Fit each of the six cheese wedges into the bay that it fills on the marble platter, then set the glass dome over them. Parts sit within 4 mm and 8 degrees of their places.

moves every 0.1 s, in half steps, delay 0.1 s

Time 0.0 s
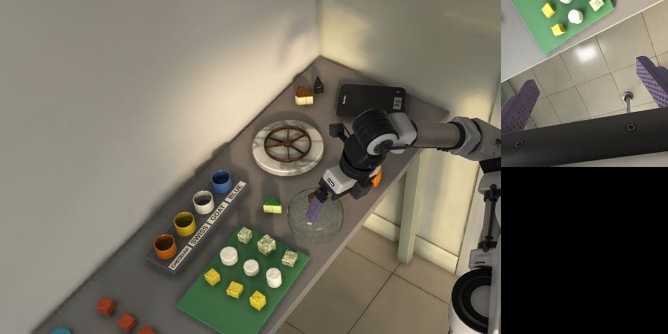C548 R512782474467594505575523562110e603777497

hold
R500496500
R500484500e500484500
R500468500e500468500
R500456500e500458500
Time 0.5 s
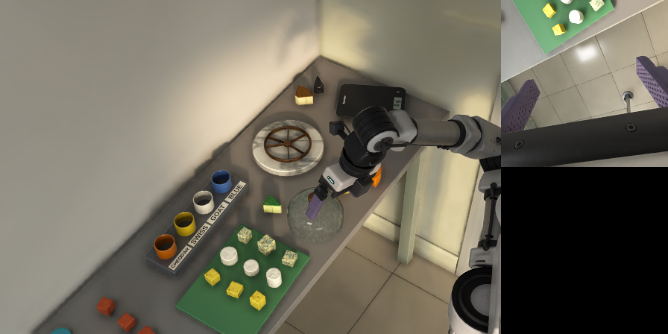C548 R512778474467594505575523562110e603773497

R500448500e498452498
R500452500e498454498
R500460500e500460500
R500464500e500462502
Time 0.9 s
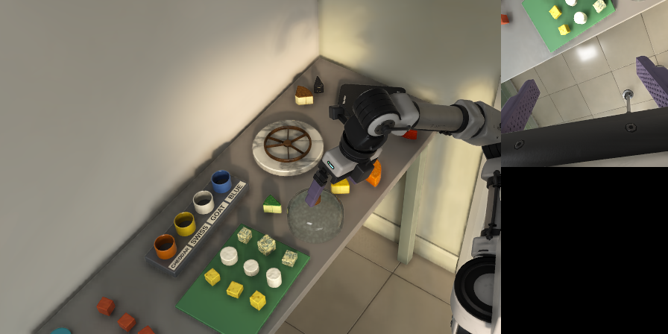C548 R512768474467594505575523562110e603763497

R500458500e500458500
R500460500e500460500
R500462500e500462500
R500464500e500462500
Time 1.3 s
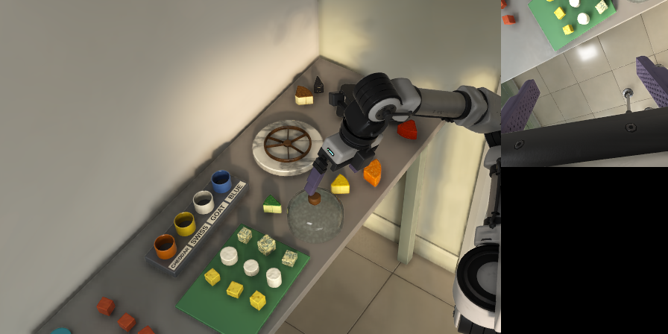C548 R512760474467594505575523562110e603757497

R500468500e502464502
R500478500e502474502
R500492500
hold
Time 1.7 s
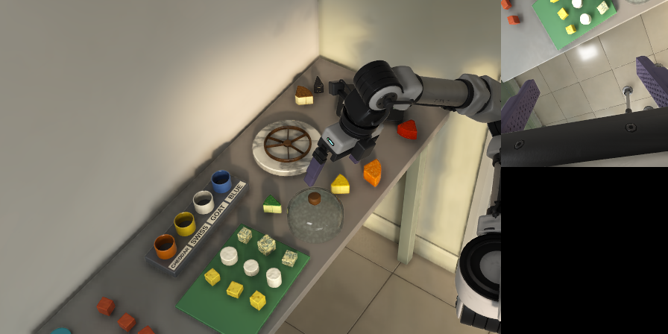C548 R512754474467594505575523562110e603749497

hold
hold
hold
B501500498
B504498491
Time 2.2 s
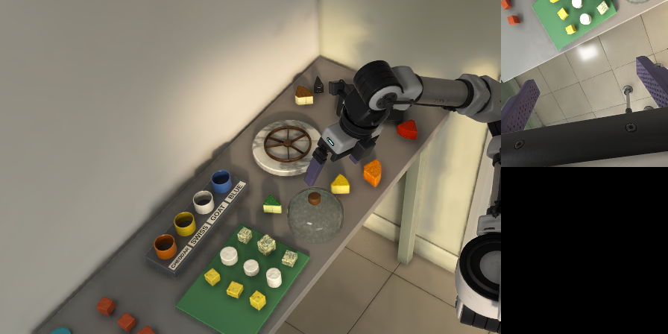C548 R512754474467594505575523562110e603749497

B509494478
B515491465
B520488454
B524485444
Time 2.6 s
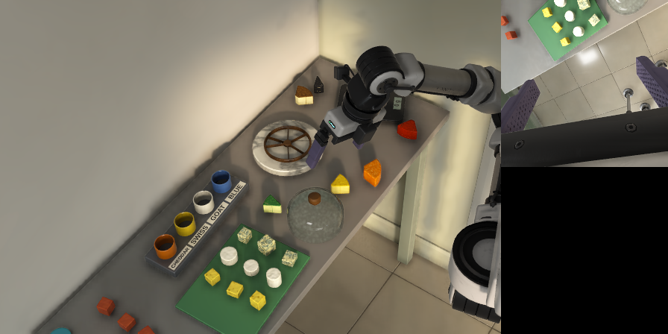C548 R516754491467594509581523554110e608749505

B527483436
B529482431
B530481428
B530480427
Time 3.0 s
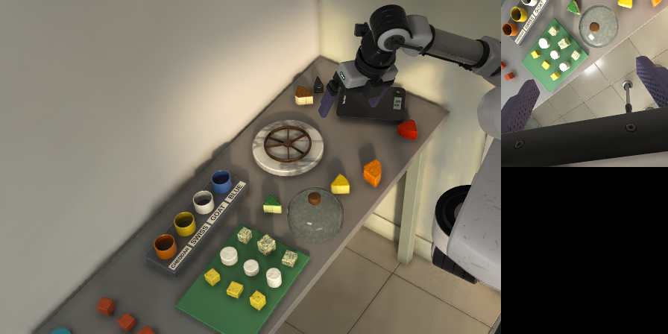C548 R527754525470594515590523537110e620749519

B529480429
B528482433
B526484439
B522486447
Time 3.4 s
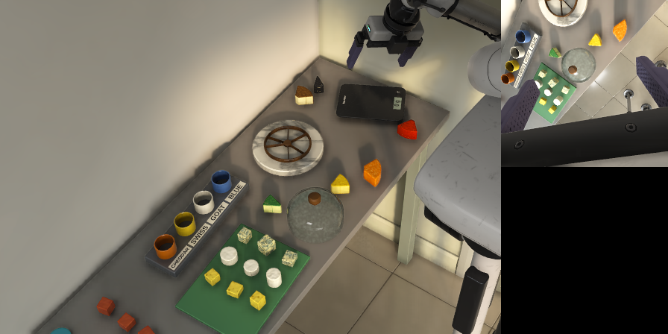C548 R544754552473594520595523520110e633749529

B517489457
B513492469
B508496482
hold
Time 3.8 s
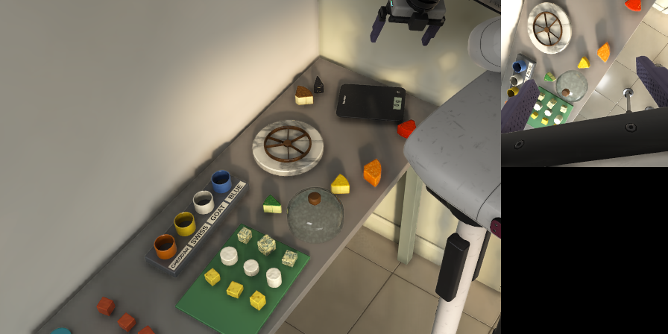C548 R557754568475594523597523508110e644749535

hold
hold
hold
hold
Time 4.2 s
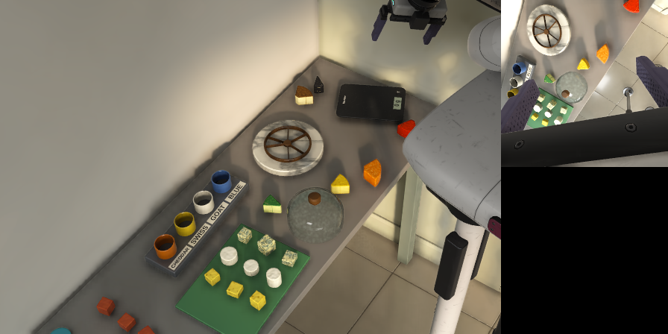C548 R557754568476594523597523508110e644749536

hold
R496504498500500500460e502492492
R490512496502502498460e502484488
R476532488504508494460e496480494
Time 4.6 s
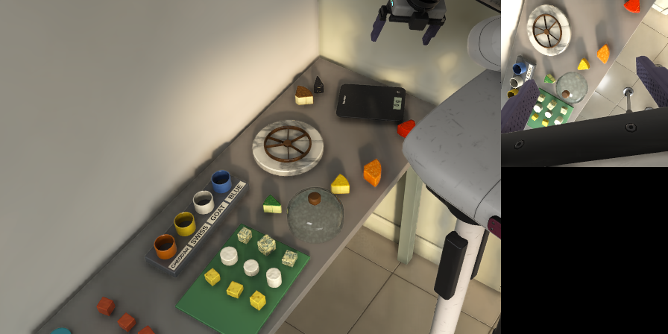C548 R557755569476594524597523508110e645749535

R458550481504512492500e486478504
R440566475504514492460
R428576469506516496471
R422578465504516500500e457484541
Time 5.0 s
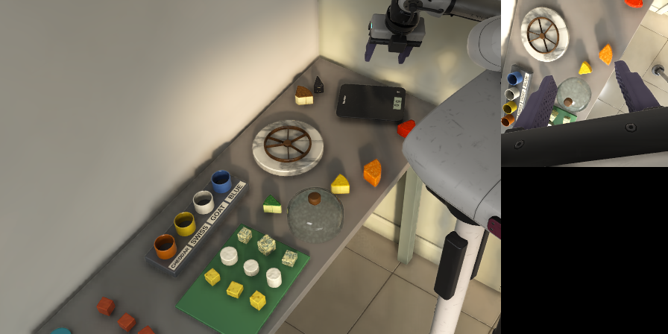C548 R544769563484594530598517498052e639741537

R421580463502514506500e443516569
R419580463498514510500e437524571
R419580463496514512500e429534573
R419578463496514512500e423528567
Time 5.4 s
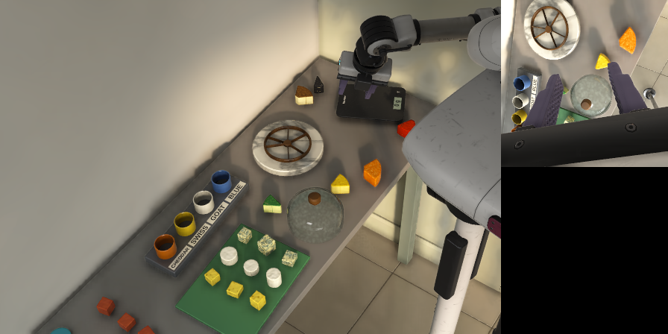C548 R529784557483593531597522488051e630744548

R419580461494514512500e419512555
R421580461492514508500e411498545
R421580463492514504500e397504545
R422580465494516500500e379534552
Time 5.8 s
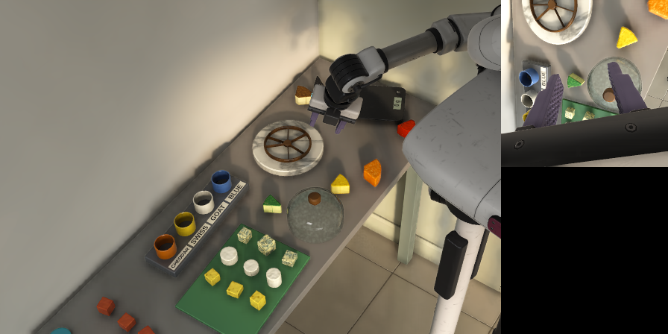C548 R511802548480594529593528477051e611747560

R422580465496518496500e365538546
R424580465498518488500
R428580465500520480500
R430580465504520474500
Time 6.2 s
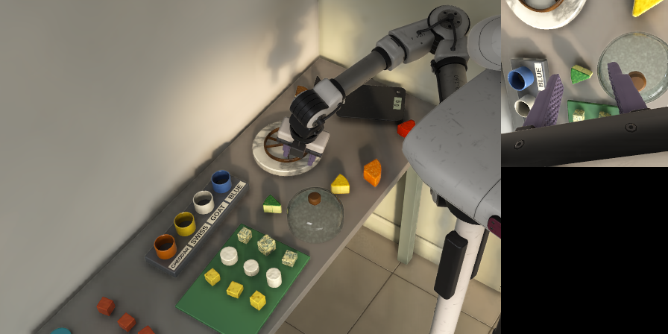C548 R492822540492595529590519462051e573752569

R432578467508520470500
R442568473510518468500
R456556477510514472500e377520460
R474536486508508482500e424506469
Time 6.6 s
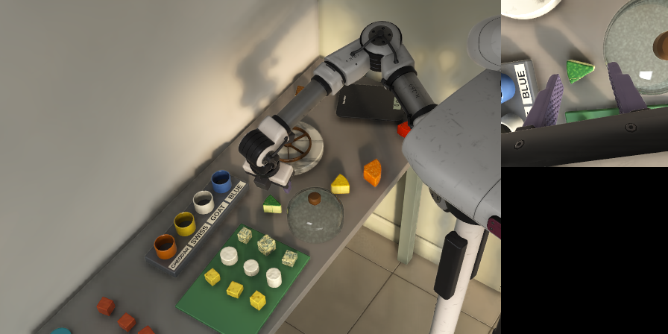C548 R480836534515593534587503451051e547756565

R486516494504504492500e462504481
Re488504494
R498500500500500500500
R500500500
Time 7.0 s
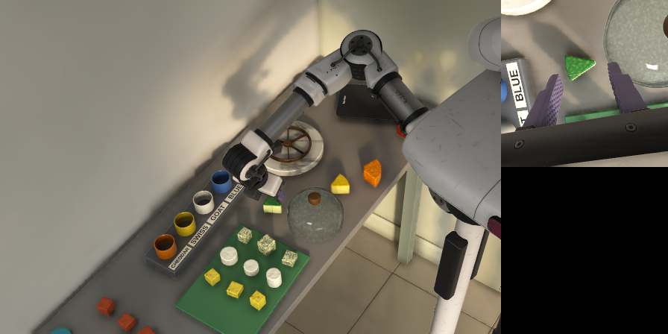C548 R478839533522591536586500448051e536758561

hold
hold
R498500498
R494500498
R490508496
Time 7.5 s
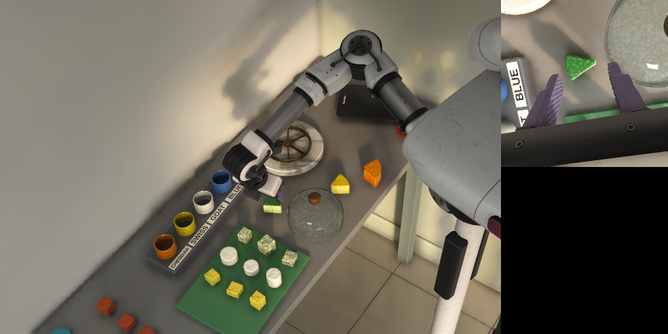C548 R477839532522591536586500448051e536758561

R488516496
R490528500
R498538508500500502500
R506544514
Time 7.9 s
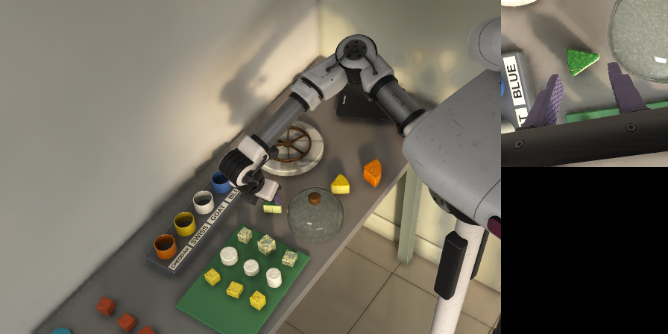C548 R475844532522591536586500448051e533760560

R510546516500500500497
R510542516500500500497
R510536514
R508526510
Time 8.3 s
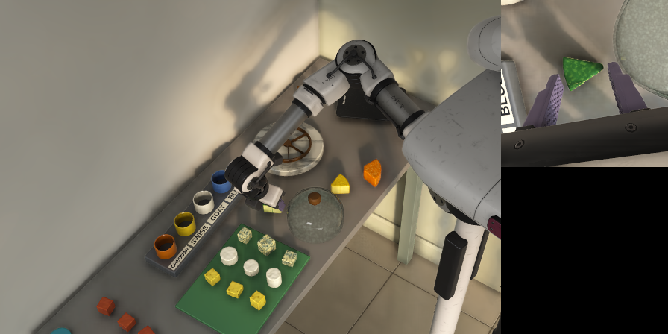C548 R477853536521591536586500448051e534765561

R504518506500498500495
R502510504
R500506502500500500495
R500504502
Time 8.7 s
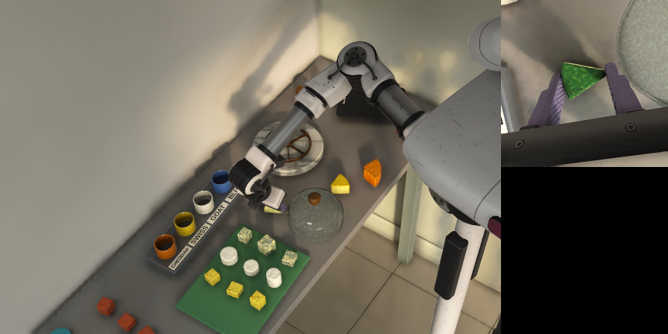C548 R478856537521591536586500449045e535767562

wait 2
R500494500
R500482500498498500500
R500460504498490506500
R500442512498480512500
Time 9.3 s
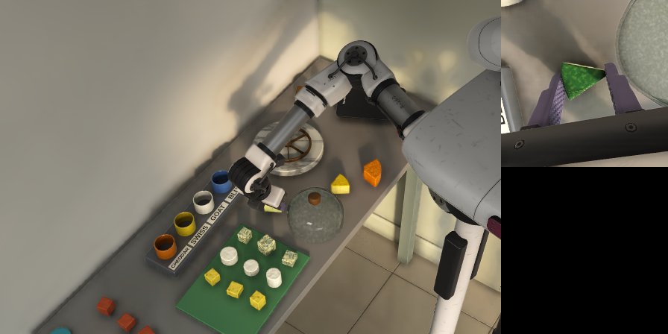C548 R478855537521591536586500449045e535766562

R500438526494458522500
R503446538492436528500
R507464546494422526500
R509482550500416518500
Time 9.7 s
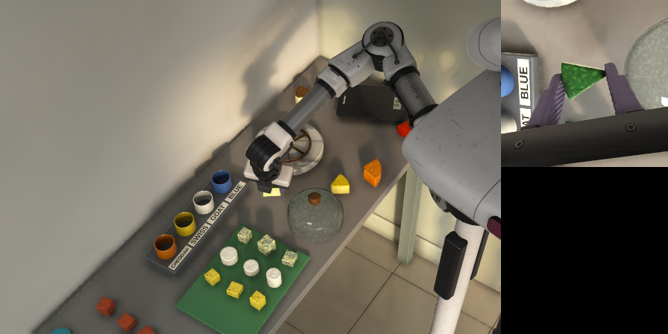C548 R478842542496594535597512477045e553757567

R511496552508414508500
R515498554514416498500
R519500554520418488500e562486497
R521500556526420482500e552500499
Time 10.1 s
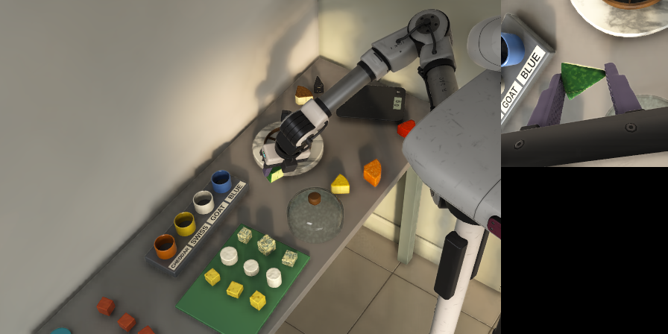C548 R481840554470591528590517539045e576754570

R521502556528420480500e544498497
R521502556526420480500e546510499
R521506554520420482500e548512499
R521510550512420486500e546506495
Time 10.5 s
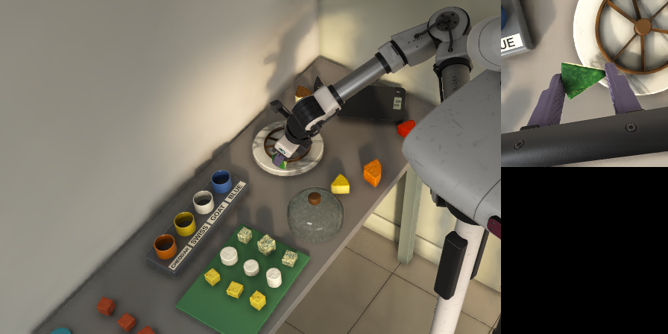C548 R486840566467591527552494585045e587754569

R517510544504422492500e546510495
R515508536496428498500e544530499
R514510532488432502500
R514510528482436504500
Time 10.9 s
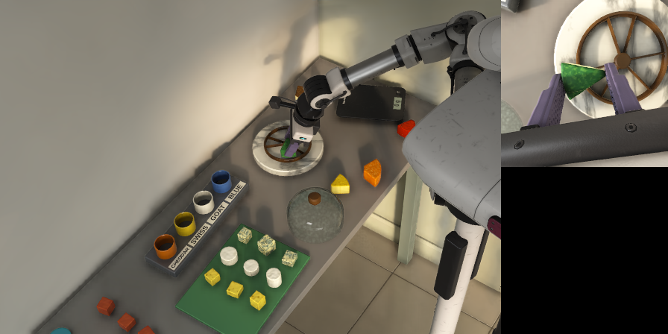C548 R490842576463592510498488599045e597758569

R512506520482448506500
R506504510488468504500
R502502504494484502500
hold
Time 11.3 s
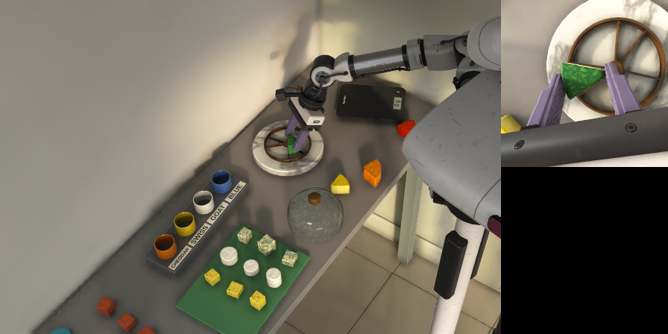C548 R492844580461591485462499593045e601771570

hold
R502504500
R502508502500498498500
R502514502
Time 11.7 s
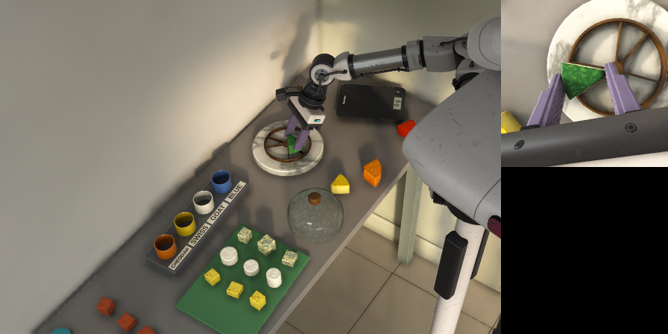C548 R492844581461591483460500592045e601772570

R500518502
R500518502
R500516500
R502514498
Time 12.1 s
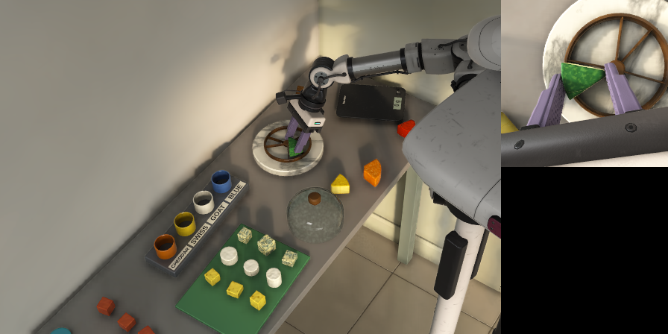C548 R493848581462591482459500591045e600774570

R502512498
R502508500
R502506500500498498505
hold
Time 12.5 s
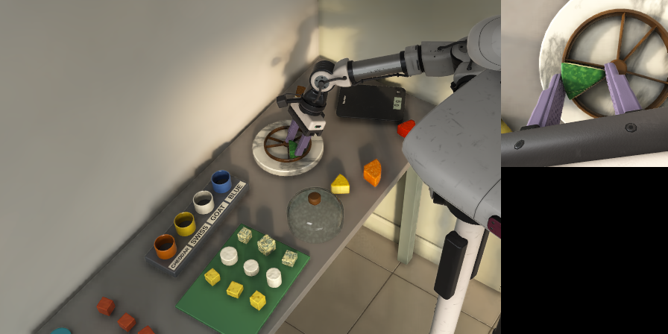C548 R493850581462591483459500591045e601775570

R500500498500500500500
hold
hold
hold
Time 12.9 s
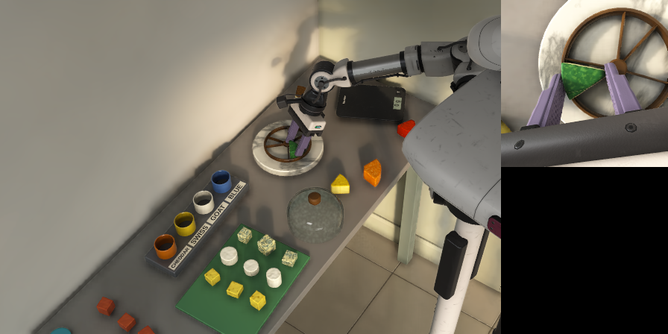C548 R493851581462591483459500591045e600775570

hold
R500500498500500500510
R500500500500500500506
hold
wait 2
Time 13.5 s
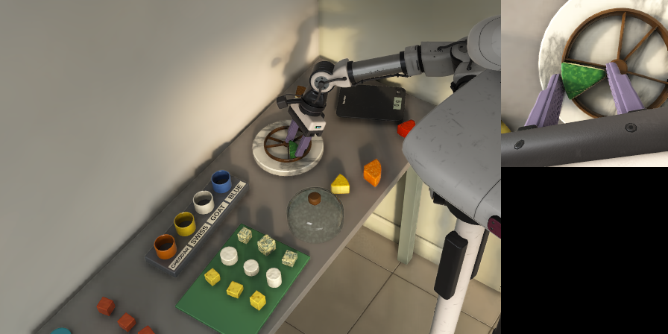C548 R493851581462591483459500591051e600775570

hold
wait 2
R500492500
R500482500500500500507
R500464502500502500500
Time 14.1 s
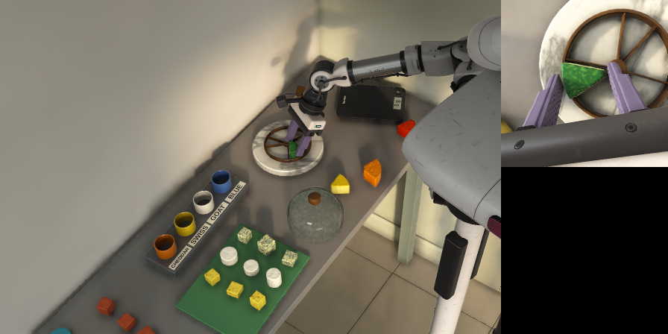C548 R493849581462591483459500591051e600775570

R502452508500506498500
R506460528500518496500
R509476550500532494500
R515490580502552492500
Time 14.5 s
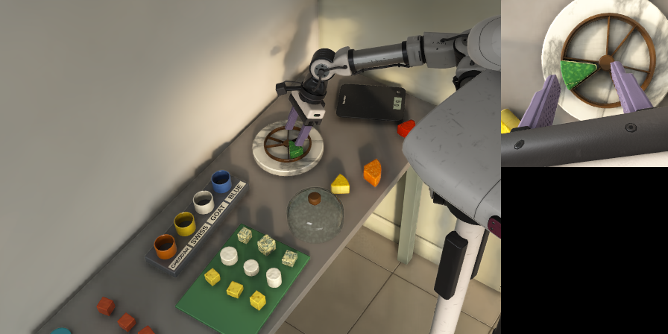C548 R494841585462592487468500595058e601769570

R519498604504568492500
R520500616504578494500
R522502620506582500500
R522510620506582506500
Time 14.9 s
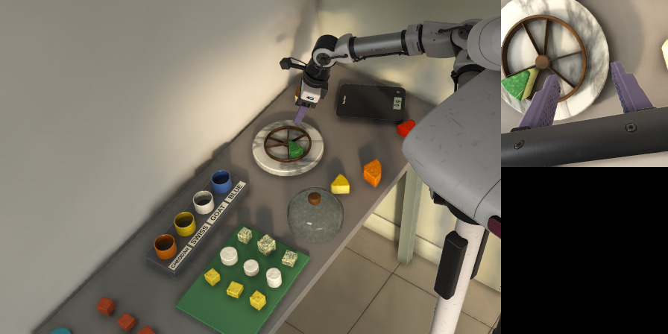C548 R498840611465593511527499596058e598761569

R522516616508580510500
R521522602508568512500
R515526582506554512500
R511522554504536508500
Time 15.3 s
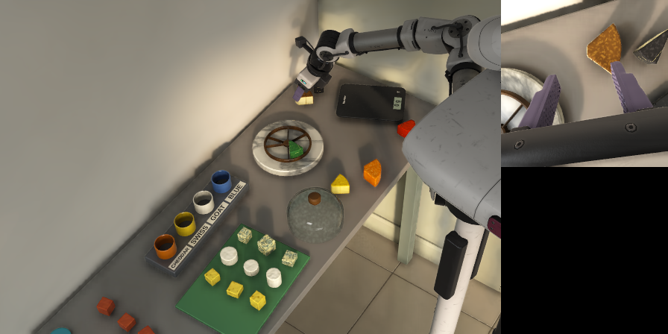C548 R502844631468590530567499574058e595760570

R504514526504518504500
R502506510
hold
R500500500500500500500
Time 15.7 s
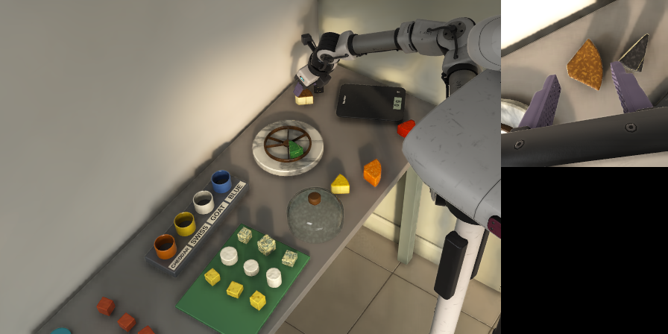C548 R503846637470588536576500565058e592762571

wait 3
R498508502
R494516506
R490526510
R486532514502502500495
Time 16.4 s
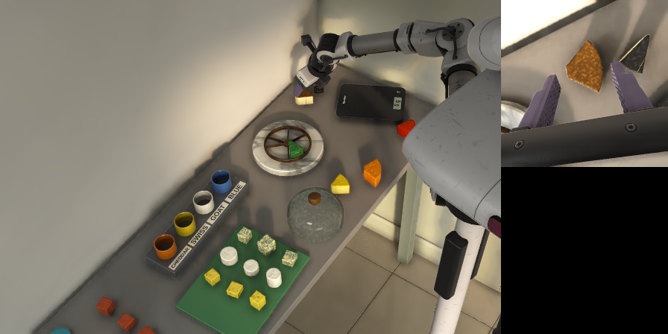C548 R503848637470588536576500565058e592763571

R488532514
R490528512
R494522508500500500495
R496514506
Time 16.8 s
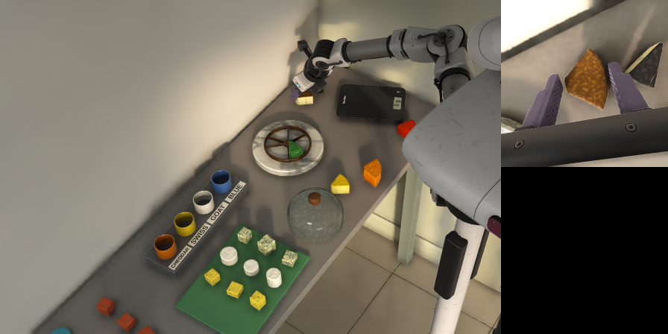C548 R500855640470588536577500564053e587768572

R498506502500500500495
hold
R500500500500500500495
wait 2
R500494500
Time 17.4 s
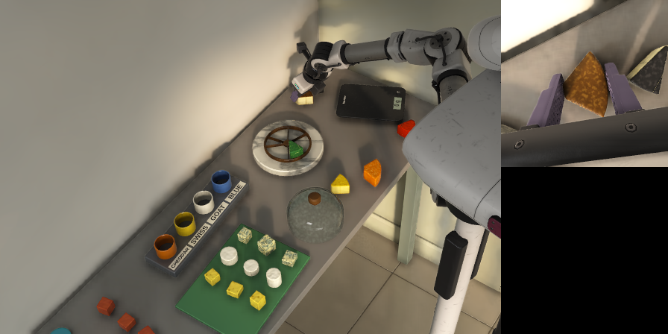C548 R499856641470588536577500564045e586770573

R500482498
R500458488500506500500
R498438474500512500500
R499428446500526500500
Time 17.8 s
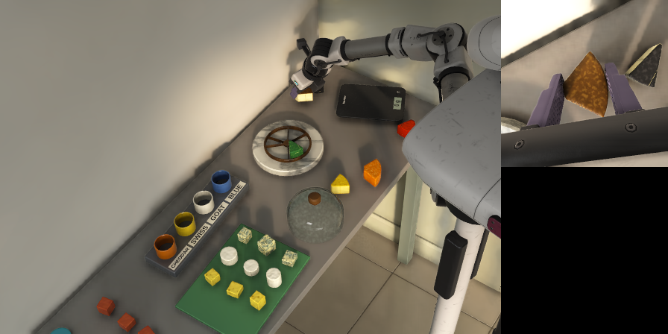C548 R499850639471588537579500562045e587767572

R499430418498538498500e504420480
R497450396498548498500e508462488
R498474384500554498500e498486496
R498496380500556498500e484506504
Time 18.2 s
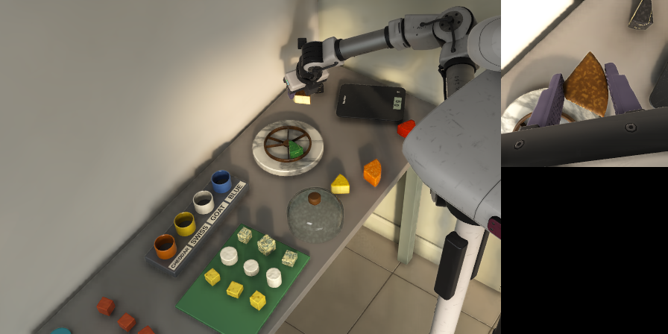C548 R499838620483588544593500536045e589753569

R496506382500556498500e468512508
R495514396500548498500e458512507
R497516416500538498500
R499514446498526500500
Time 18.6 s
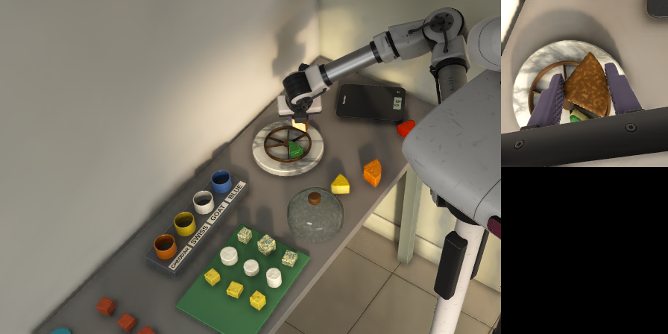C548 R498839597501588548600499499045e583754570

R500510472498514500500
R500504488
hold
hold
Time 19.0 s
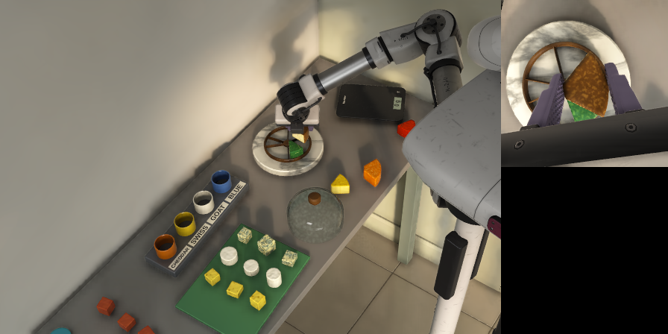C548 R498841591505588546599499490045e579755570

hold
R500506502
R500512500
R498520500
R498526500
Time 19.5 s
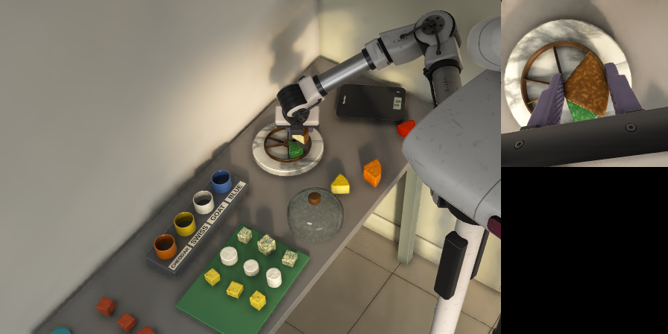C548 R498843591505588546599499490045e578757571

R500526500
R500524500
R500520500
R500516500
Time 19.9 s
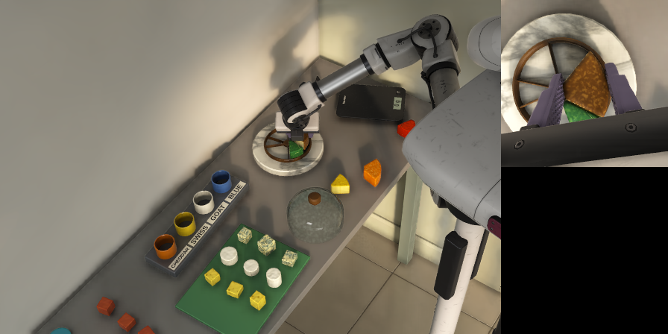C548 R498849591505588546599499490045e577760572

R500512500
R500508500
R500506500
R500504500
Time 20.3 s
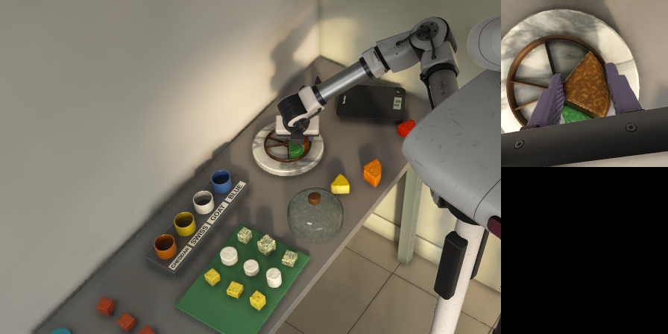C548 R498851591505588546599499490045e577761572

hold
hold
R500500500500500500510
R500500500500500500506
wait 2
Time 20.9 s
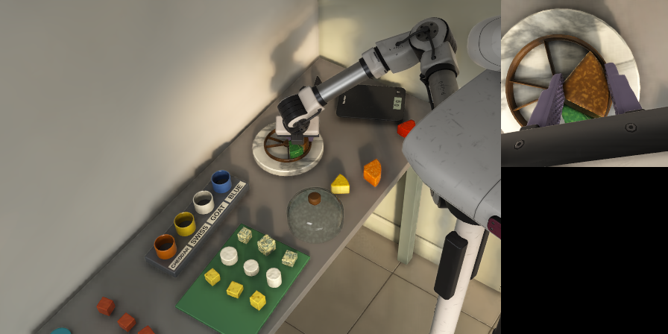C548 R498851591505588546599500490050e577762572

hold
hold
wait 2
R500492500
R500482500
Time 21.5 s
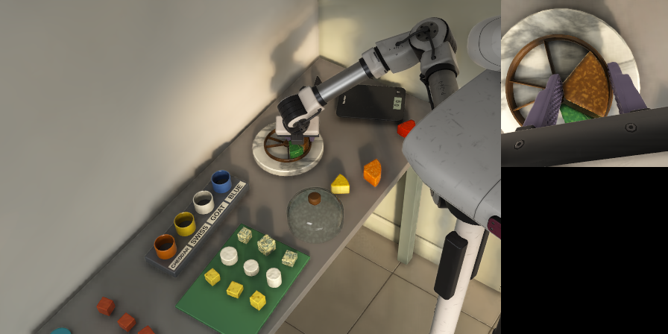C548 R498851591505588546599500490051e577761572

R502462500
R504450496498498500506
R512456478492492498500
R525470456484484494500
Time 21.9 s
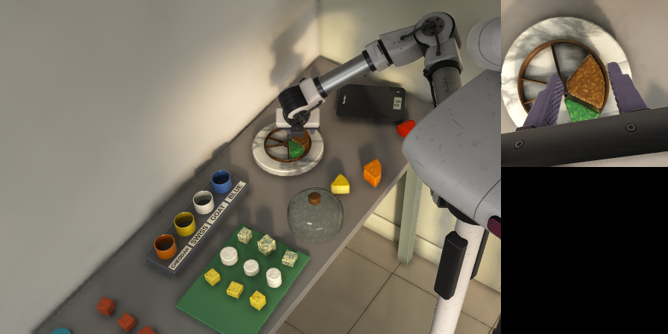C548 R499843590505589545600499491051e579757571

R541486429474474492500
R553500405464466491500
R562510391460460493500
R564516387460456495500
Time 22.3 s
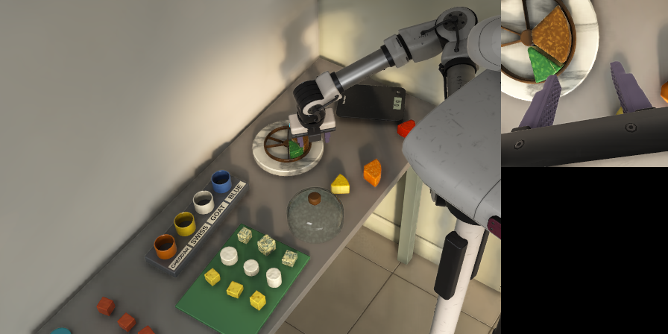C548 R508840573503596527599494513057e589753569

R557520397464460497500
R547522417470468500500
R529518446480478500500
R514512474488488500500
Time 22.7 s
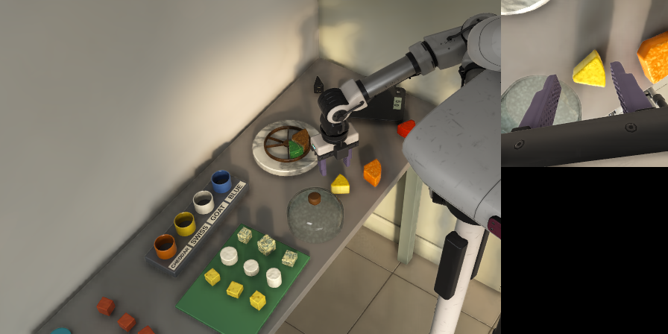C548 R520845554500600504591499540057e604757567

R506506490
hold
hold
hold
R500508500
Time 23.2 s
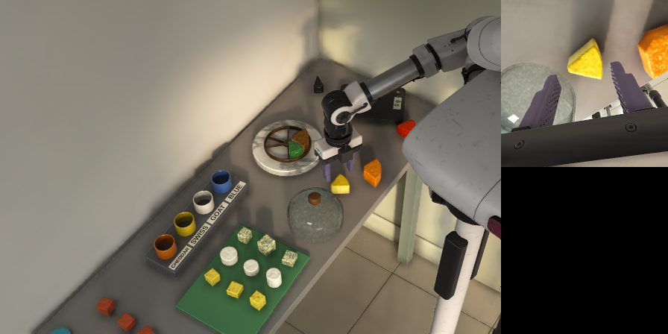C548 R521846551500600500590500544057e606759566

R500518500
R498528502
R498534502500502500495
R500534502
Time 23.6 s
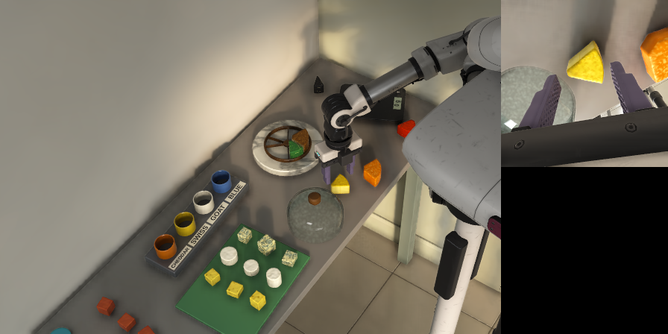C548 R521849552500600500590500543057e605761567

R500530500
R500522500
R500514500502500500495
hold
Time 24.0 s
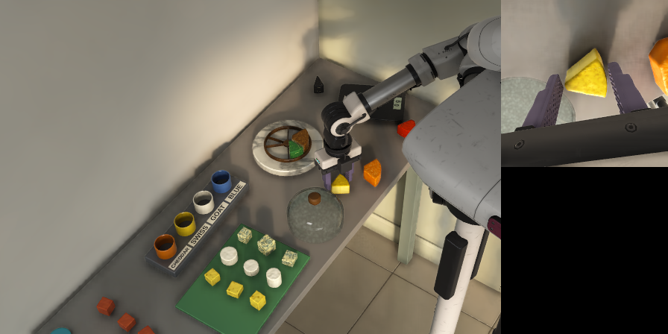C548 R521856552500600500590500543052e604765568

R500502500500500500495
R500500500
hold
hold
R500492500500500500495
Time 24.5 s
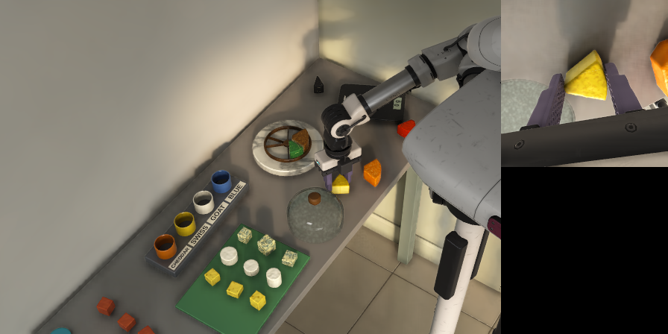C548 R521857552500600501590500543045e603765569

R500482502500498500500
R494458512500496500500
R484436528500490500500
R467426556498480500500
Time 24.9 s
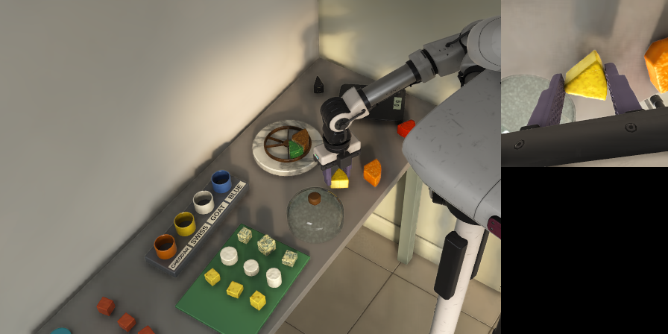C548 R520850554500600501589500545045e604762568

R451430581498472500500
R441452597500466500500
R434476605500462500500
R434496609500460500500
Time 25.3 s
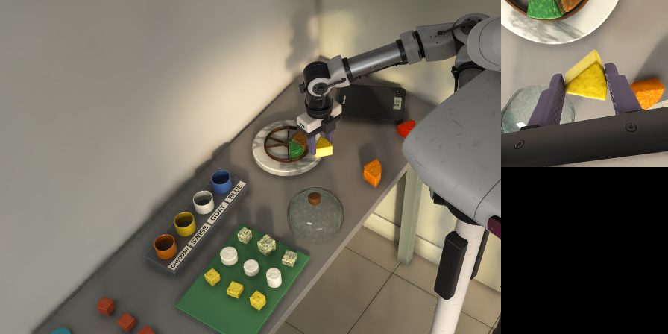C548 R509837571500600500577500564045e599758568

R436510607500462500500
R443518593502466500500
R453520575502472500500
R471516550502482500500
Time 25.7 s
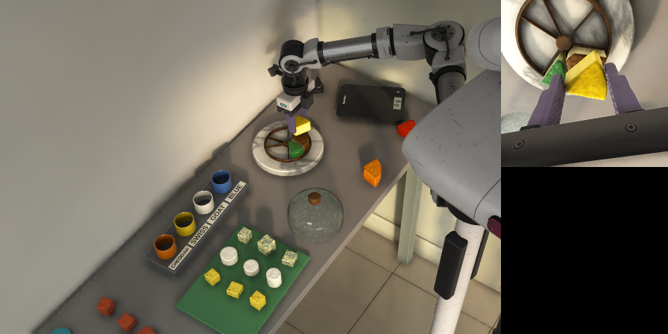C548 R496839593501600499558500582045e584764572

R486510526502490500500
R496506510
hold
R500500500
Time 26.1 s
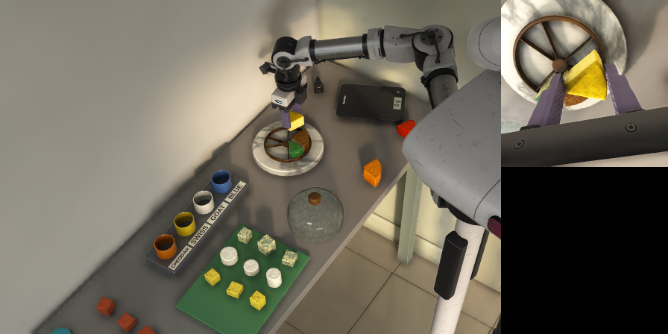C548 R493841598501600499552500585045e578767573

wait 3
R500506500
R500512500
R500520498
R500526498500502502500
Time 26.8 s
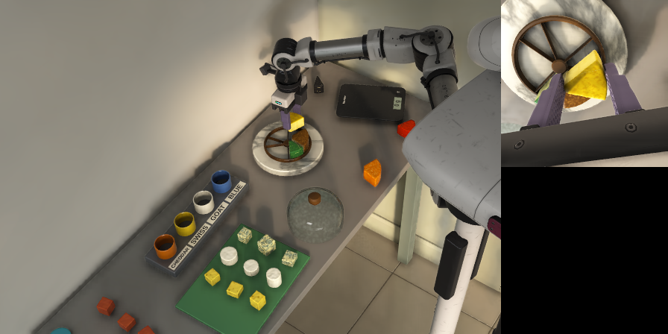C548 R493842598501600500552500585045e578768573

R500528498
R500526500
R500520500
R500516500
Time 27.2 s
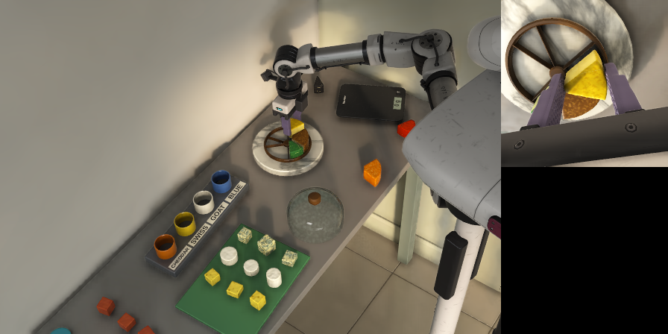C548 R493848597500600499553500585045e578771573

R500512500
R500510500
R500506500
R500504498
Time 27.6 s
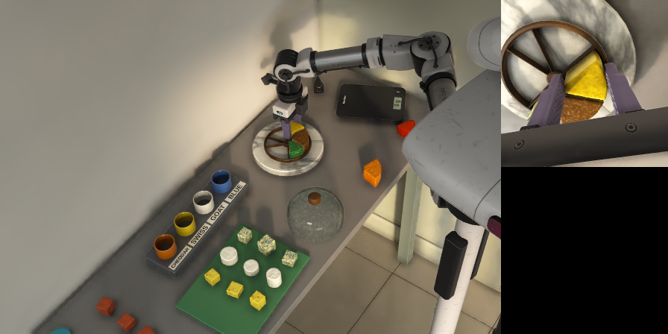C548 R493851598500600500553500585045e578773573

hold
hold
R500504500498500500500
hold
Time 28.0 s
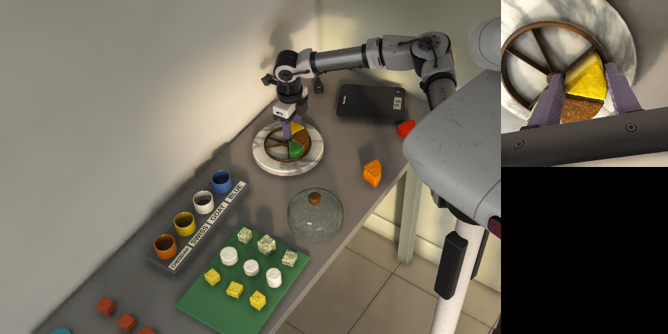C548 R493851598500600500553500585045e578773573

hold
R500502500500500500510
R500500500500500500506
hold
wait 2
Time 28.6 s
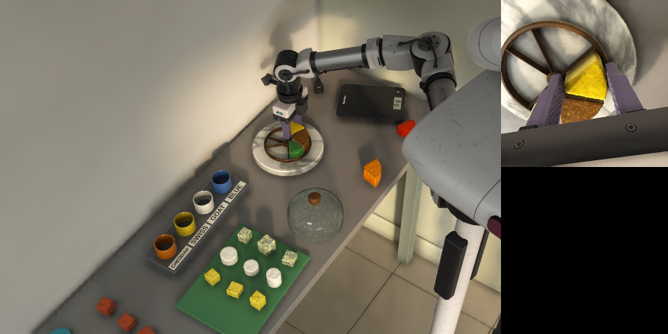C548 R493851598500600500553500585051e578773573

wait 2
R500494500
R500484500
R502468500
R506458500502500502506
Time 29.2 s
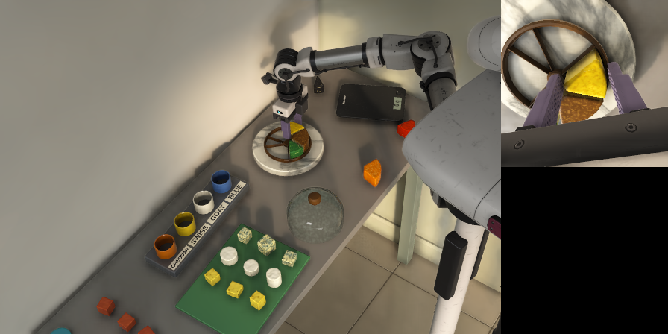C548 R493849598500600499553500585051e578772573

R518460502508500506500
R538472503514500510500
R564484505522500516500
R586494503528500520500e626484474
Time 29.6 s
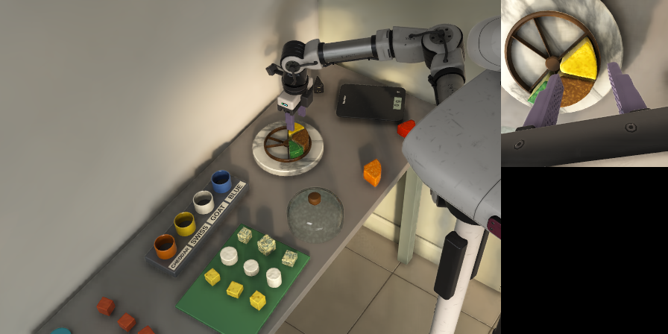C548 R497842598496600505553498585051e586766572

R602496501528500516500
R610498500526500510500
R614500500520500504500
R614498500514500500500
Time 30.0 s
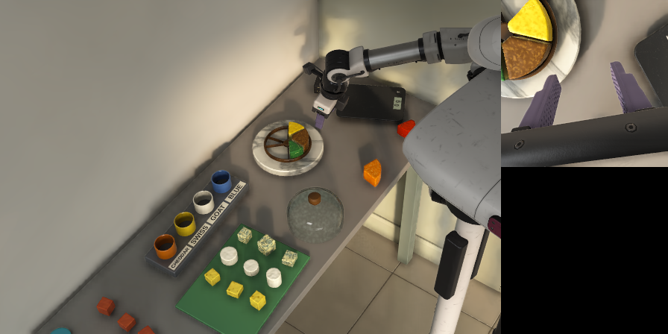C548 R522841598484595528554485583057e619761561

R614500498508500498500
R616502496
R616508494496500500500
R612512494492500504500
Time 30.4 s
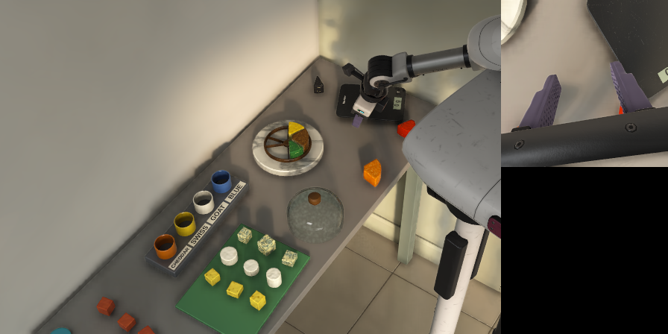C548 R547841598485593533553480582057e639758546

R608516494490498512500
R602518493488496520500
R586518493490496524500
R566514495494496522500
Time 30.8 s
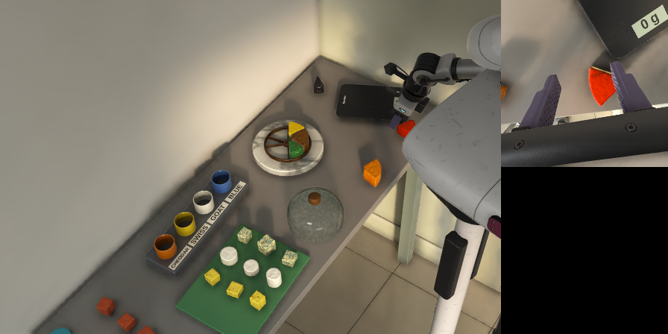C548 R568844596477594526553490584057e652762531

R540508499496496516500
R518504500498498508500
R506502500
R502502500
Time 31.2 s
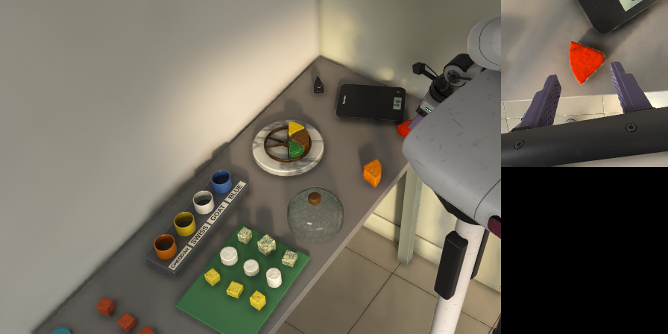C548 R578846596465591522552500586057e659769520

hold
hold
R498508502
R496518506
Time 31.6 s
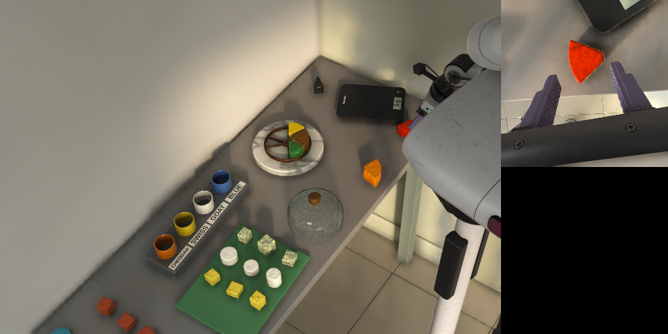C548 R578846596465591522552500585057e659769520

R494528508
R492534508500500500495
R490534508
R490530508
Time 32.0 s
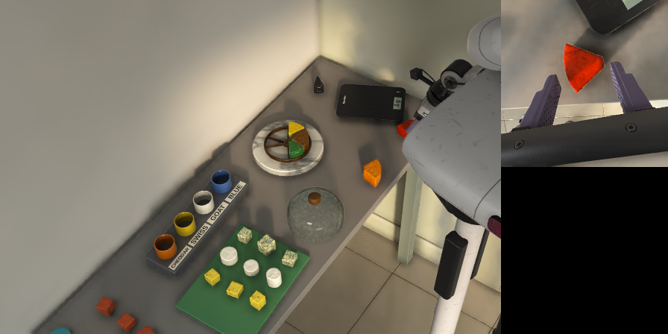C548 R576852598465591522552500585057e658772523

R492522506
R494514504
R496506502500500500495
R498502500
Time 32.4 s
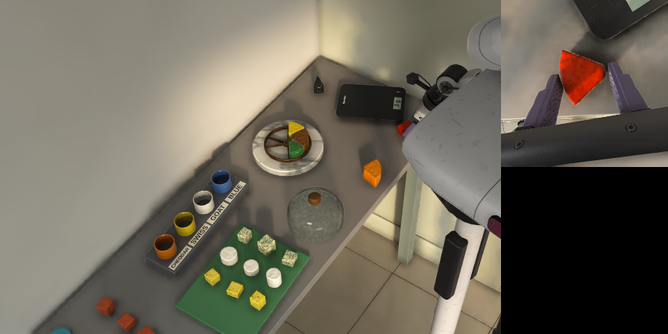C548 R575857599465591522552500585047e657775526

R500500500500500500495
hold
hold
R500494500
R498486500500502500495
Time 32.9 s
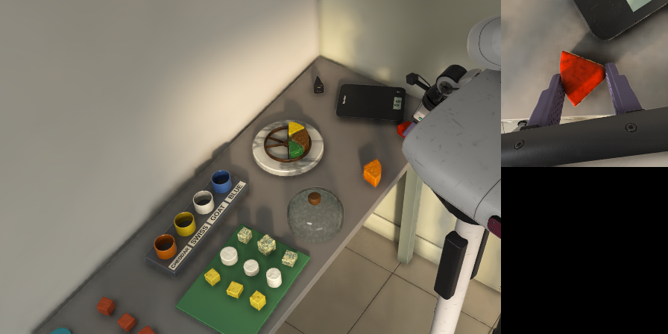C548 R575857599465591522552500585045e657775526

R492464500502506498500
R482444502504514494500
R458430503506532490500e478444528
R434424503506548490500e453434553
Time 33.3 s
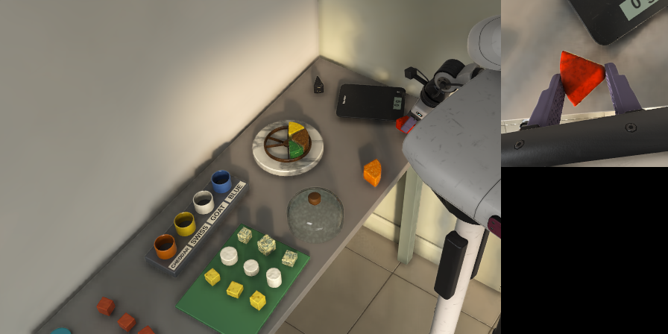C548 R573850599468591525556497582045e656770526

R412422505504560494500e435436573
R398426505502568502500
R390444502498572512500
R386464500496570522500
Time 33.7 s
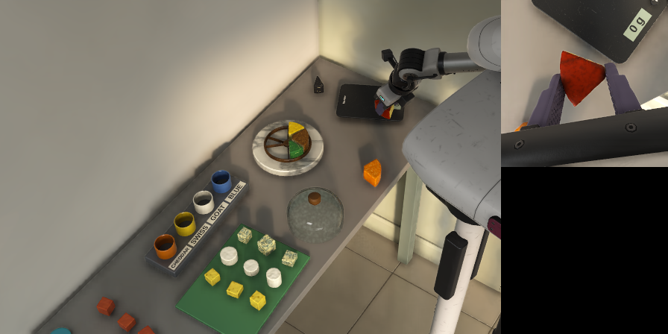C548 R555833600485591538585492552045e643757541

R384484500492568528500
R384496498490566532500
R384504498488568530500
R386508498488568524500
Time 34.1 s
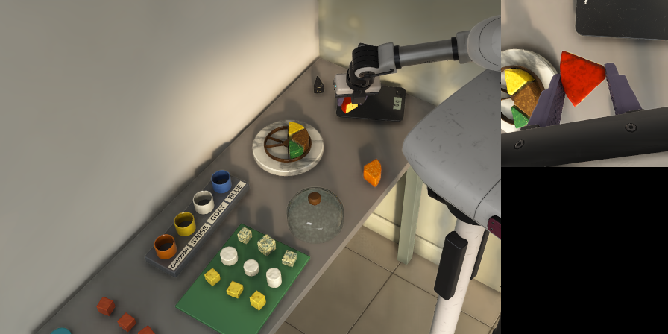C548 R526828599487591540599516497045e619761561

R388518496490570514500
R392528496490572502500
R396538499490574488500
R402540497490574478500
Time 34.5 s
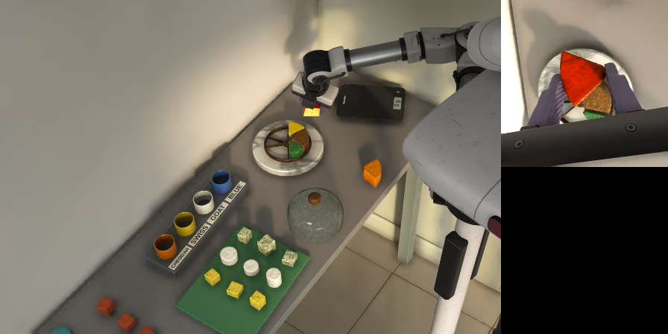C548 R505832599497593536585521452045e596765570

R416536493492564472500
R436526493494550470500
R460514495498532480500
R480506498500516490500
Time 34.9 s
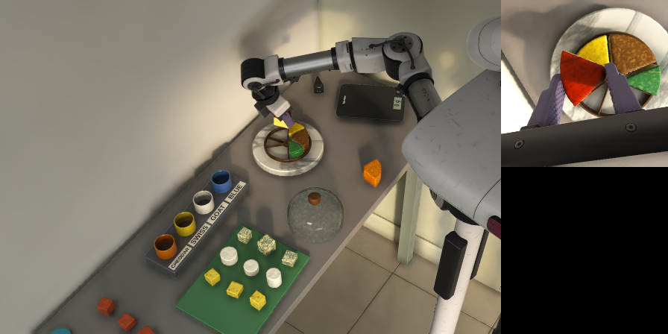C548 R485840597533592522552502415045e553772570

R496502500
hold
hold
R500500500500500500500
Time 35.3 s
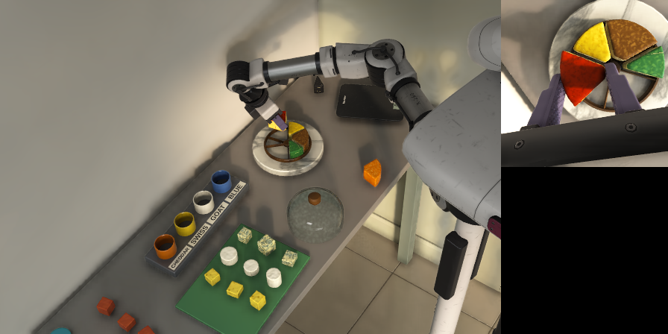C548 R484841597536591521549500413045e551772569

hold
R500506500
R500512500
R498520500
R498524498
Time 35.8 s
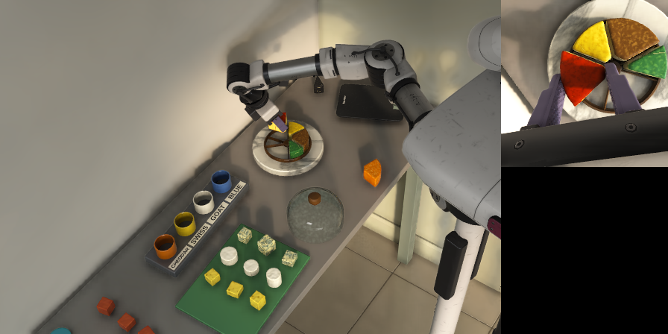C548 R484843597536591521549500413045e551773569

R498526498502500500500
R500524500
R500520500
R500516500
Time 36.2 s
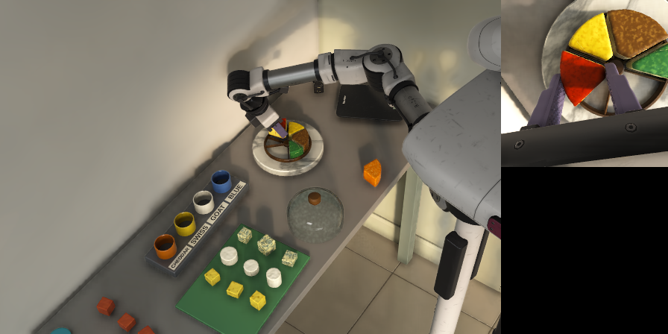C548 R484848597536591521549501413045e550776569

R500512500
R500508500
R500506500
R500504500
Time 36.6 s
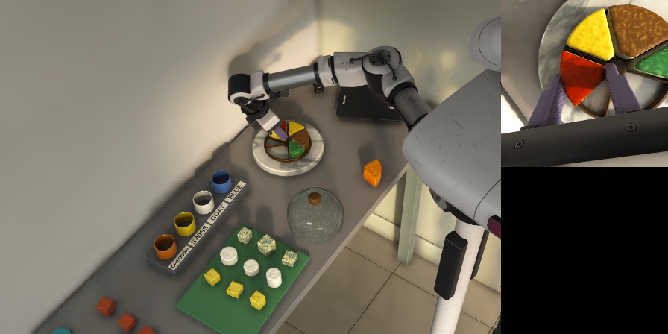C548 R484851597536591521549501413045e550777569

hold
hold
R500500500500500500510
R500500500500500500506
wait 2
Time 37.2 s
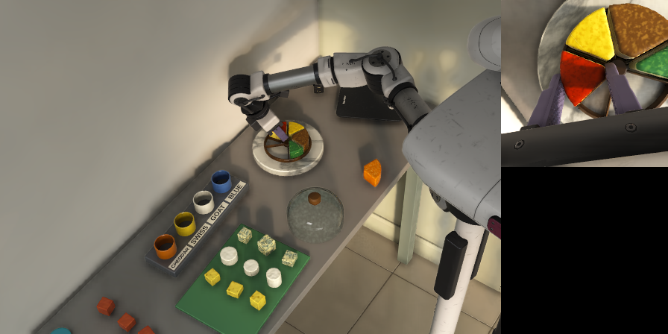C548 R484851597536591522549501413053e550778569

hold
hold
R500494500
R500484500
R500468500
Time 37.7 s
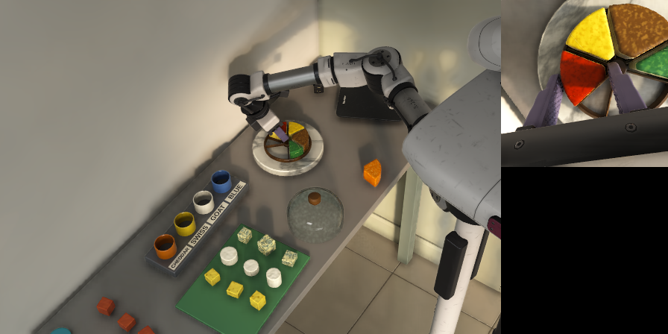C548 R484851597536591522549501413051e550778569

R500454502498496502506
R504456508496488508500
R508468518496476518500
R512484532496456528500
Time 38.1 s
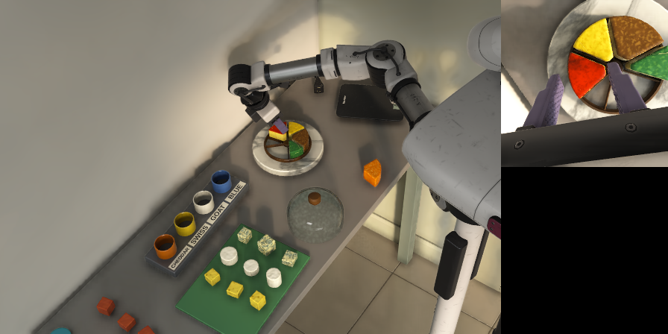C548 R484842598533592522552501415053e553773570

R517496544496438534500
R523500554504426532500
R527500558512420526500
R531498558518418514500
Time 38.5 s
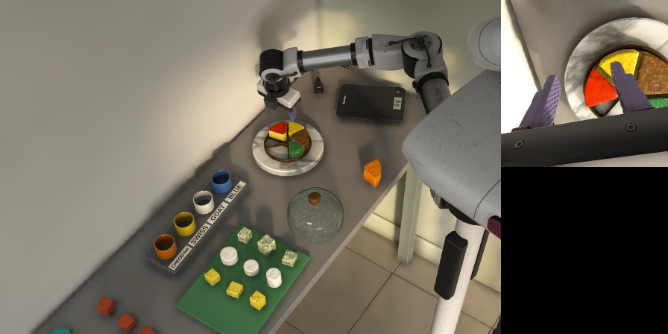C548 R488840607501596528581516444057e575772573

R533498560524420500500
R537498561526424488500
R539500561526426478500
R541500561522428472500
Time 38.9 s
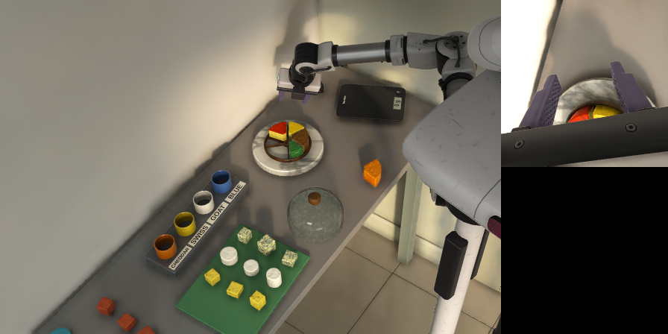C548 R495840620480591537598521503057e593773572

R543502559516428466500
R543506557511428464500
R543508555506428466500
R541514553498424472500
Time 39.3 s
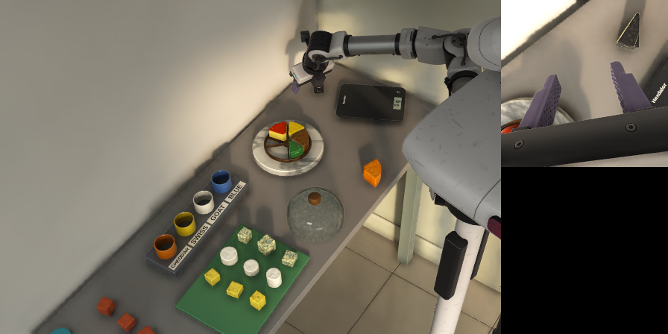C548 R506840634481591537580492560057e595770571

R539518551492422478500
R535518549488422488500
R533516546484424498500
R529514538484432506500
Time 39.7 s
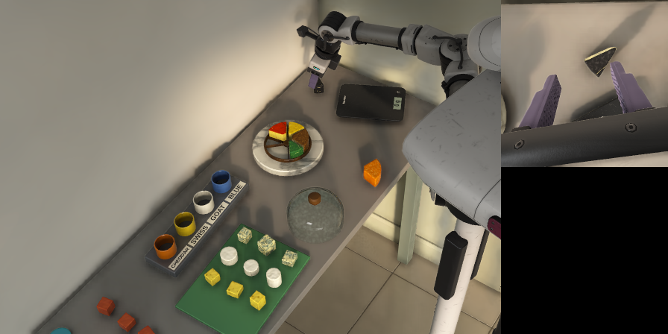C548 R514844645477596519533490594057e591779572

R522512530486444512500
R514508520492462512500
R508504510496480508500
hold
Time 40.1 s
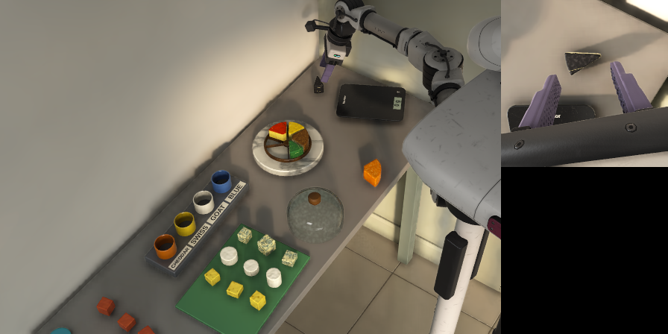C548 R518846651467594500500500600057e584785573

hold
hold
hold
R498508500
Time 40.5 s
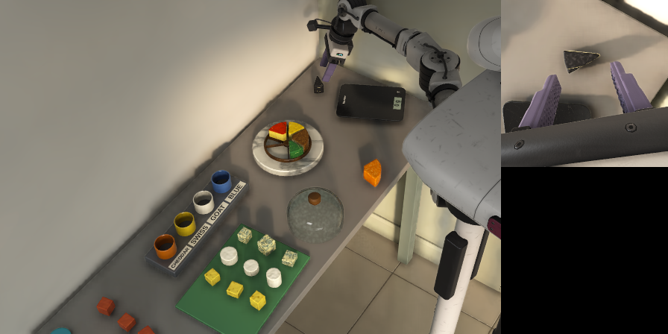C548 R518846651466594499496500600057e583785573

R494518498
R490528498
R490532498500502500495
R490532498
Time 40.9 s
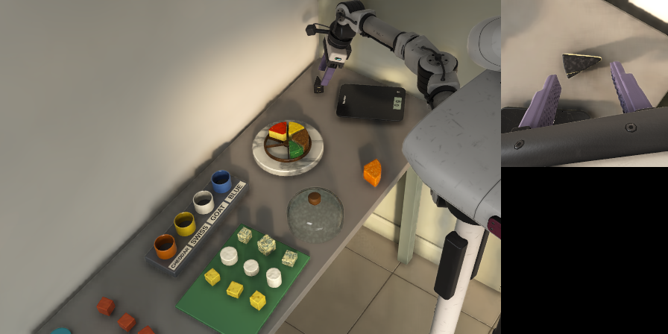C548 R517852651466594499497500600057e581788573

R490528500
R492522500502500500495
R494514500
R498506500500500500495
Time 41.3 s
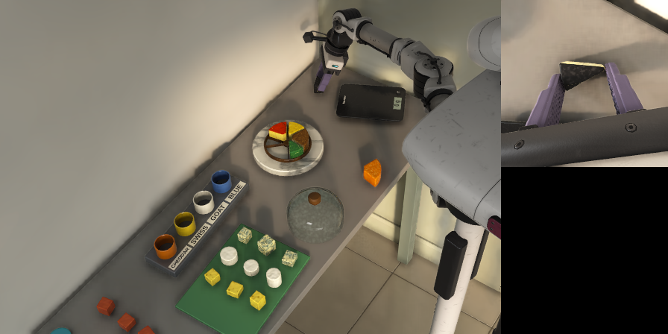C548 R515856651466594500497499600047e580790573

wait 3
R500500500500500500495
hold
hold
R500494500
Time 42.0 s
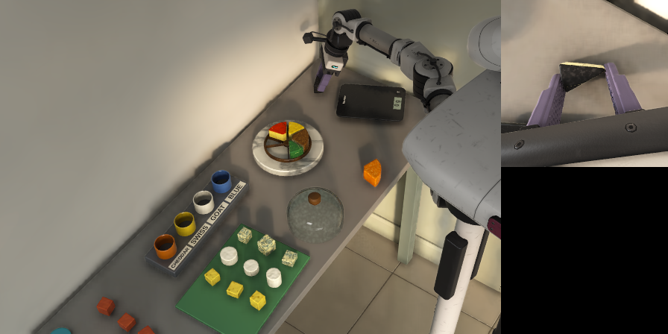C548 R515856651466594500497500600045e580790573

R500484498
R494462492500508500500
R486442482500518500500
R475426460500536500500
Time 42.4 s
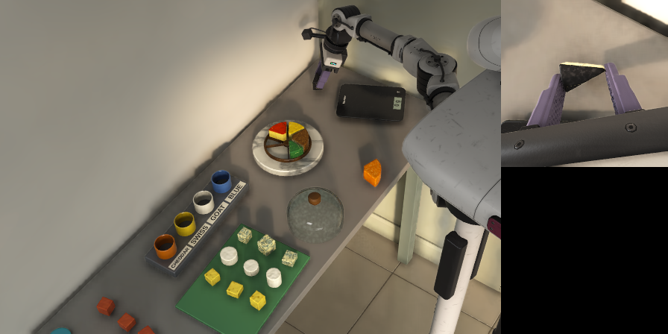C548 R514851649466594501502499600045e582788573

R461424437500554502500
R453438423500564502500
R449458417498570500500
R447476413498574500500
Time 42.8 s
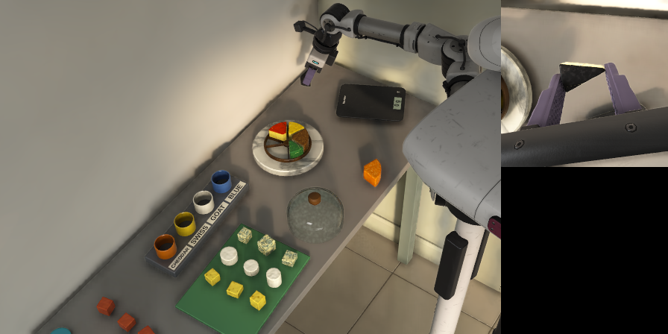C548 R505836636469594516541499591045e595776572

R449490411498576500500e478444498
R449498409498578500500e458452499
R447504409500580500500e436458501
R445508407500582500500
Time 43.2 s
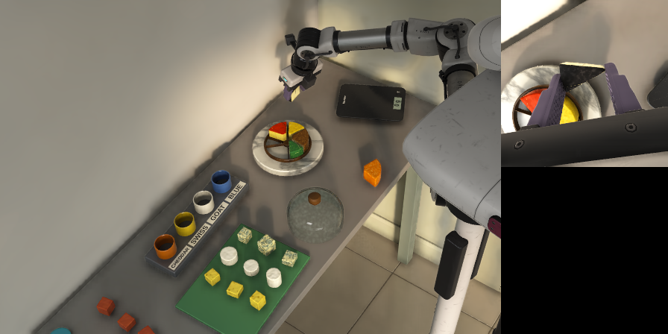C548 R493835614484594531588499548045e587760571

R447516403500582500500
R451522409500576500500
R459522423500566500500
R471518444500550498500
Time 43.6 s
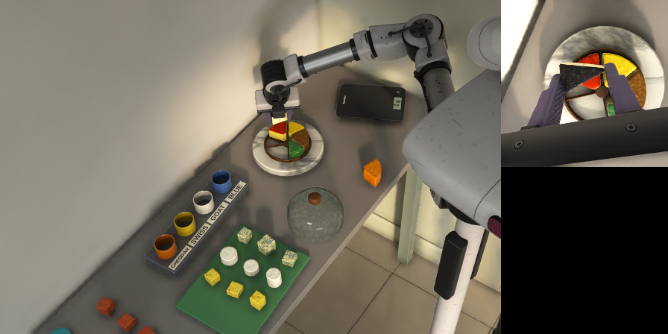C548 R483838597500594535600500500045e572758571

R482512466500528500500
R492506484500512500500
hold
hold
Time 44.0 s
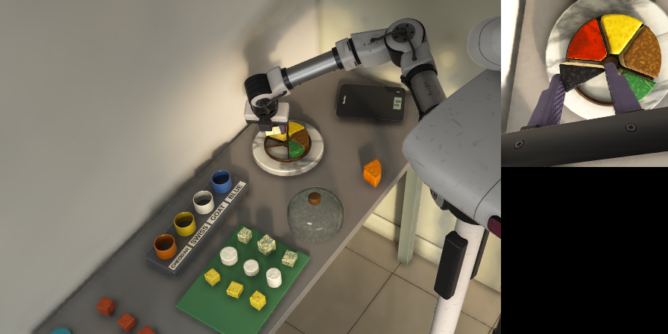C548 R479840590507593535598499481045e562760570

hold
R500506500
R498512500498502502500
R498520500
R500526500
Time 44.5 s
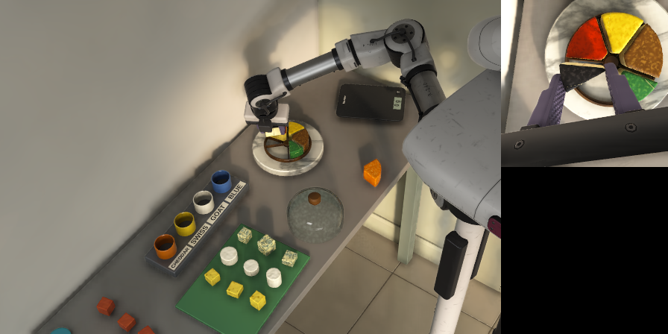C548 R479842590507594534598499480045e562761570

R500526500
R498524498
R498520500
R500516502
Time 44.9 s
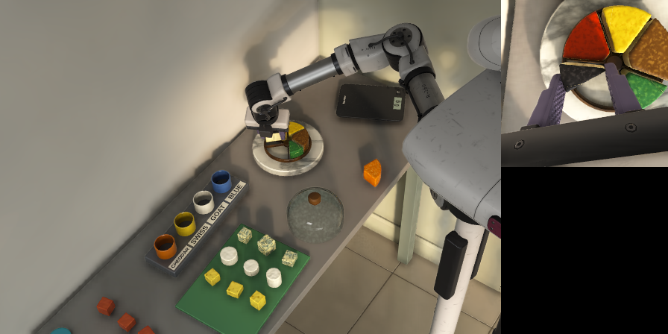C548 R479848590507594534598500480045e561764571

R500512502
R498510500
R498506500
R500504500
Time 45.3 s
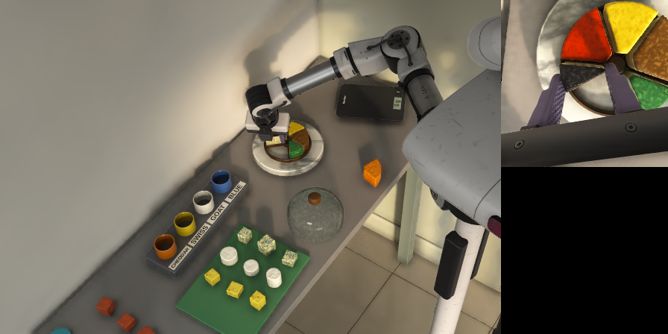C548 R479850590507594534598500480045e560765571

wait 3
R500500500500500500510
R500500500500500500506
hold
hold
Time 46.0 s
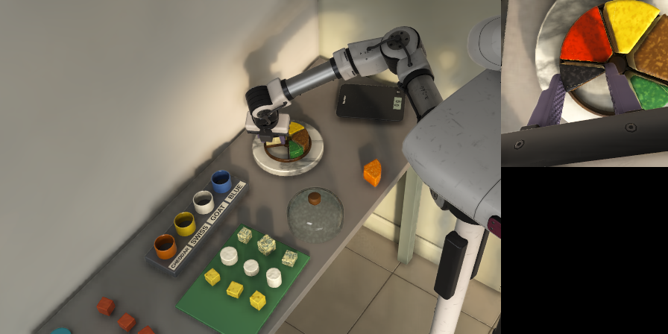C548 R479851590507594534598500480045e560766571

hold
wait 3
R500492500
R500484500
R500468500
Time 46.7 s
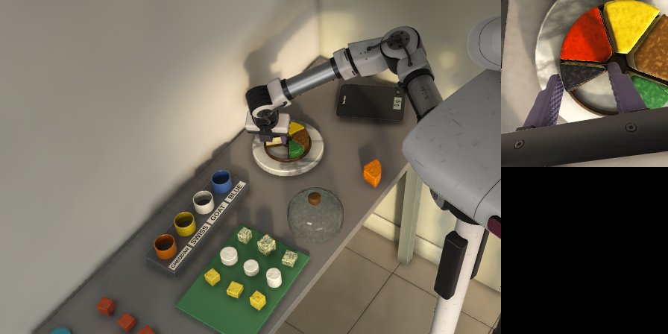C548 R479850590507594534598500480051e560765571

R502454498500496500507
R510456496498486500500
R518468492496472502500
R530484486496452502500
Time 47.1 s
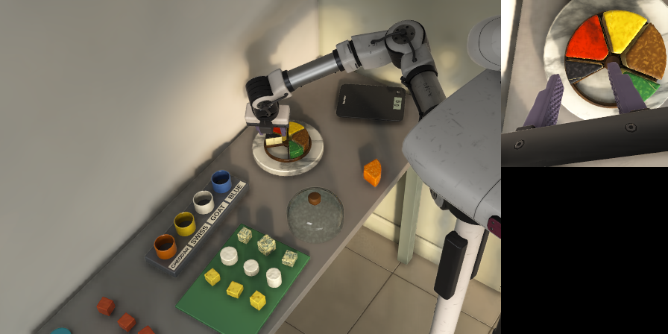C548 R480842590505594534599500485054e563761571

R540494479498434502500
R548500475502422502500
R552500475506418500500
R554498475512418494500
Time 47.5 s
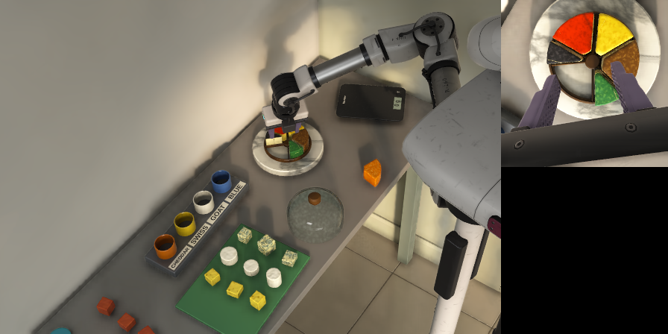C548 R488840586489594532595501530058e581757571

R556498475518418490500
R558500475520420484500e570480479
R558500475522422480500e568496481
R558500477522422476500e562500481
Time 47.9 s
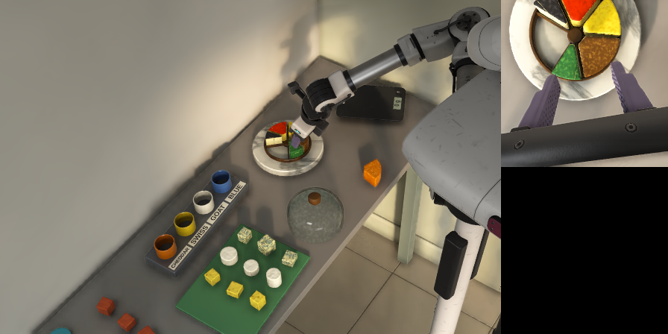C548 R502840579476591533554484583058e602753566

R558500477520422472500e556500481
R560502475516422468500e552506481
R560504475515424464500e546502481
R562506473511422462500e542504481
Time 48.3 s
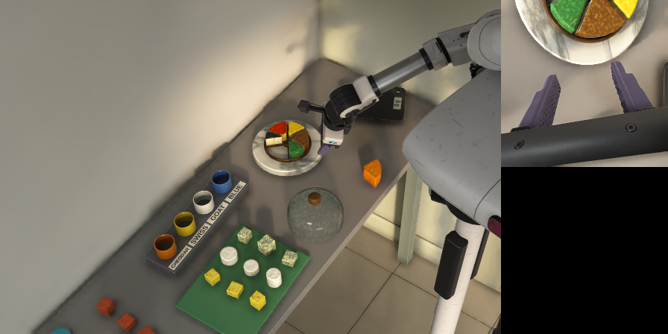C548 R514840575476591533502467594058e611753563

R562508473505422462500e534490478
R564512471493420462500e532502482
R564514469483418460500e530502486
R564512467476416466500e524498484
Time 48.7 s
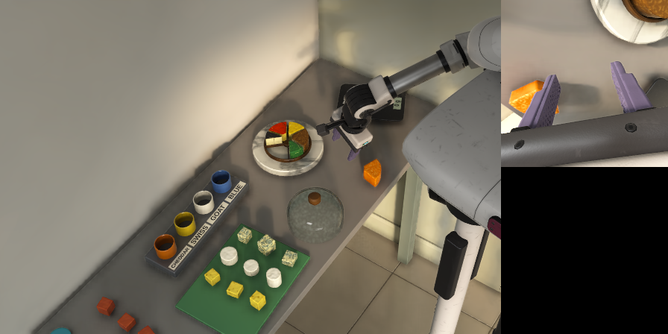C548 R528842569486596525441472576058e620753558

R560510469476418474500e522496484
R552508475480430484500
R540508479484444492500
R526506486490464496500
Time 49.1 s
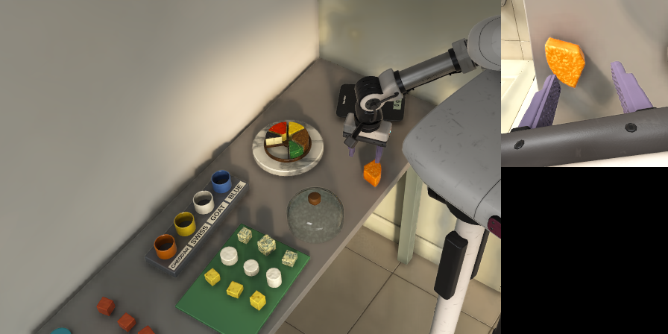C548 R542844562499600503404498527058e627753554

R512504494496482498500
R504502498
R500500500500498500500
hold
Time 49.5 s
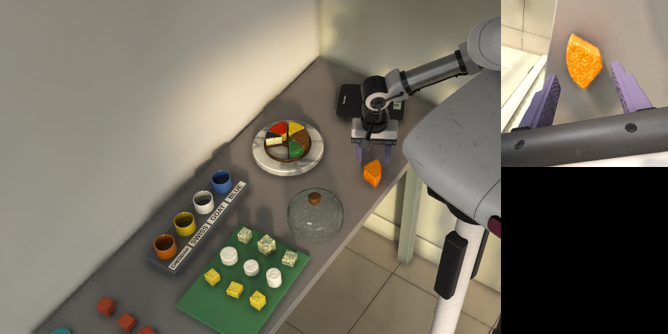C548 R544845561500600500401500515058e628753553

hold
R500508500
R500518502
R500528502
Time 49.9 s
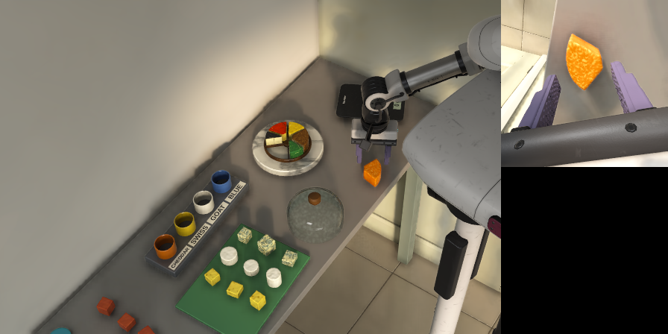C548 R544846561500600500401500514058e628754553

R500534504502500500495
R502534502
R502530500
R500522500
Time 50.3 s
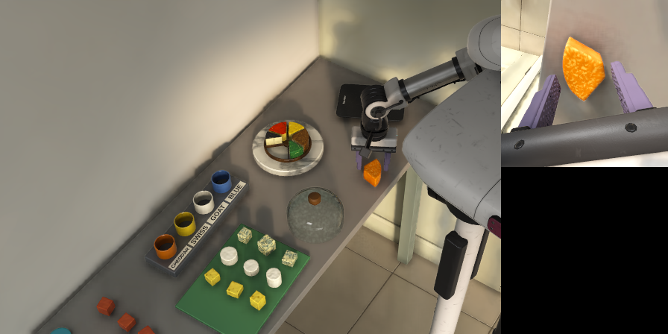C548 R544854561500600500401500515053e627759556

R498514500500500500495
hold
R500502500500500500495
hold
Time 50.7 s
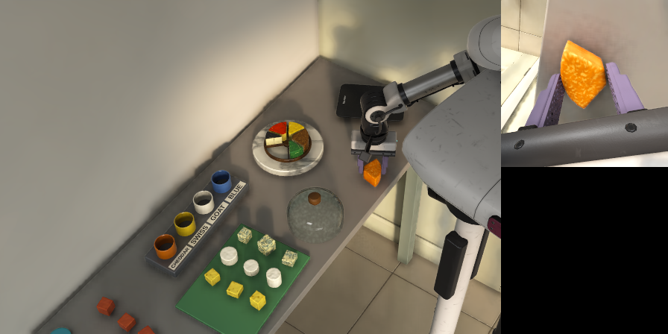C548 R544856561500600500401500514045e626760557

R500500500500500500495
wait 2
R500494500
R500484500500502500500
R494462504500508500500
R482442508500518500500
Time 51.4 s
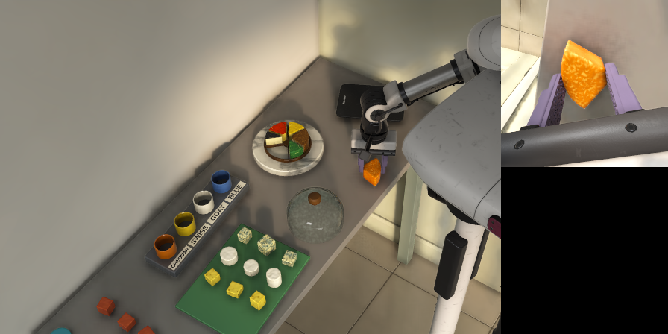C548 R544854561500600500401500515045e626759556

R464426513500536498500
R444424519500554498500e460470515
R428436525500570500500e452504529
R420454529500580500500e439508535
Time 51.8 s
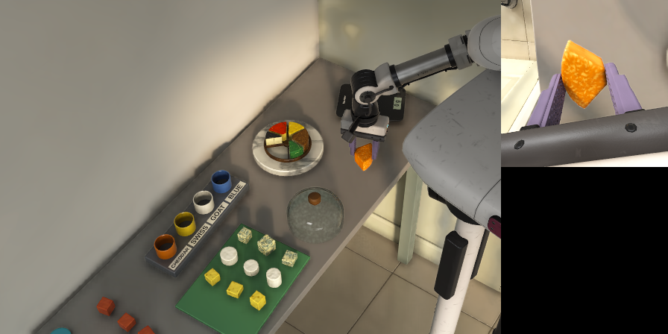C548 R537840564501600500408500540045e622752557

R418476531500584500500
R416490531502586500500
R416498531502586500500
R416502531502584500500
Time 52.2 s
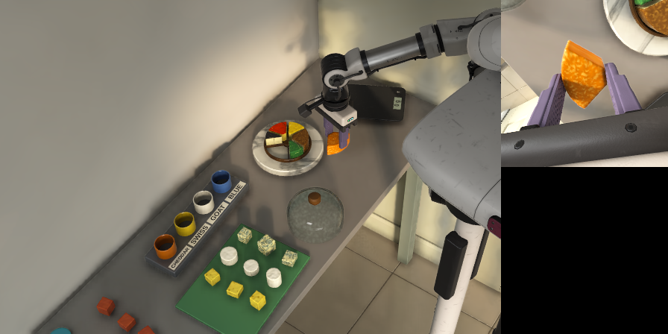C548 R519833570500600500449500586045e606752564

R418506531502584500500
R418510529502584500500
R418518529502584500500
R420522529502582500500
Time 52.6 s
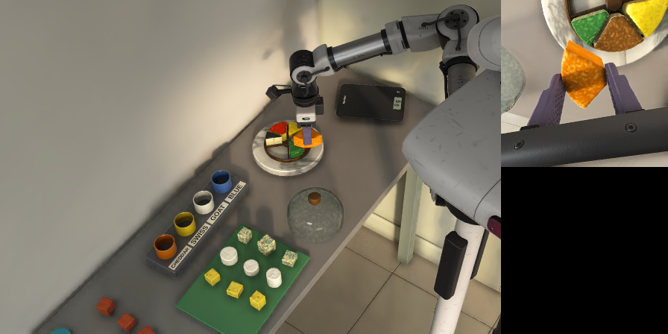C548 R500834576500600500510500600045e587752569

R430520525502570500500
R446518519500556500500
R466512512500536500500
R484504506502518500500
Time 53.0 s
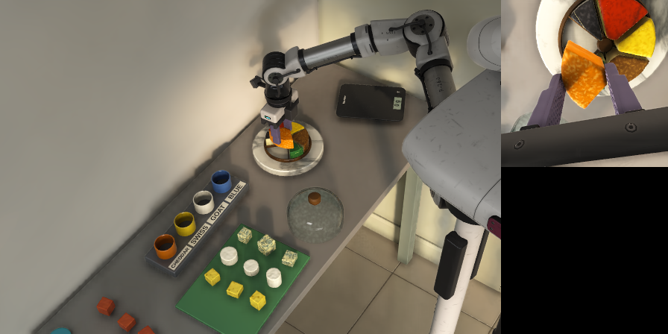C548 R485839582501600500559500581045e571755570

R496500502
R500500502
hold
R500500500
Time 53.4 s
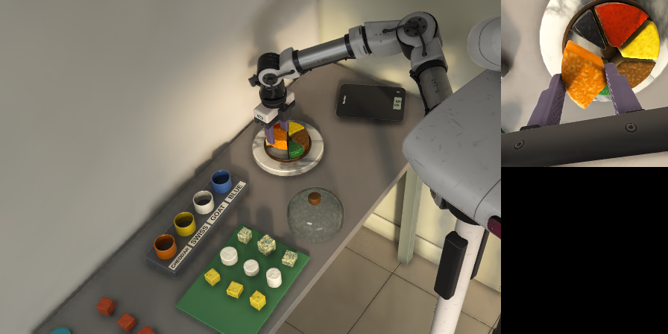C548 R483839582501600501565499576045e568756570

hold
R500504500
R500512500
R500522500
R498526498
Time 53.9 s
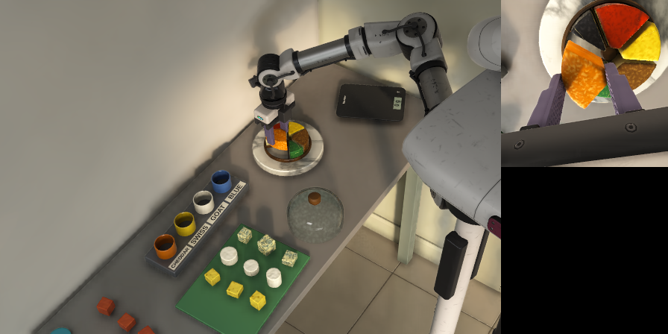C548 R483841583501600501565499576045e568757570

R498526498
R500524500
R502520500
R500516500
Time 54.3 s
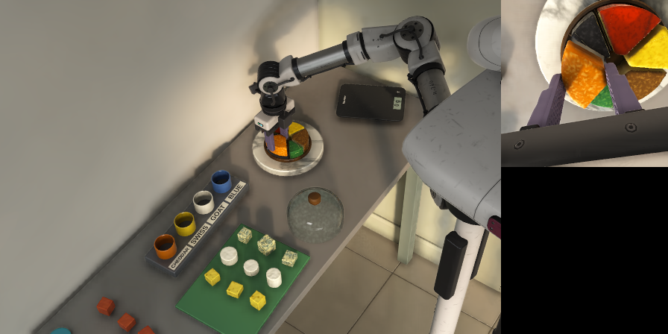C548 R483847582501600501565499576045e567760571

R500512500
R500510500
R500506500
R500504500
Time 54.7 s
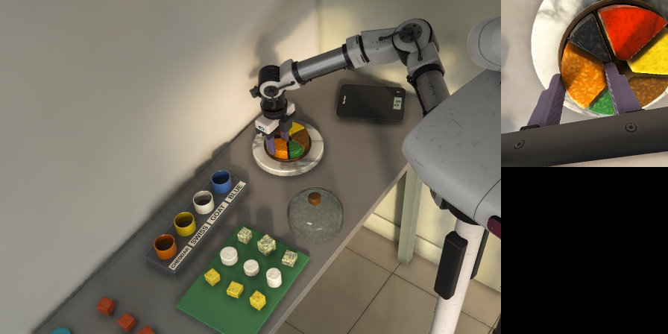C548 R483850582501600501565499576045e567761571

hold
hold
R500500500498500500510
R500500500498500500506
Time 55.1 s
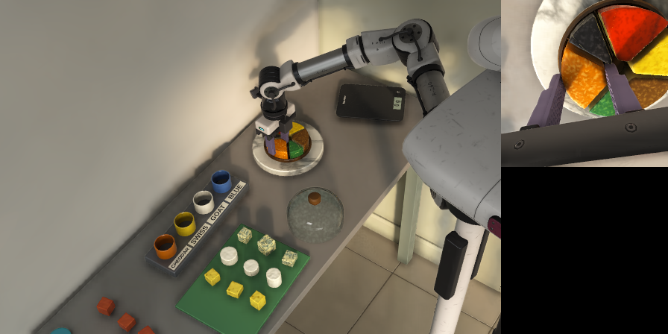C548 R482850582500600501565499576045e567761571

hold
hold
hold
hold
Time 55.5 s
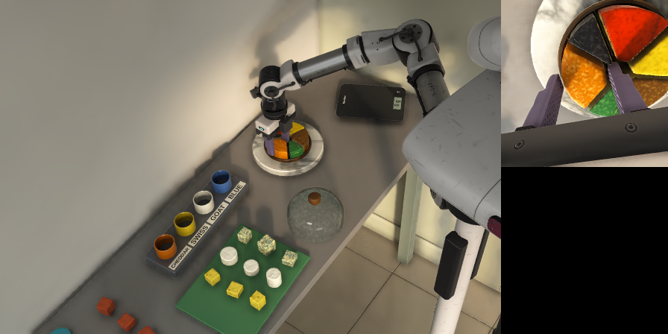C548 R482850582500600500565500576055e567761571

hold
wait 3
R500494500
R500486500502500500497
R502466498
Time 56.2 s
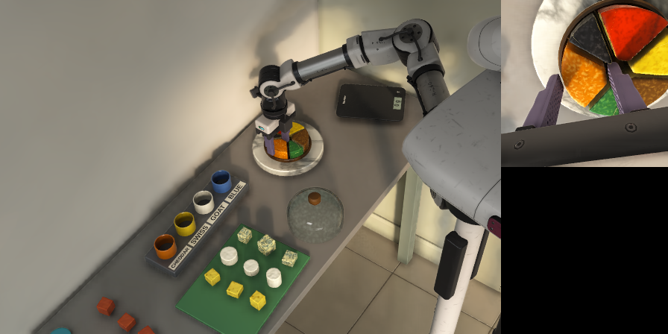C548 R482849582500600500565500576051e567761571

R504446492
R510432476502504500500
R517432456504508502500
R525444430506512504500e546474495
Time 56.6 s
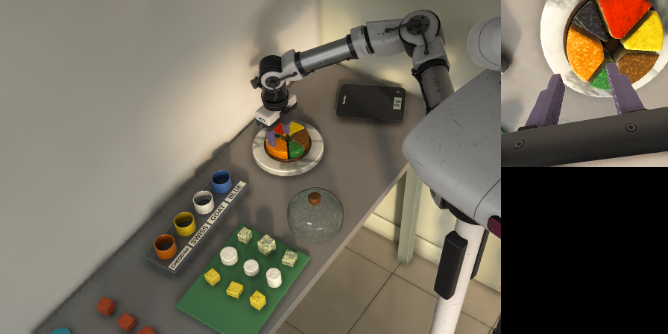C548 R485835577499600503567498574048e571751569

R535462410506516504500e556504503
R539480401508518506500e548504501
R539494397508518506500e538510503
R540498395508518506500e524504500
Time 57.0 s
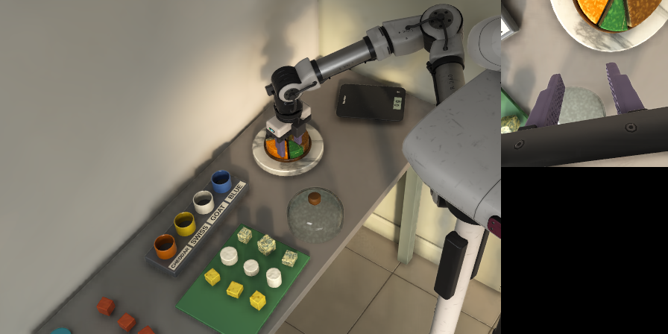C548 R492830559496600509575497566048e580751569

R541500397508518508500e512494496
R541500399508516508500e504510502
R539498403508516506500e492512506
R533500416506516506500
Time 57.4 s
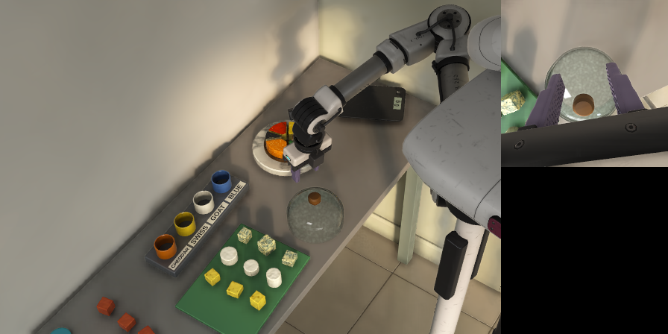C548 R501830537491598516583498556048e584752569

R525500436504512504500
R515500460502506502500
R508500480500504502500
R502500492
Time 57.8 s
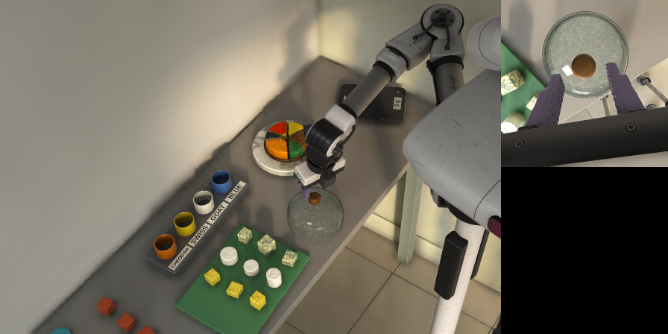C548 R505830525489597520587499549048e579750569

hold
hold
hold
R500508502
R498518504
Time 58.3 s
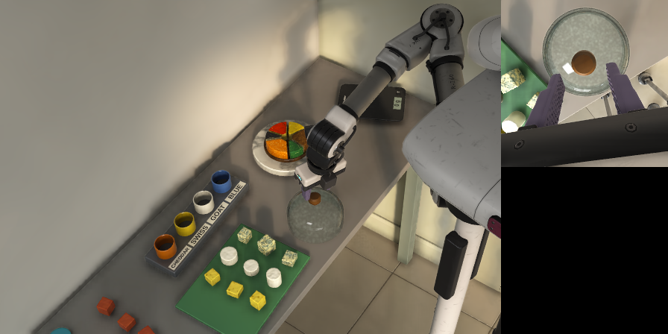C548 R505830524489597520587500549048e579750569

R496528506
R496534506502500500500
R496534508
R496530506500498500471
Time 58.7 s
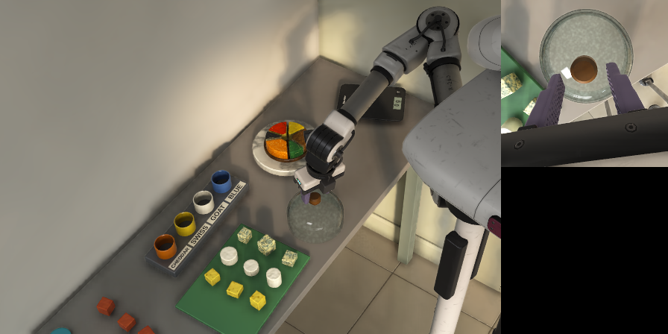C548 R505835526489597520587500549048e577753570

R498522504
R498514502500500500500
hold
hold
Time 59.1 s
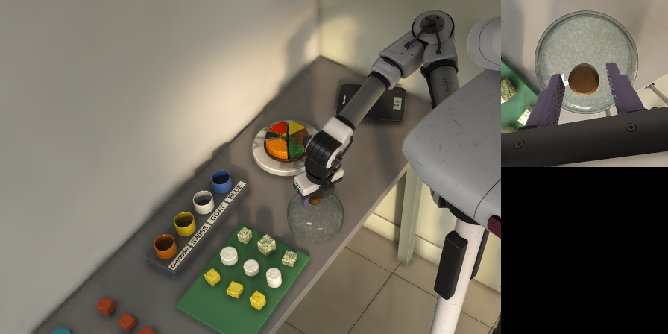C548 R504841527489597520587499549048e576756571

hold
hold
hold
R500492500
R500482502
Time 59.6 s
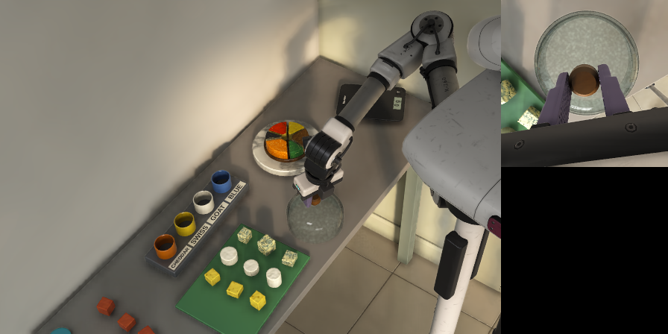C548 R504841527489597520587499549031e576756571

R496458514500502500500
R492436528500504500500
R485418558500510500500
R479414586502514502500e548502497
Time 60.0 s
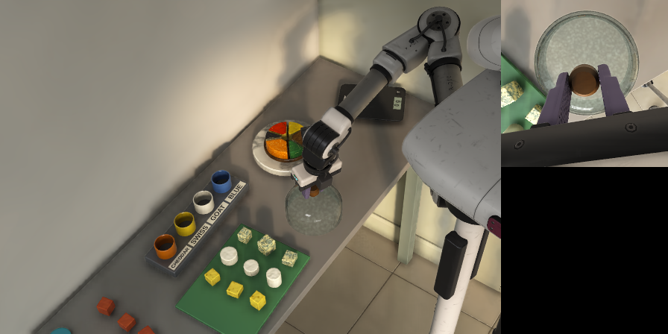C548 R503833530490597520588499548031e580752569

R474426606502516502500e540522503
R472444618500518500500
R470468622500518500500
R470488620502518500500
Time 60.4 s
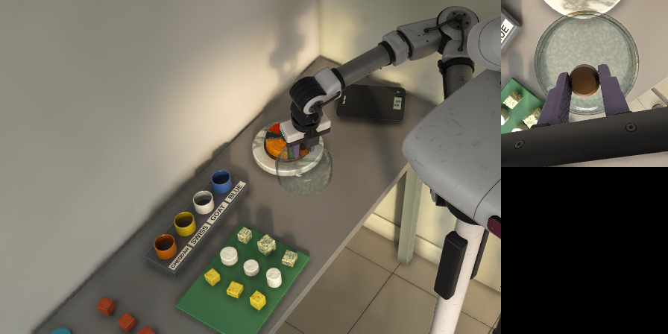C548 R498817551492598521593499537031e588753569

R470510620502520500500
R472524618502518500500
R475534602502516500500
R479534582500512500500
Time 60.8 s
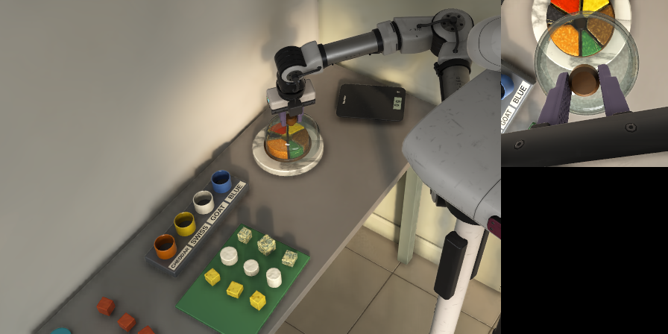C548 R491819580496598522597499523031e583757571

R487524552500508500500
R494514524
R496504506
hold
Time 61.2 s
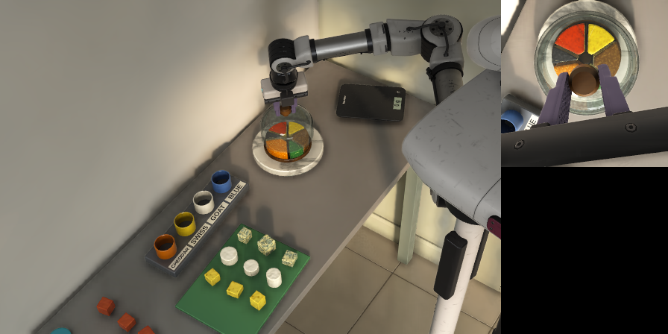C548 R489824590497598521598499517031e581760571

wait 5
R500496498
hold
hold
hold
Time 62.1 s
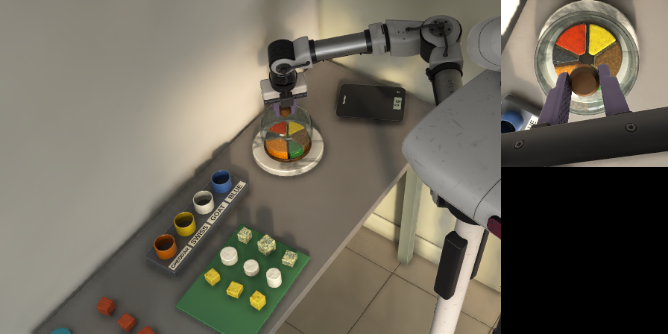C548 R489824589497598522598499518031e581760571

R502502498
R502510498502502502500
R500518500
R500522500
R500522498
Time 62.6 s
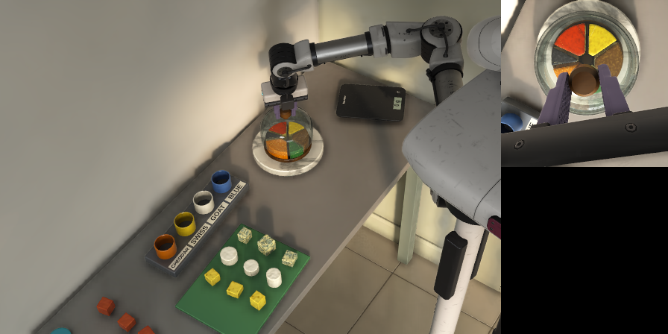C548 R489828589496597522599500517031e581762572

R500520498
R500516500
R500514500
R500510500
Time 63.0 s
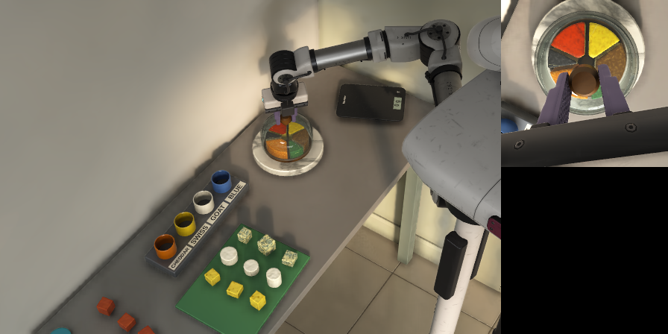C548 R489832589497597522599500517031e581764572

R500506498
R500502498
R500500500
hold
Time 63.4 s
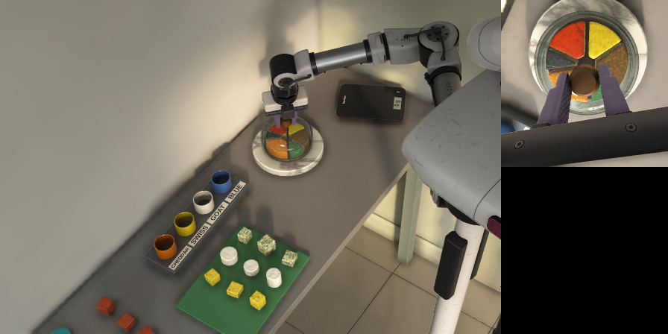C548 R489835589497597522599500517031e580765572

R502498500
hold
hold
R500500500500500500522
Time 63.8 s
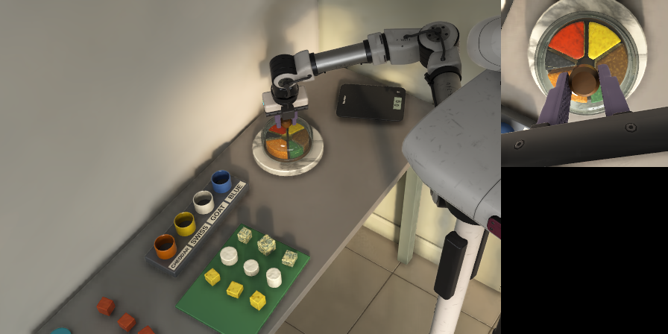C548 R489835589497597522599500517031e581765572

hold
R500500498
hold
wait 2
R500498500
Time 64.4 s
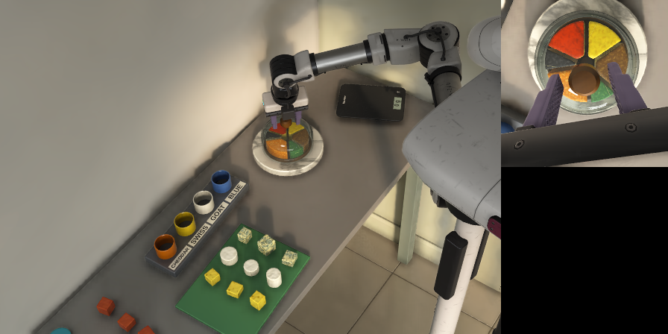C548 R489835589497597522599500517053e580765572

R500494500
R500486498
R500464494
R502440490
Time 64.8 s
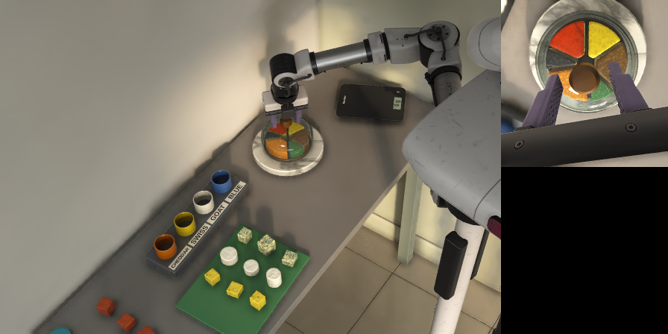C548 R489832589497597522599500517053e581763572

R502416486
R502404484
R502410484
R502428488
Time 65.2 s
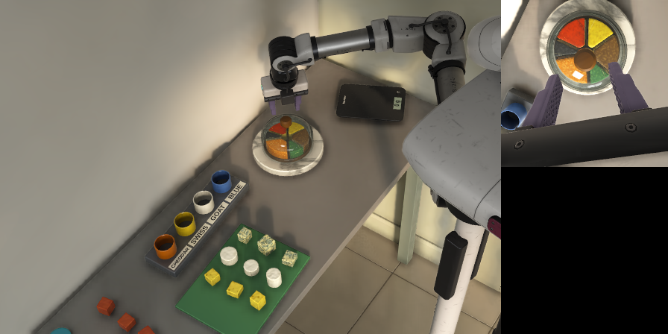C548 R489817586496597523599500517053e582755570

R502456492
R500478496
hold
R500498500
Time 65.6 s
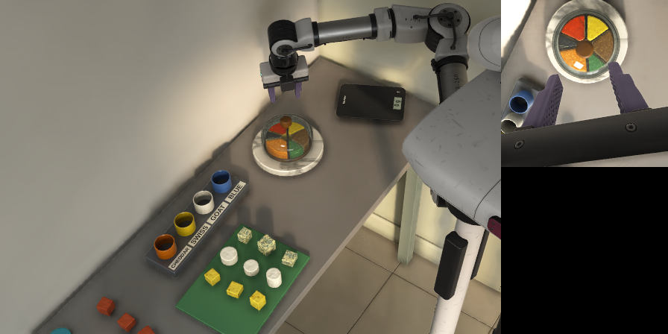C548 R490806584496597522599500517053e582750569

hold
hold
hold
hold
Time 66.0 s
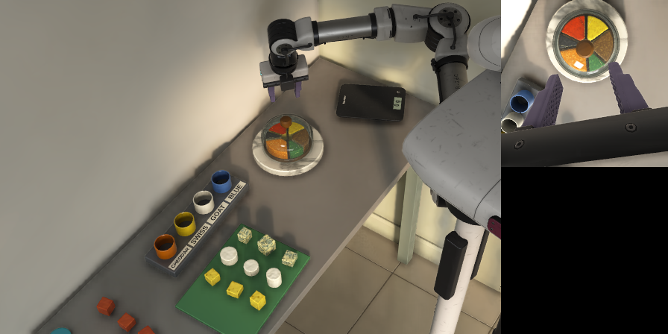C548 R490805584496597522599500517053e582750568

hold
hold
hold
hold
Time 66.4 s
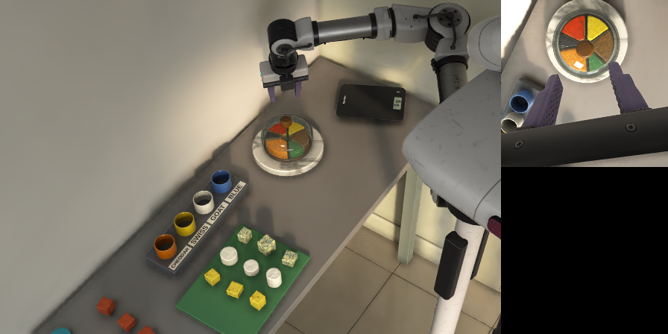C548 R490805584497597522599500517053e582750569

done
